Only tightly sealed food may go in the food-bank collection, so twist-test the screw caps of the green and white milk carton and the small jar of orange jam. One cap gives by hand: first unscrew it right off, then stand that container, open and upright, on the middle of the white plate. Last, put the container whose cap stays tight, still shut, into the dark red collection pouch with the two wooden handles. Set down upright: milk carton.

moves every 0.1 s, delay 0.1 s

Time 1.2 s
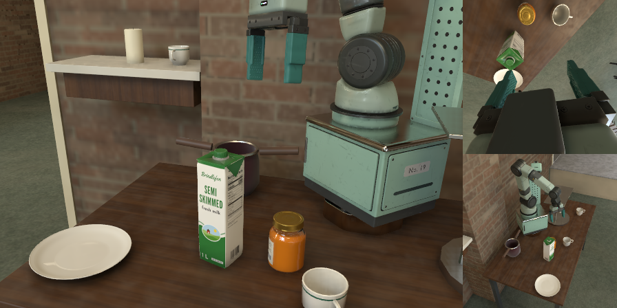C520 R515529417496599486551490415094e551441493

hold
Re507497495
Re518494488
Re525492482
Re527493479
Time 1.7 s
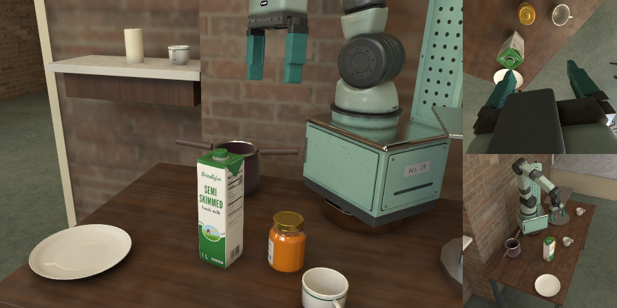C520 R515529417496599486551490415094e554440491

Re526494478
Re525496478
Re522497480
Re517499484
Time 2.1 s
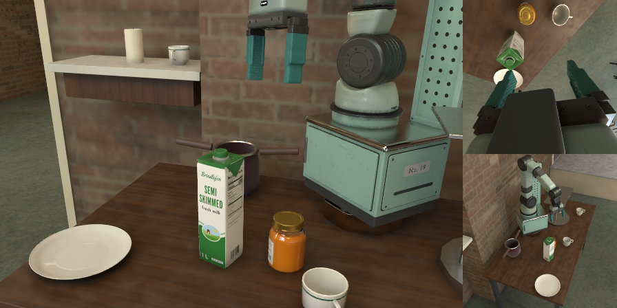C520 R515529417496599486551490415094e565437483

Re510499490
hold
hold
Re502500498
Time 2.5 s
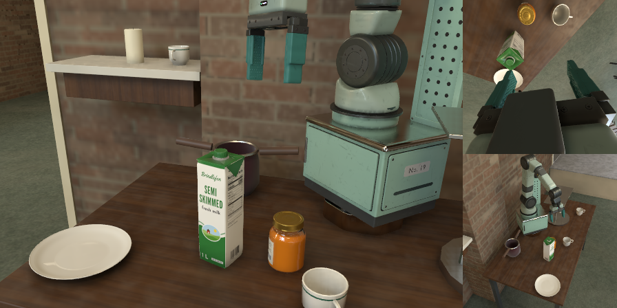C520 R515529417496599486551490415094e570437478

hold
hold
hold
hold
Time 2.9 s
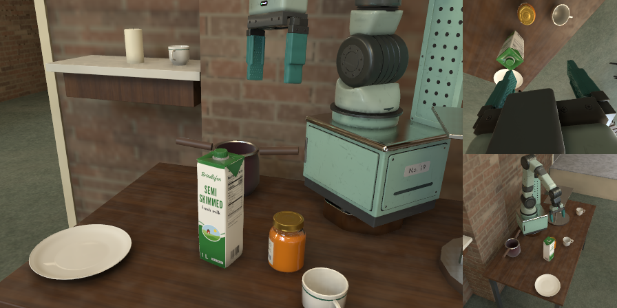C520 R515529417496599486551490415094e570437478

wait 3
R500500500499511499500
R500500500499523497500
R500500500499538494500
R500500500498548493500
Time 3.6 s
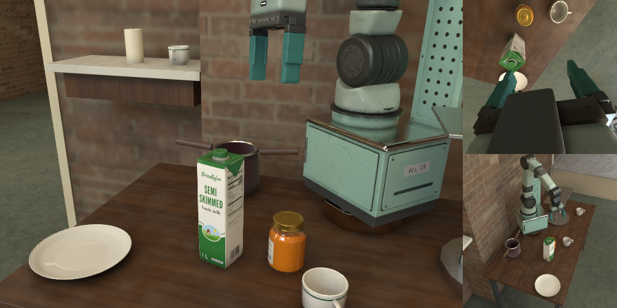C520 R515529417496599486537488408094e570437478

R500500500498554492500
R500500500498556492500
R500500500498556492500
R500500500498556492500
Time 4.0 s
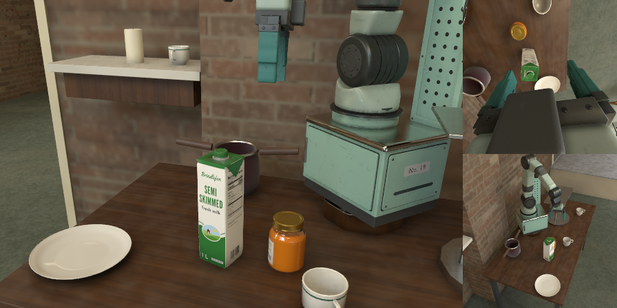C520 R515529417496599486466486407094e570437477

R500500500498557492500
R500500500498557492500
R500500500498557492500
R500500500498556492500
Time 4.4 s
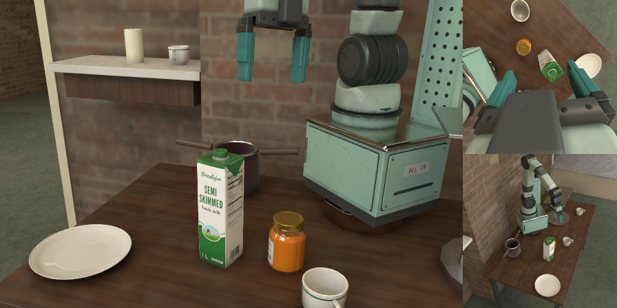C520 R515529417496599486408491461094e570437477

R500499500498556492500
R501499500497557492500
R500500500497556492500
R500500500498556492500
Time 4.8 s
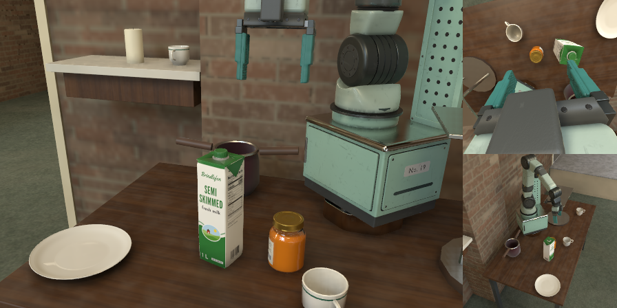C520 R515529417496599486408502539094e570437478

R500500500498557492500
R500500500498556492500
R500500500498551493500
R500501500498543494500
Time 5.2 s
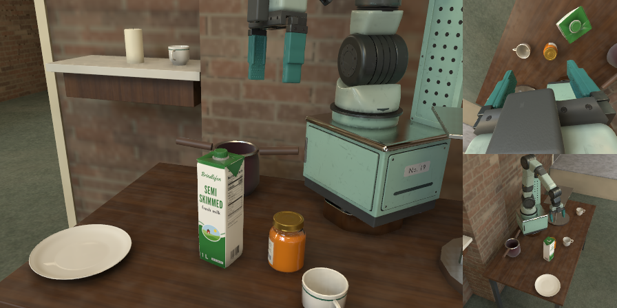C520 R515529417496599486462512592094e570437478

R502505501499529496500
R504511503500516497500
R506520504501513498500
R508528505501515497500e498501489
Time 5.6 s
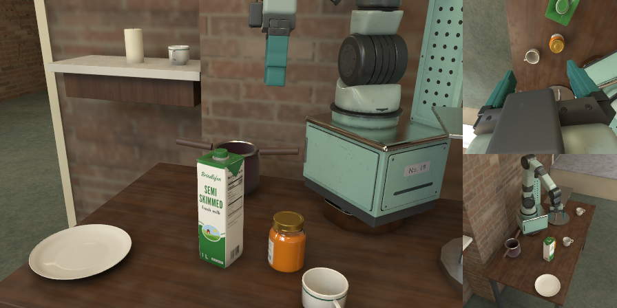C520 R516531417496599486507514599094e571437477

R509532506502517497500
R509536507502520497500
R510538507502521497500
R509532505501518498500
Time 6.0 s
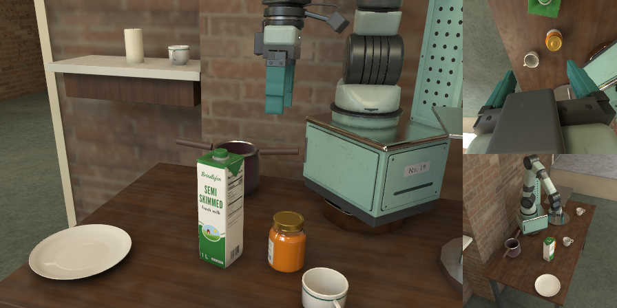C520 R519543420497599490530511595094e570438471

R508533506502518498500
R508534505502518498500
R507534504502518498500
R506534504501519498500
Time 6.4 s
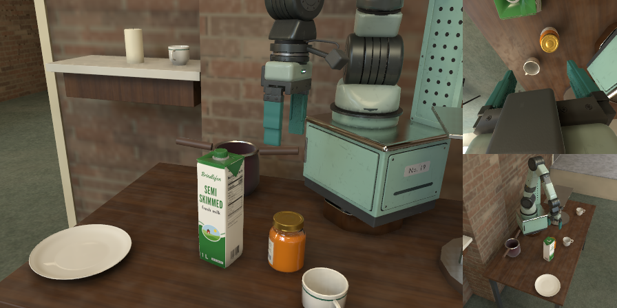C520 R523557422498600493553507584094e568440462

R506533504502518498500
R506533504502518498500
R505534503502518499500
R504534503502519499500
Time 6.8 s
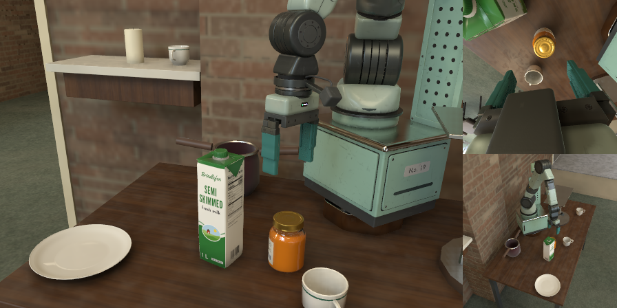C520 R525571423499600496574503568094e564444449

R503533503502518499500
R502532502502517499500
R501526501501513499500
R500517500501509500500
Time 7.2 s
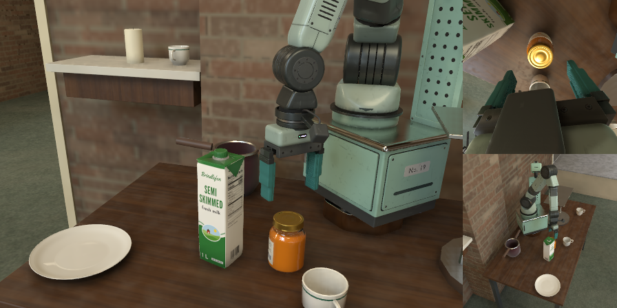C520 R527585425500600499589500546094e558451437

R500508500500505500500
hold
hold
hold
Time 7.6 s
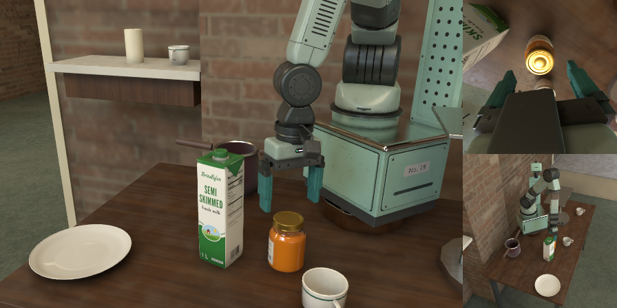C520 R527590425500600500592500538094e554455434

hold
R500505500500500500482
R500511501
R500519502
R500524502
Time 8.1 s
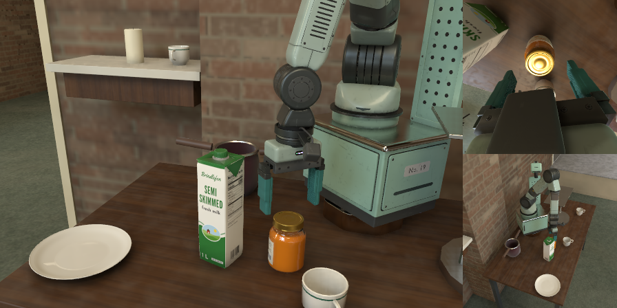C520 R527591425500600500592500538088e552456433

R500522501
R500515500
R500508500
hold
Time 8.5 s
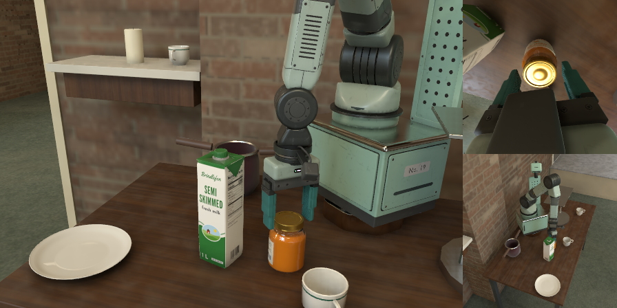C520 R527600425500600500592500538076e542461432

R500500500
R500499500500500500460
R500500500500500500460
R500500500500500500460
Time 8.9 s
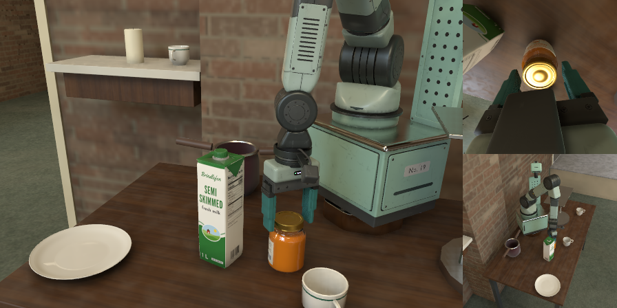C520 R527601425500600500592500538075e541462432

R501500500500500500460
R501500500500500500490
R501503500500500500490
R501505500500500500490
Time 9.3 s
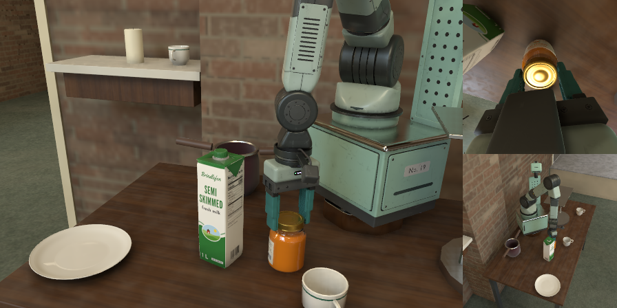C520 R527601425500600500592500538060e541462432

R501507500
R502509501500499500500
R502509501500498500500
R502509501500495500500
R502509501500491500500
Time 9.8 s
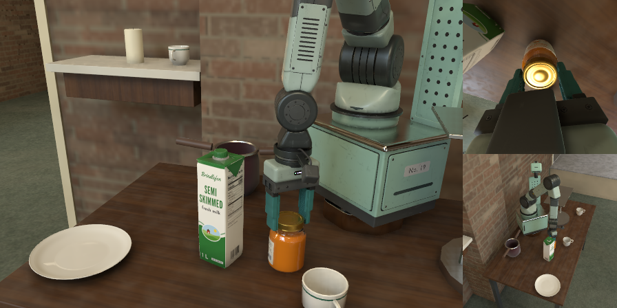C520 R527601425500600500592500539060e540462432

R501509501500488500500
R501509501501486500500
R500509501501484500500
R500509501500482500500
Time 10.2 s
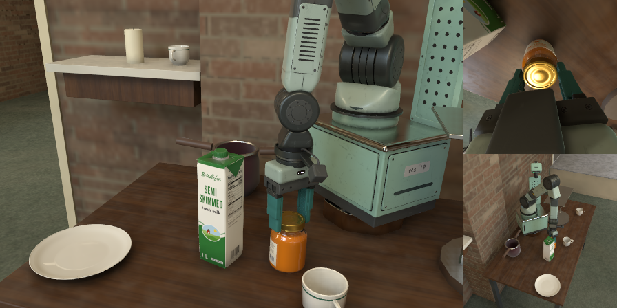C520 R527601425500600500584500554060e540462433

R500509501500483500500
R500509501500489500500
hold
R500509500501498500500
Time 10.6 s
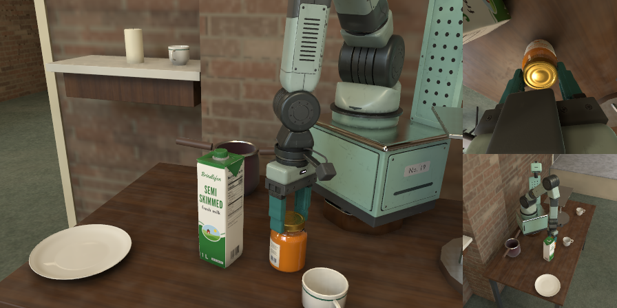C520 R527601425500600499574500567060e538462434

hold
hold
R499504500
R499500500500499500516
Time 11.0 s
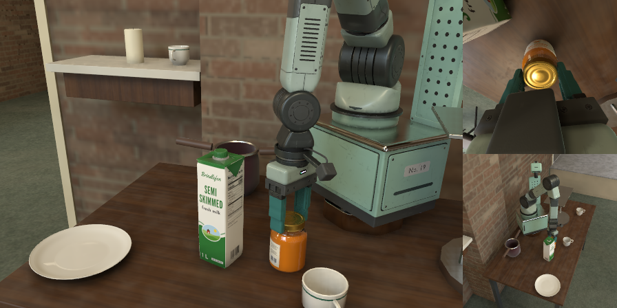C520 R527601425500600500574500568060e539462433

hold
R499500500
hold
R499498500
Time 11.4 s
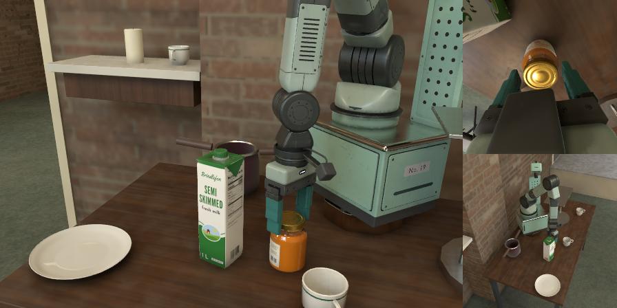C520 R527601425500600500573500568076e538462434

R500493500
R500485500500501500500
R500473500501507500500
R499463500500514500500
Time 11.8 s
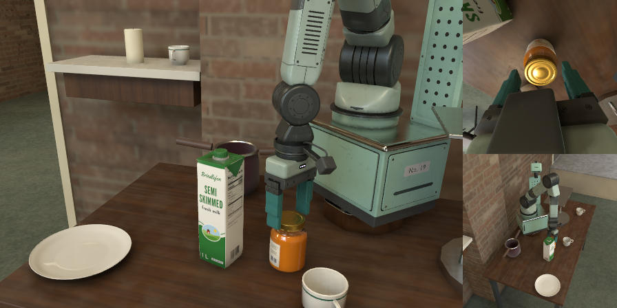C520 R527597425500600500574500567076e542459434

R498457500500518500500
R496455501500520500500
R494456501501520500500
R491457502501521500500
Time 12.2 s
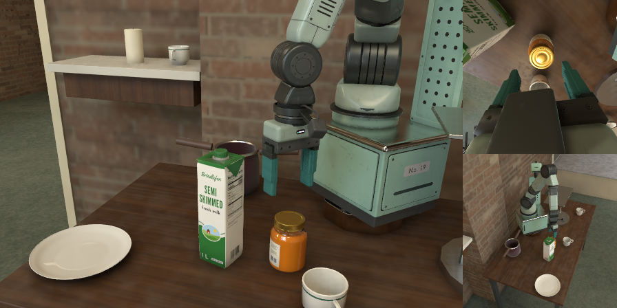C520 R526579425500600499589500546076e560450439

R486458503501521500500
R481461504500520500480
R475465506500520500500
R468470507500520500500
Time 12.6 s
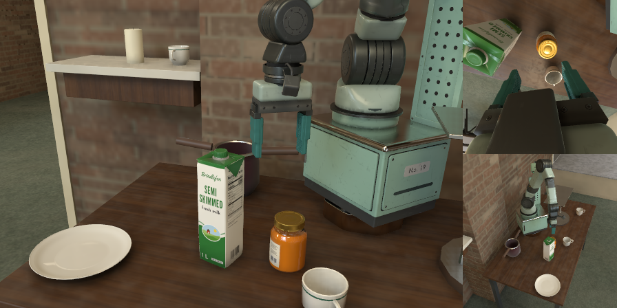C520 R519562427500600499598500519076e569444449

R462478508501520500500
R458486509501521500500
R458492509500520500500
R461497508500519501500
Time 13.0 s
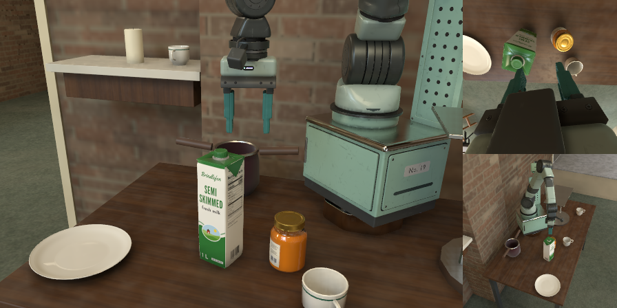C520 R504554430501600500599500490056e567444448

R472504506500514501500
R484509503500510500500
R494508501
hold
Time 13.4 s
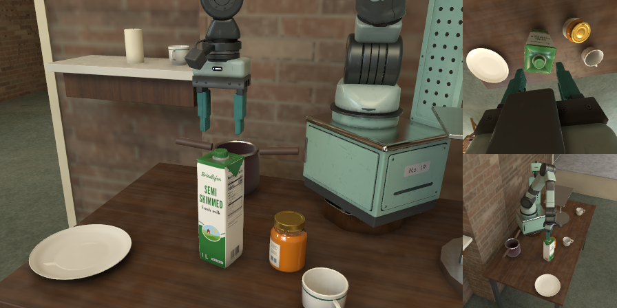C520 R494556432500600500596500471056e560449441

hold
hold
R500505500500500500488
R500511499
R500519499
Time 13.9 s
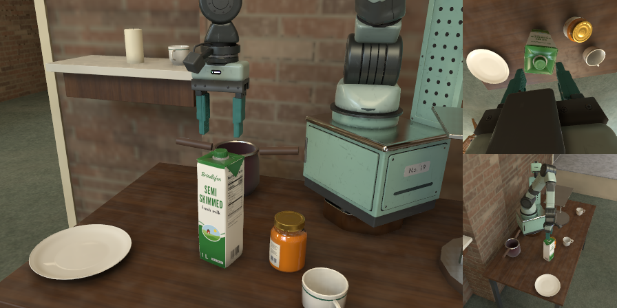C520 R494557432500600500596500471056e559449440

R500524499
R500522499
R500516500
R500508500
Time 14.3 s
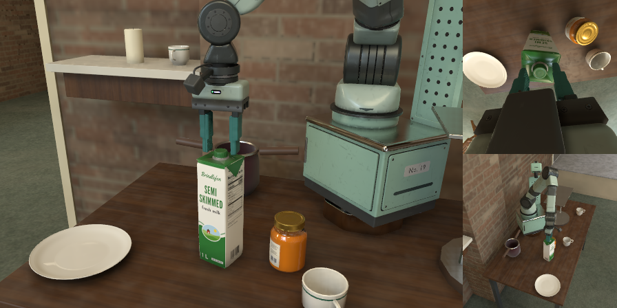C520 R494566432500600500596500471044e555453436

hold
hold
R500500500500500500460
R500500500500500500460
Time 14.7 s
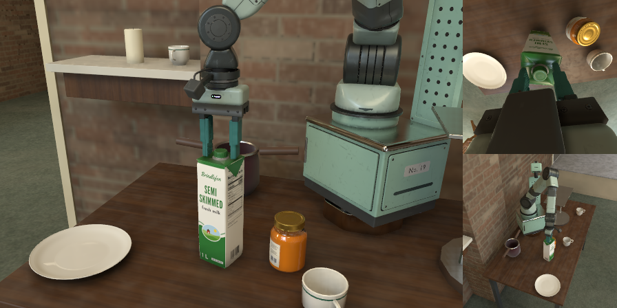C520 R494567432500600500596500471044e554454435

R500500500500500500460
hold
hold
R501503500
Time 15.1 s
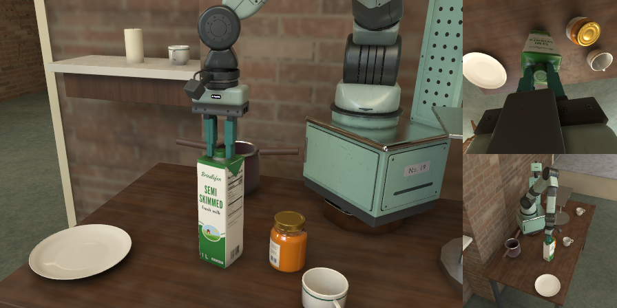C520 R494567432500600500596500471026e554454435

R501506500
R502509500
R502511500
R502511500500497500500
R502511500500492500500
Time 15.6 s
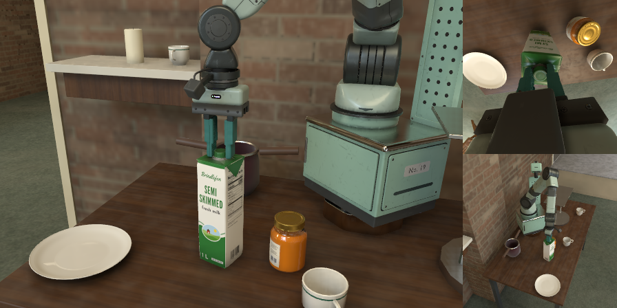C520 R494567432500600500596500471026e554454435

R502511500500486500500
R502511500500480500500
R502511500500475500500
R503511500500472500500e493502501
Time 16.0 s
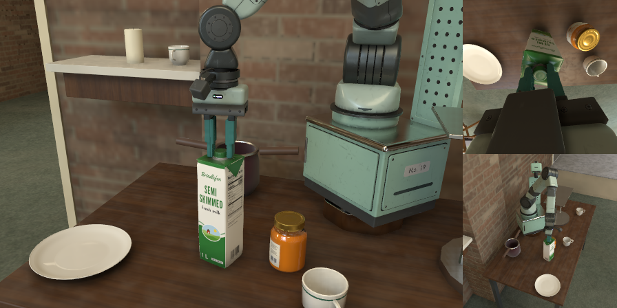C520 R494567432500600500599500487026e553453437

R503511500500471500500e493502501
R503511500501473500500e492501502
R503511500501482499500
hold
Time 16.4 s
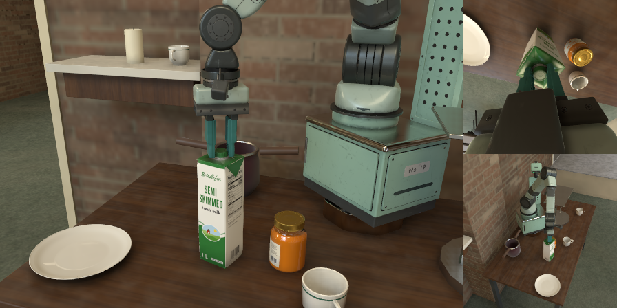C520 R493567432499600500597501524026e552452440

R503512500500498500500
hold
hold
R502508500500492499500
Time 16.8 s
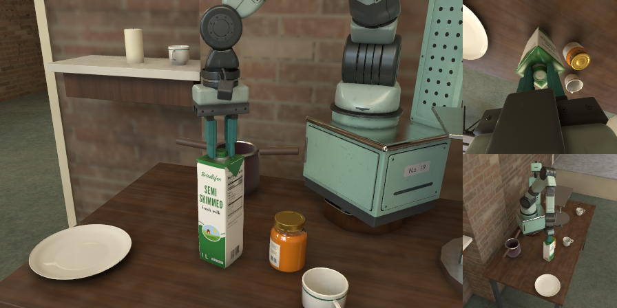C520 R493567432499600500595501530026e552451440

R502505500500482499500
R502504500500472500500
R502504500500462500500
R502504500500453500500
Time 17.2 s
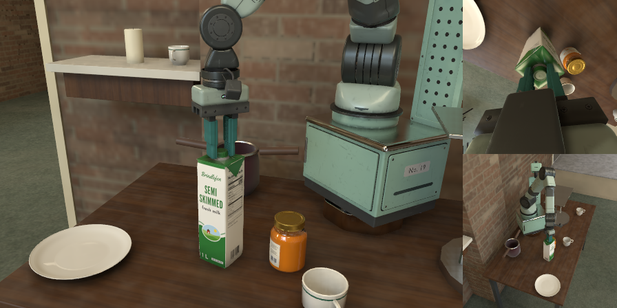C520 R493567432500600500587500549026e551451442

R501504500500447500500
R501504500500443500500
R502505501500442499500
R502505501500442499500
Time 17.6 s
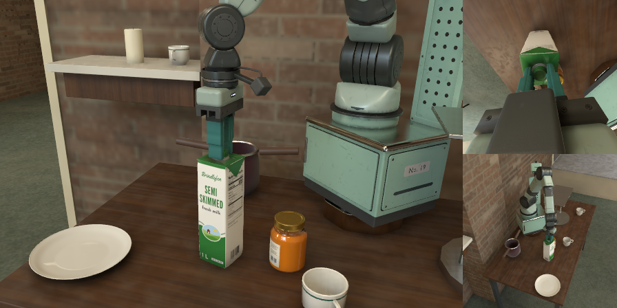C520 R493567431499600500535500594026e548449448

R502505500500442500500
R502505500500442500500
R502505501500443500500
R502505501500442499500
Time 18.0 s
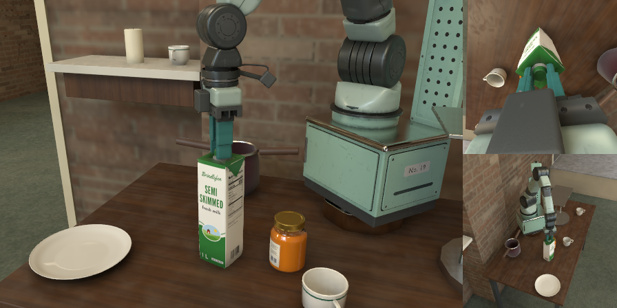C520 R493567431499600500457500590026e545448454

R502505501501443500500
R501505501501442500500
R501506501500442500500
R501506501500443499500e491502507
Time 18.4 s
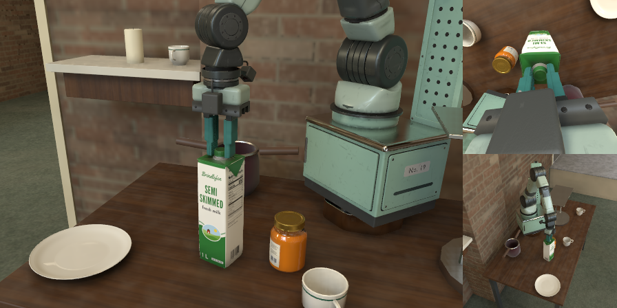C520 R494567431499600500405500531026e542447459

R501506502500442500500
R501506501500443500500
R501506502500442500500
R501506502500443500500
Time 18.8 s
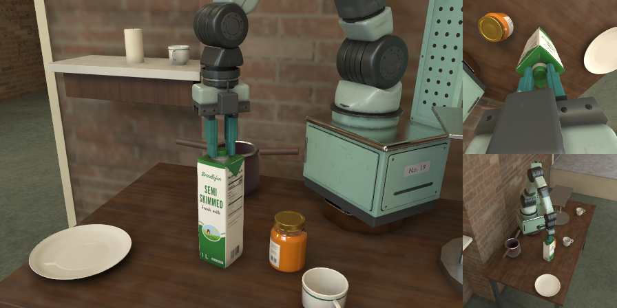C520 R494566431500600500411500454026e539447463

R501506502500443500500
R501506501500443500500
R500506501500444500500
R501507501500449500500
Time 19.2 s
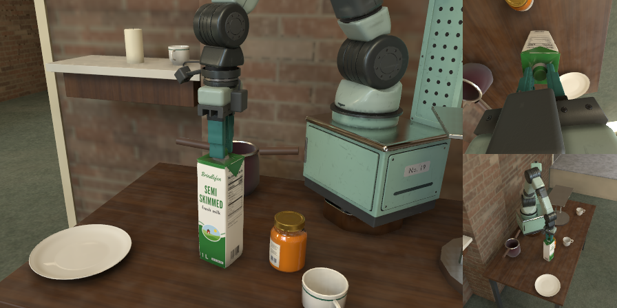C520 R494566431500600500471500404026e536448467

R500506501500456500500
R500503501500474499500
R500499501500489499500
R500494501
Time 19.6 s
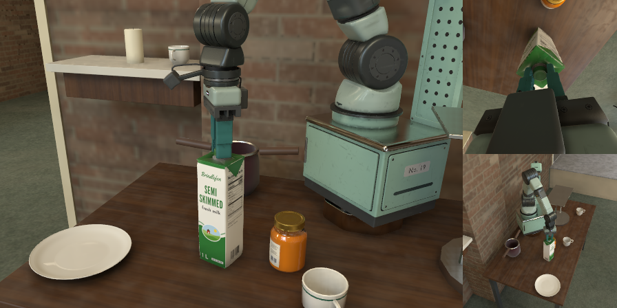C520 R494566431500600500528500404026e533449471

R500489500
R500488500
R500491500
R500495500
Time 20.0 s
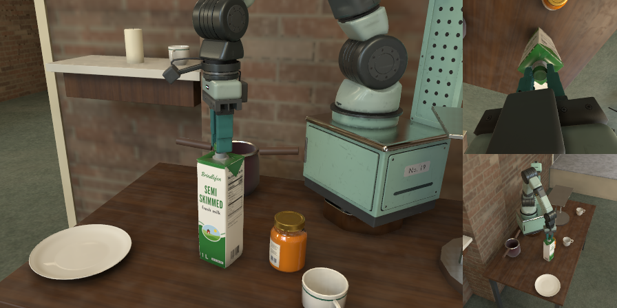C520 R494563432500600500530500405026e535447473

hold
hold
hold
R499494502500502500500
R497489505500504500500
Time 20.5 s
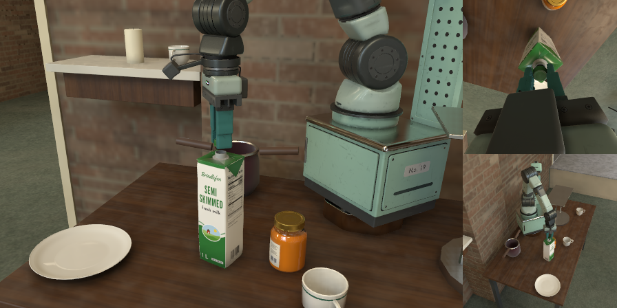C520 R494562432500600500530500405026e536447473

R490489518500509500500
R483495532500515500500
R478503543500519500500
R477510545500520500500
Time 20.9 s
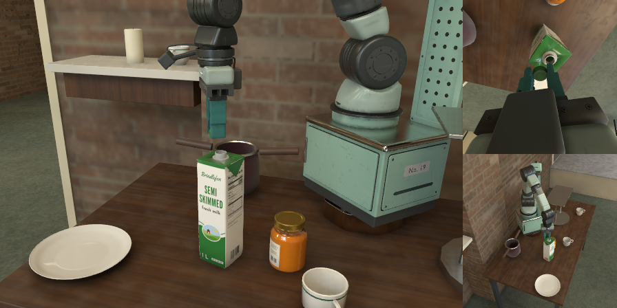C520 R490558438500600500518500402026e538446476

R477517545500520500500
R478522543500521500500
R481530537500520501500
R484537531501520501500
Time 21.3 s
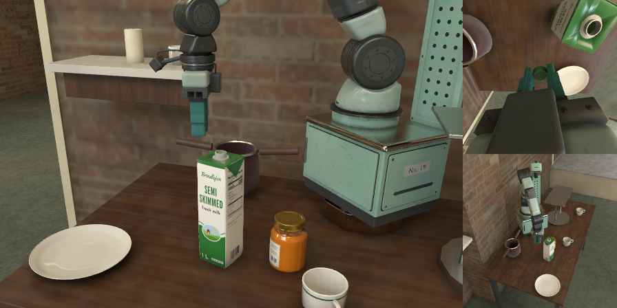C520 R481564456501600500489500401026e533448481

R487545525501520500500e468521498
R490547519500520500500e467524494
R493551515500520500500e466528493
R494552512500521501500
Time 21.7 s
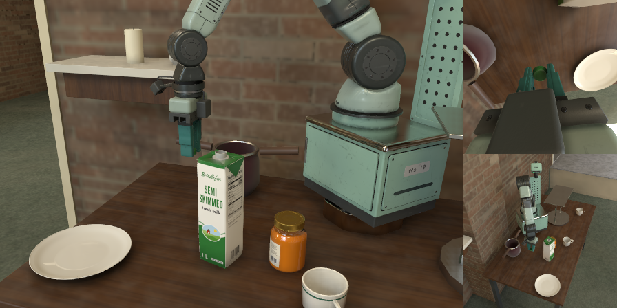C520 R475582467501600500462500408026e520456482

R496552507500520501500
R497553506500520500500
R498552503501520500500
R499550503501519500500
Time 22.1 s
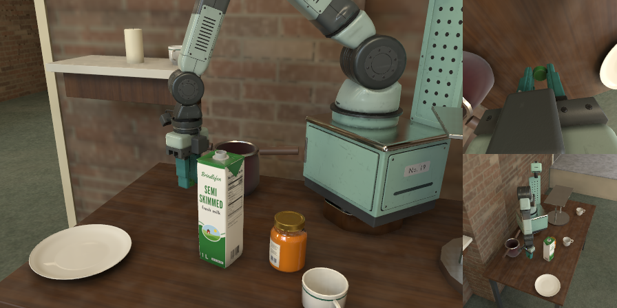C520 R473603471500600499437500422026e506470479

R499539501500514501500
R500530501500510501500
R499519500500506501500
R500513499500502500500
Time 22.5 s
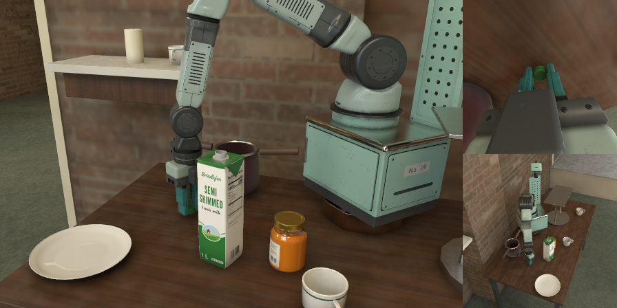C520 R473620472500600500422500438026e497484476

hold
R500502500
hold
hold
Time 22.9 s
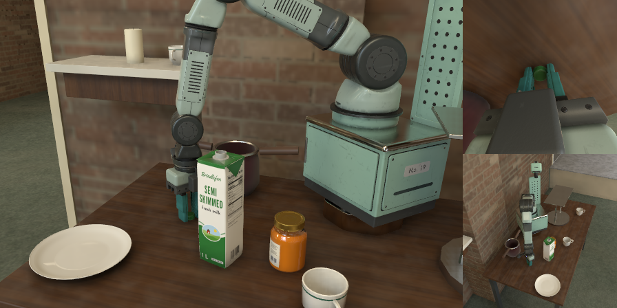C520 R473624472500600500421500439026e496486475

R500500500500500500514
hold
hold
hold
R500499499
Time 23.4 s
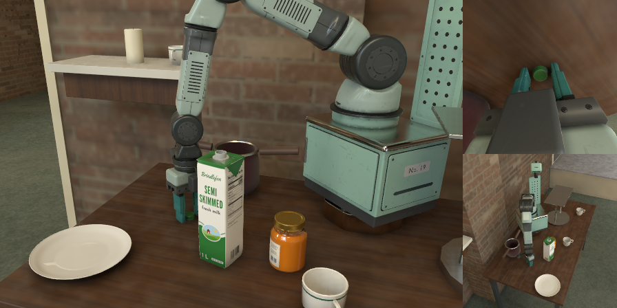C520 R473624472500600500421500439040e496486475

R500494499
R500486500500501500500
R500474500498507501500
R500463499496513502500
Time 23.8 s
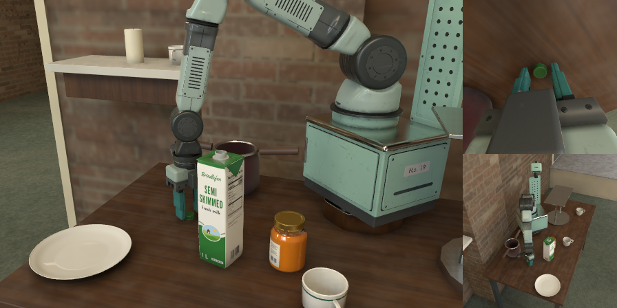C520 R473620472500600500420500440040e497484475

R500456498495517503500
R501455496494518502500
R502455496494519502500
R503455494494518501500e531467507
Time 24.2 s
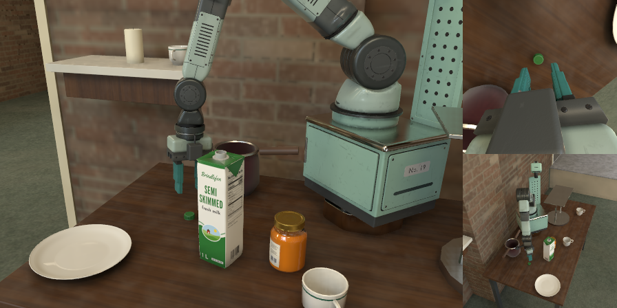C520 R473602470495600493408493461040e506470481

R504455492494518501500
R505454491493519501500
R508456489493519500500
R510457486493518500540
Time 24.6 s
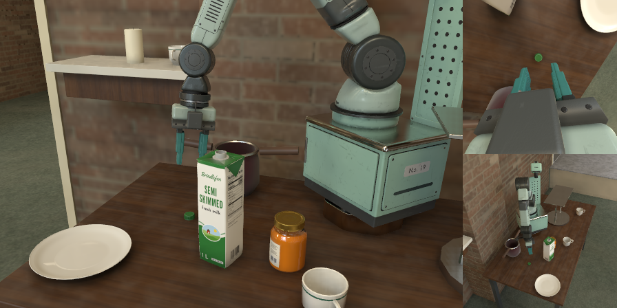C520 R475583467490599486401489488040e519457483

R513461481493518500540
R517463477492518500540
R521471472492518499540
R524478469492518499534
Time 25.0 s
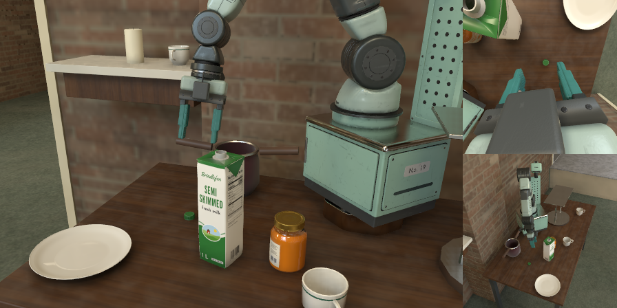C520 R481568459486597479402489514067e535447483

R527483466492518498500
R527488465492517498500
R525493465492517498500
R523498466492516498500
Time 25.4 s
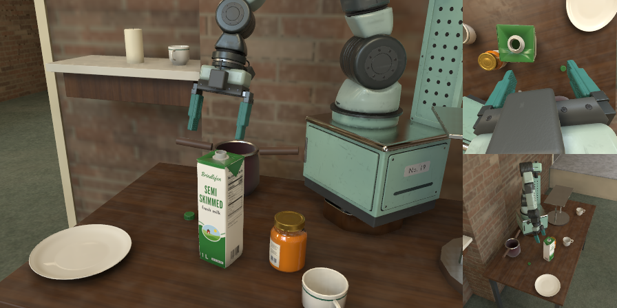C520 R492561445482594472408494540094e548442480

R514504475493512498500
R506508484495507499500
R501506493498504499500
hold
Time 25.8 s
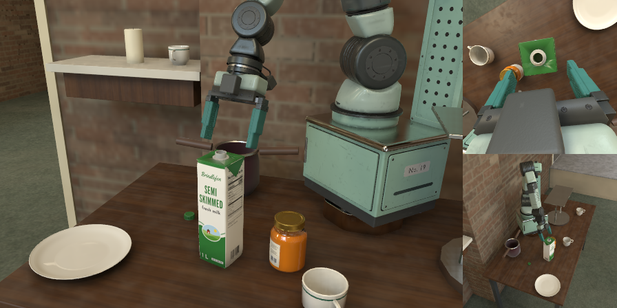C520 R497563436479592468415500553094e549441478

R499500500500500500500
hold
hold
R499506498500500500495
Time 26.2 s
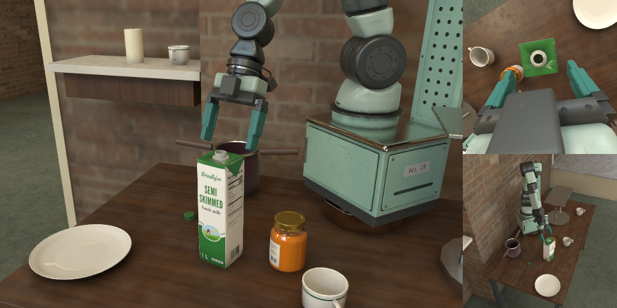C520 R497563436479592468416500554094e548441478

R497513496
R494522493500500500495
R492528490500500500495
R492533488500500500495
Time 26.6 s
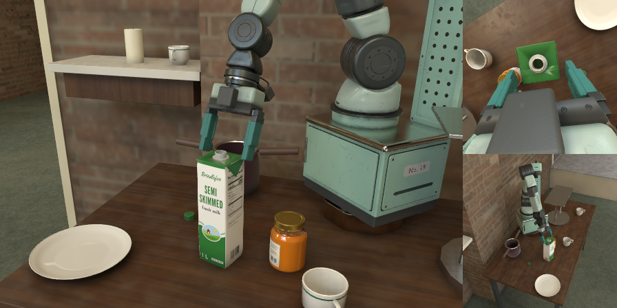C520 R495570434479592468416500554084e541444479

R492532488
R494525491
R496517494e474518509
R498508497e486510508
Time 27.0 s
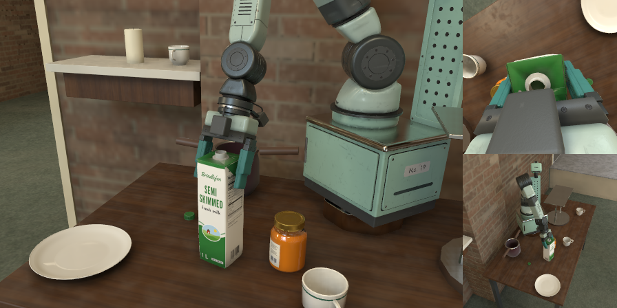C520 R492581430479592468416500554083e524454481

Re494505504
R500500500
R500500500500500500495
hold
R500500500
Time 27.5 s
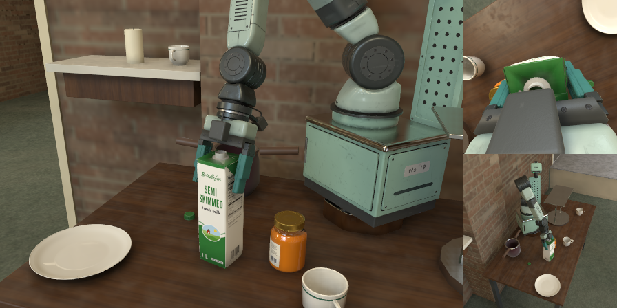C520 R492583429479592468416500554083e520457483

R500500500500500500495
hold
R500500500500500500495
hold
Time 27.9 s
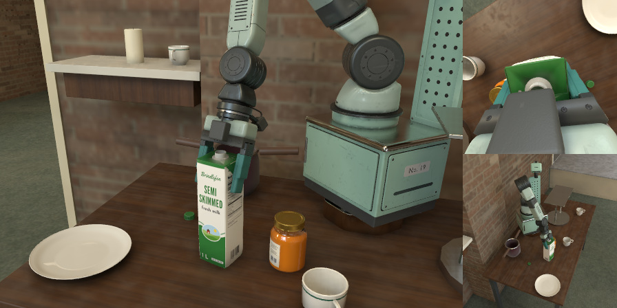C520 R492583429479592468416500554073e520457483

R500500501500500500495
hold
R500496500500501500495
R499491500
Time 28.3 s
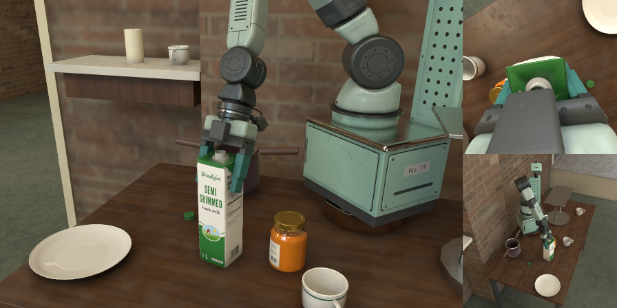C520 R492583429479592468416500554070e520456483

R496482500500502500500
R490474500500505500500
R478471499500508501505e537480466
R466470499500510502500e529488467
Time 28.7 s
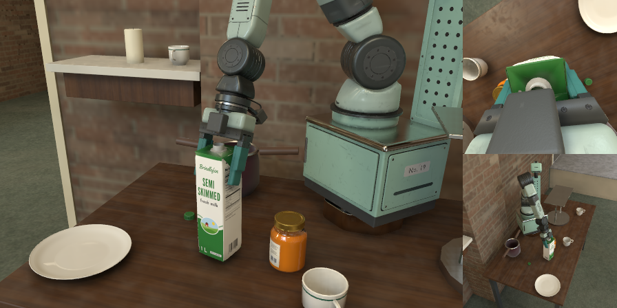C520 R490578430479593469418501557070e528451477

R457477501500511501500e513498471
R453483500500512501500e502505473
R451491500500512501500e491511476
R453494500500511501500e487513478
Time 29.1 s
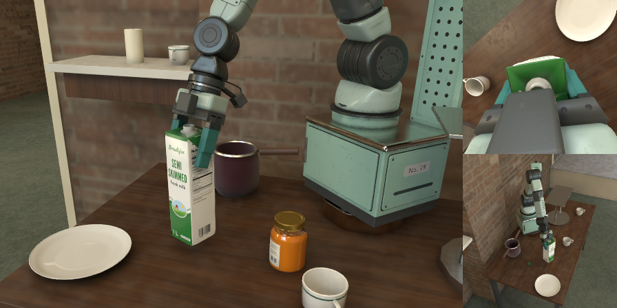C520 R474569429475593472427501569070e535449464

R452496500500511501500e484516479
R452497501500511501500e483518479
R453498501500511501500
R453497500500511501500
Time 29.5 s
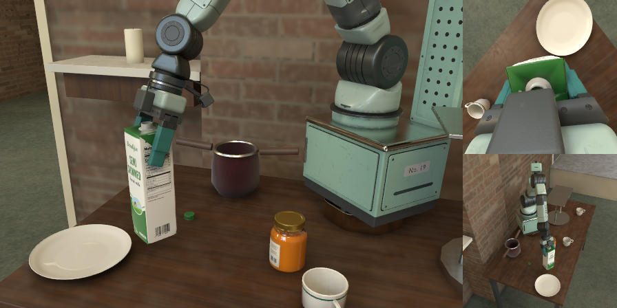C520 R455568429470593476439501579070e528456455

R453497500500511501500
R453498500500511501500
R454501500500511501500
R456504500500510501500
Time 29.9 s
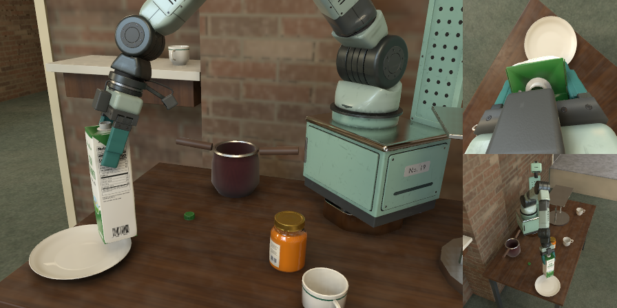C520 R436569429467592481452500588070e520466448

R463509501500509501500
R474512501500508501500
R486512500500506500500
R493508500
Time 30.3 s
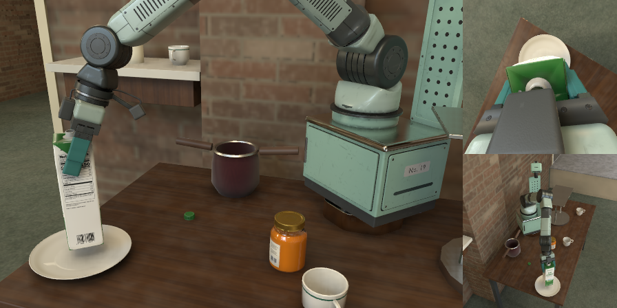C520 R421573429464592486464500593070e512478443

R498503500500501500500
hold
hold
hold
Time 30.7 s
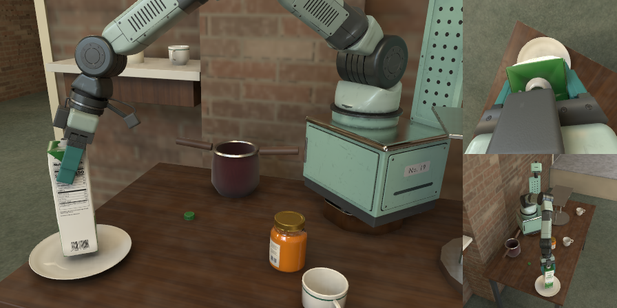C520 R419576429464592487467500594070e510481442

R501502500
R501506500
R501510500
R500508500
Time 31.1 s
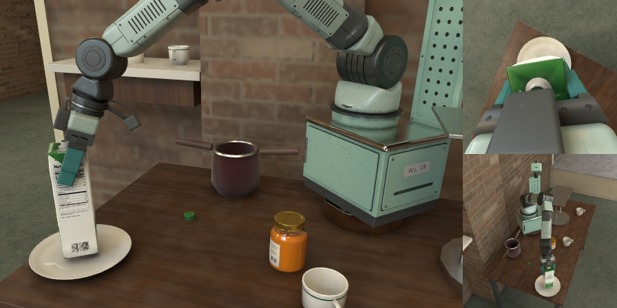C520 R419578429464592487467500594070e510481442

R500507500
R500504501
hold
R501500501
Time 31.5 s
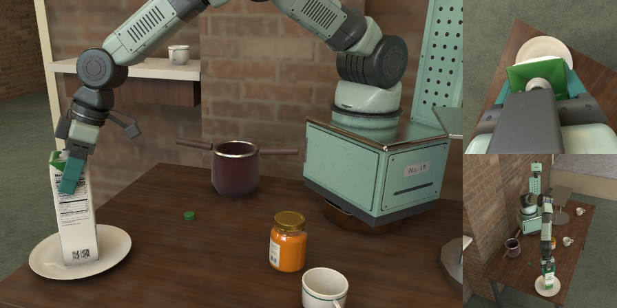C520 R419581429464592487467500594070e509483442

hold
hold
R500498500
hold
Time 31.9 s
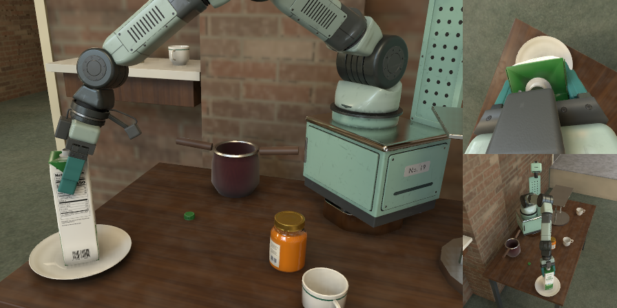C520 R419581429463592487467500594070e509483442

hold
hold
hold
hold
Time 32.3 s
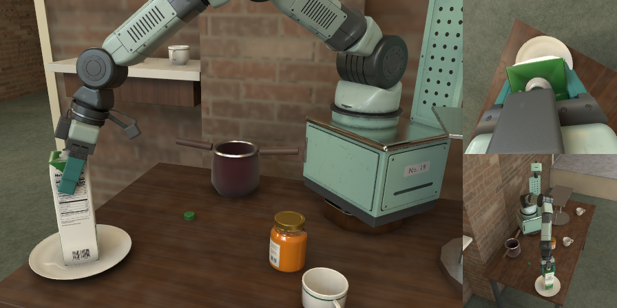C520 R419581429464592487467500594070e509483442

hold
hold
R500500500500500500524
hold
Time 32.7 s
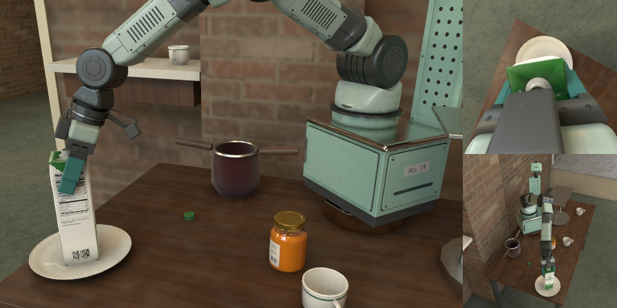C520 R419581429464592487467500594070e509483442

hold
hold
hold
hold
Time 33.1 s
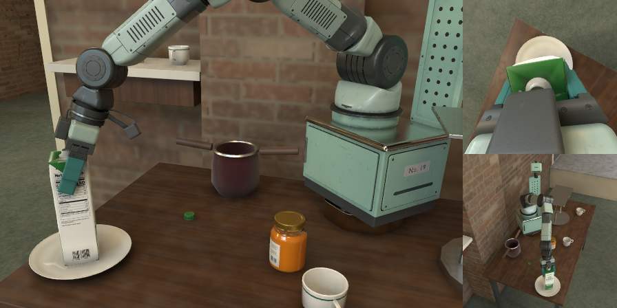C520 R419581429464592487467500594070e509483442

hold
hold
R501499500
R503495501
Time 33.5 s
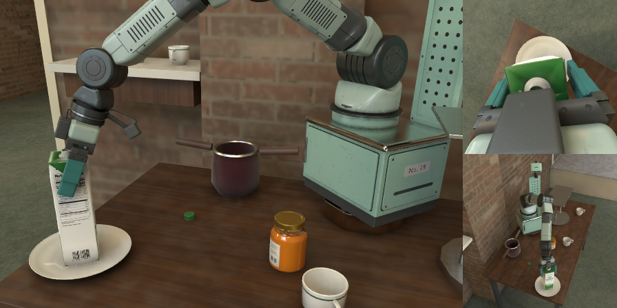C520 R419581429464592487467500594094e509483442

R506488502
R510477504
R515466504
R523463500498500502500
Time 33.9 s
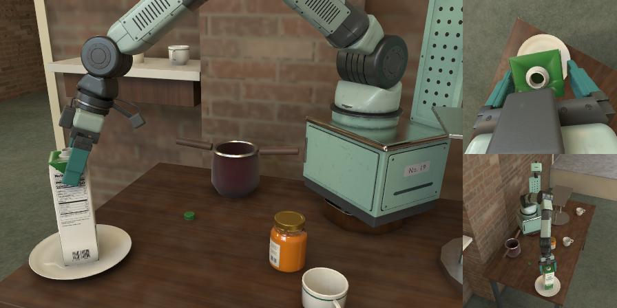C520 R422575430463592487467500594094e511479443

R532465495496500504500
R542478487495499505500
R549491479495499504500
R553501475496499503500
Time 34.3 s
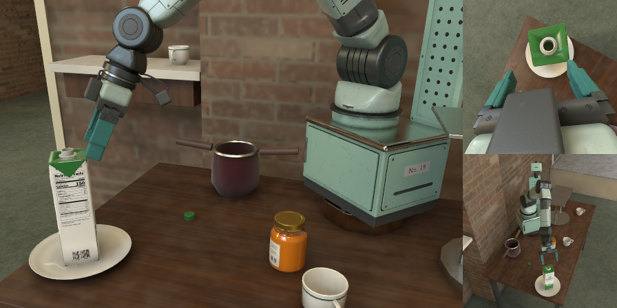C520 R436563427459589482466504594094e523464447

R552505475497500502500
R553507477497500501500
R554508480
R555508486498499500500
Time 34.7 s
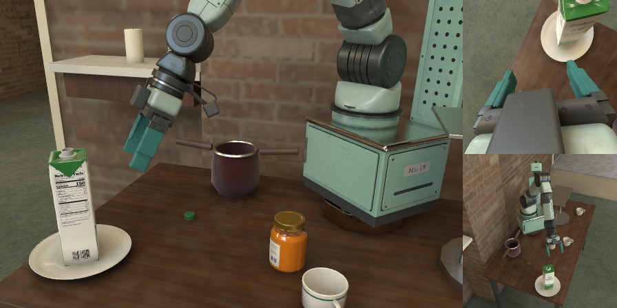C520 R457565417456587477466507594094e535455449

R558508489
R556507497500500499500
R558508500501500497500
R558509506502500495500
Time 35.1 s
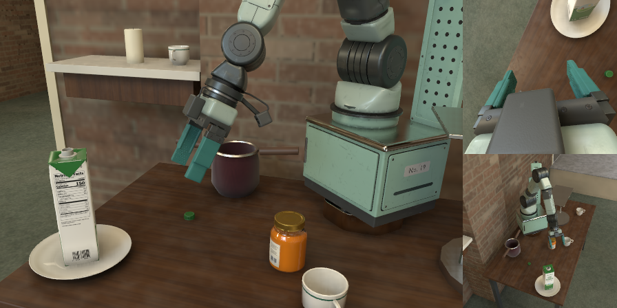C520 R481568414456587476465508593094e542449453

R556509510504500492500
R549510512505500491500
R541509510505500490500
R537510511505500490500
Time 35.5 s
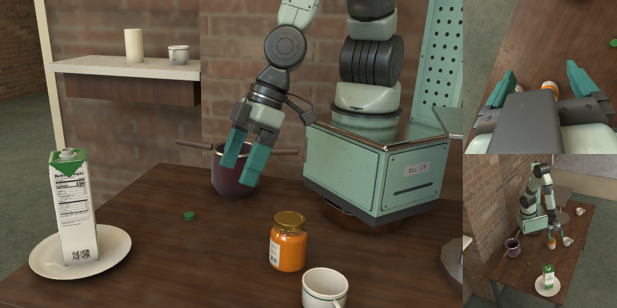C520 R502572418465592481466507594094e553446452

R542514512507500487500
R545522514509500485500
R542529512509500483500
R532534510509500484500e492521466
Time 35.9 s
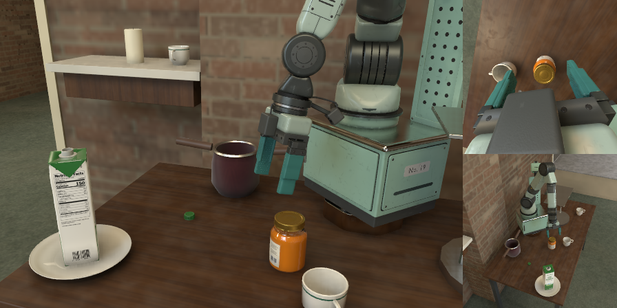C520 R520578423483598491467503594094e564447443

R519529506507500487500e488522469
R509521503505499491500e490518476
R502511501
R500504501501500498500
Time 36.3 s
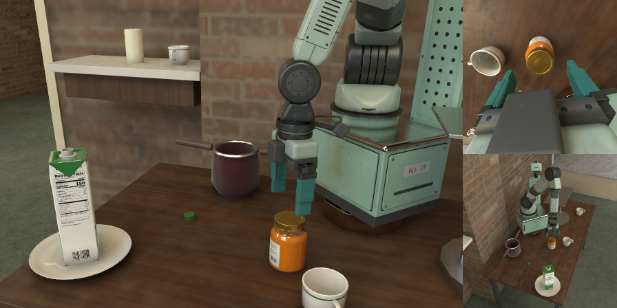C520 R527589425499600500467500594094e560455431

R500500500
R500500499500500500500
hold
R500500500500500500482
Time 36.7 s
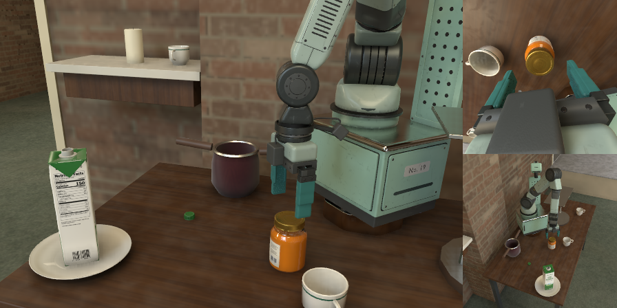C520 R527590425500600500467500594094e559456430

R500504501
R500510501
R500519500
R500525500
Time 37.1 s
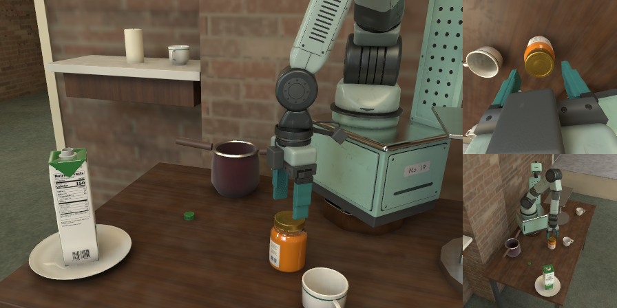C520 R527592425500600500467500594076e557457429

R500524500
R500517500
R500508500
hold
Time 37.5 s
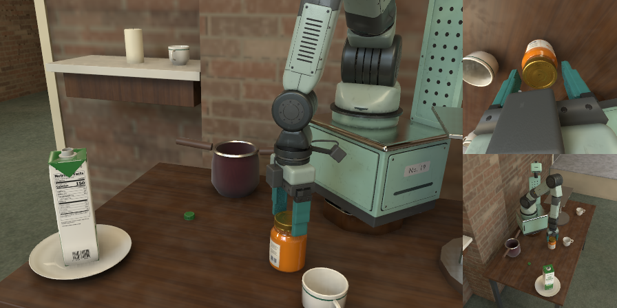C520 R527601425500600500467500594076e547462427

R500500500
R500500500500500500460
R500500500500500500460
R500500500500500500460
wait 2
R500500500500500500460
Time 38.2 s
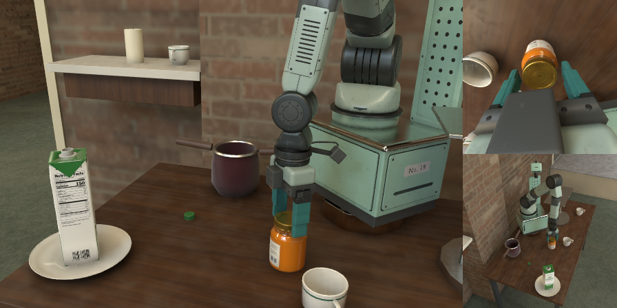C520 R527601425500600500467500594069e545463428

R500500501500500500490
R500500501500500500490
R500500500500500500490
R500495500
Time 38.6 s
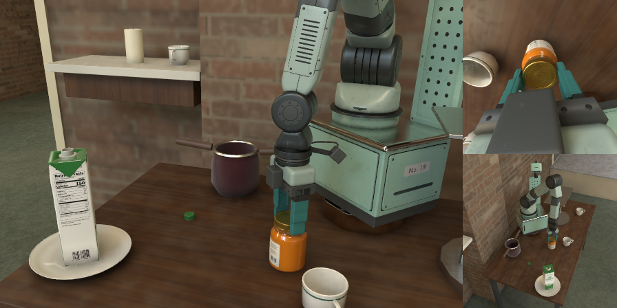C520 R527601425500600500467500594059e545463428

R500489501
R499477503500501501500
R498466508500502501500
R494457519500502500500
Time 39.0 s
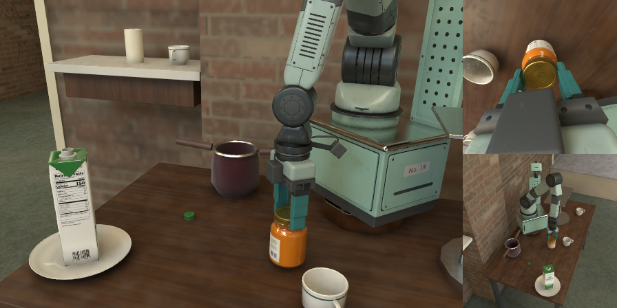C520 R527597426500600500467500595059e550460428

R490455532500503500500
R487460541500503500500
R486467546500503500500e507480536
R484473550500503500500e502484533
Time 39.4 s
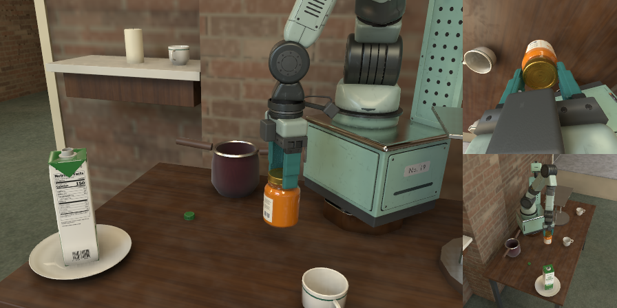C520 R523580437500600500471500596059e561449441

R483476552500503500500
R482479554500503500500
R483482555500503501500
R483483557500503501500
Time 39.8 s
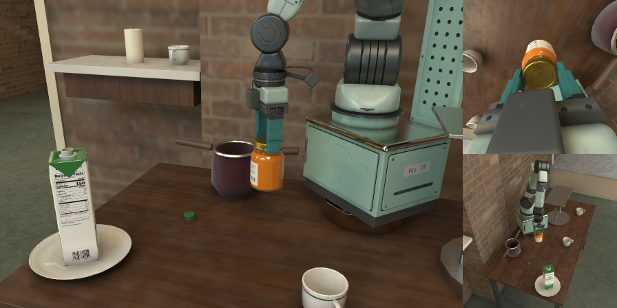C520 R517570458501600500475501597059e561443455

R483484555501503500500
R481484557501503500500
R482485556500503500500e486501511
R482486557500503501500
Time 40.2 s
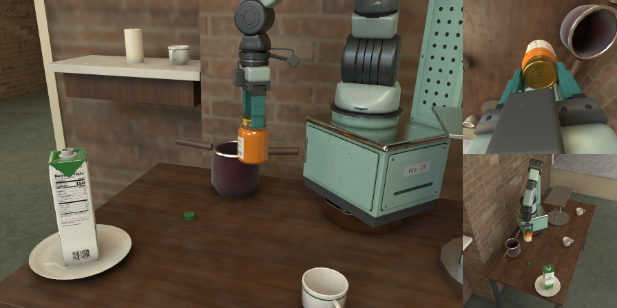C520 R510564480501600500479500598059e558441465

R481487556501503501500
R483494551
R486503543501502500500
R491509527500502500500
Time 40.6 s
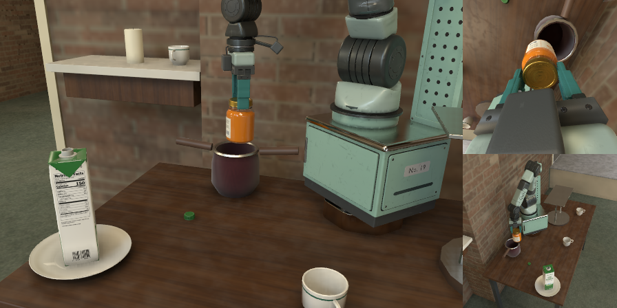C520 R503559503500600500483500598059e549442469

R495510512
R498507503
hold
hold
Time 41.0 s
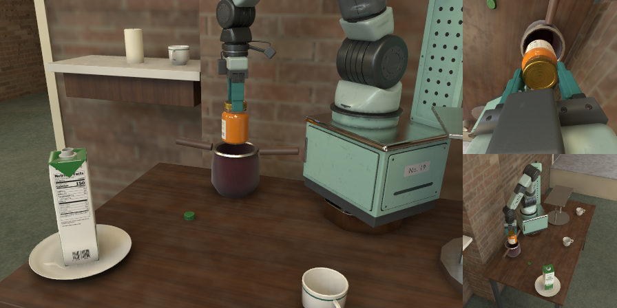C520 R501563510500600500484500599059e540445470

hold
R501500504
R501504508
R501515507
R500526503
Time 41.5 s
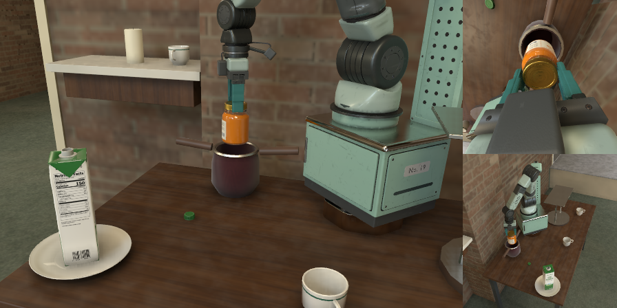C520 R501564512500600500484500599059e539446471

R500536501
R500542501e464521511
R501546500e462524516
R501544500e466524521
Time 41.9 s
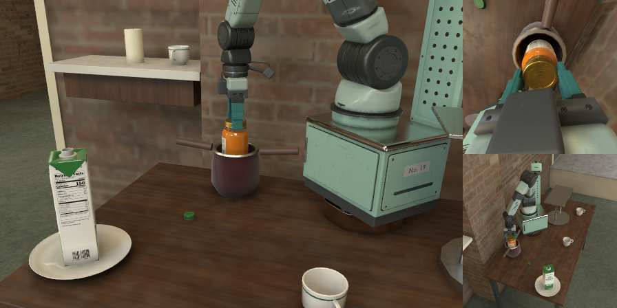C520 R501579512500600500484500599059e526452474

R500538500
R500530500
R500521500
R501513500
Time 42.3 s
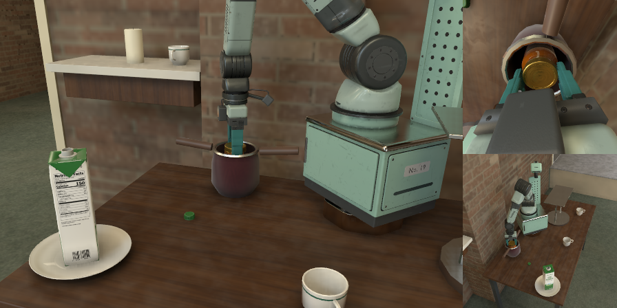C520 R501595512500600500484500599059e514461483

R500508500
R500505500
R500502500
hold
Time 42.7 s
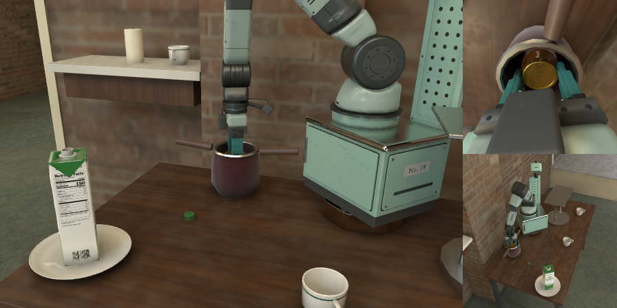C520 R501600512500600500484500599059e512464487

hold
R500498500
hold
hold
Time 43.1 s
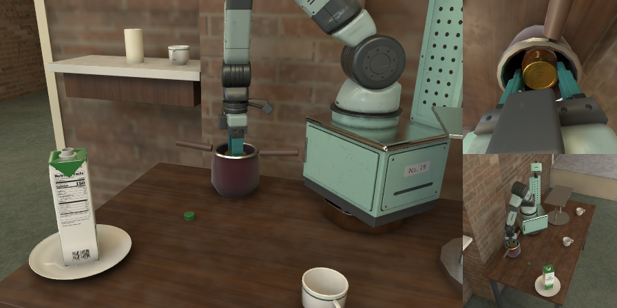C520 R501600512500600500484500599059e512464487

R500499500
R500500500500500500510
R500500500500500500508
hold
hold
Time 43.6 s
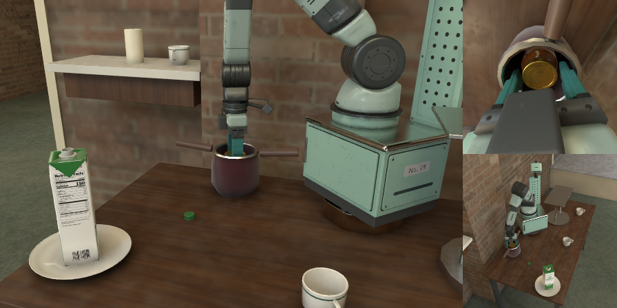C520 R501600512500600500484500599067e512464487

hold
R500496500
R501491500
R500479500501500501500
R499467500501500503527
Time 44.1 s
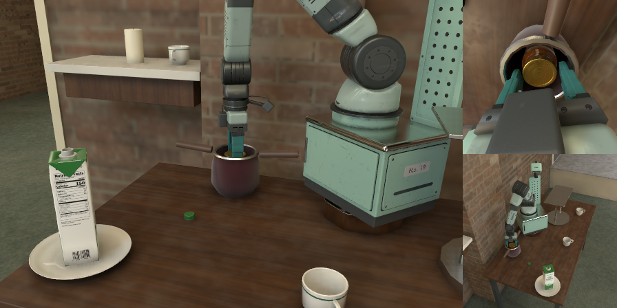C520 R501597512500600500484500599067e513463486

R493456503503500508500
R487452506505500513500
R479452508506500516500
R477459509506500515500
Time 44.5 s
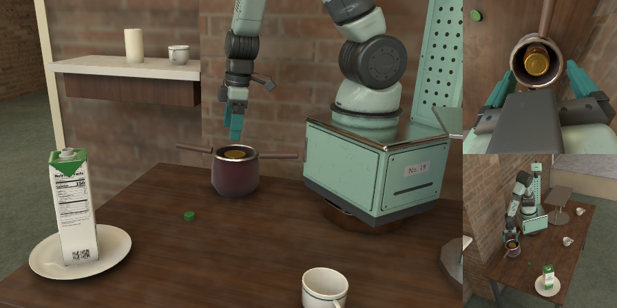C520 R497579514486599505485493599094e528451481

R479470508505500512500
R485480506503500508500
R492490503502500504500
hold
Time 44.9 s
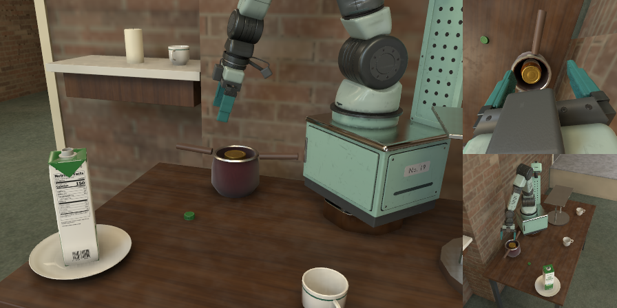C520 R490568517472595510487485598094e541444482

hold
hold
hold
hold
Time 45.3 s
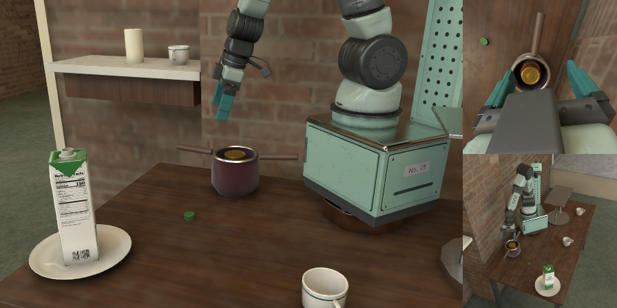C520 R490568517471595511487485598094e542444482

hold
hold
hold
hold
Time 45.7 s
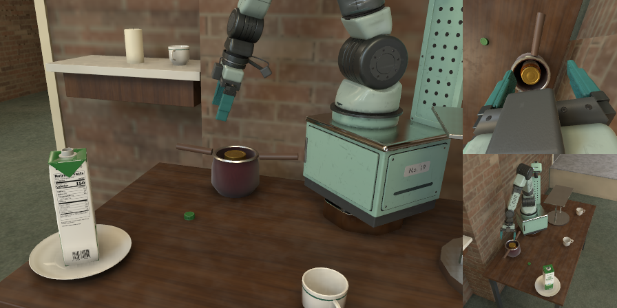C520 R490568517471595511487485598094e542444482

done
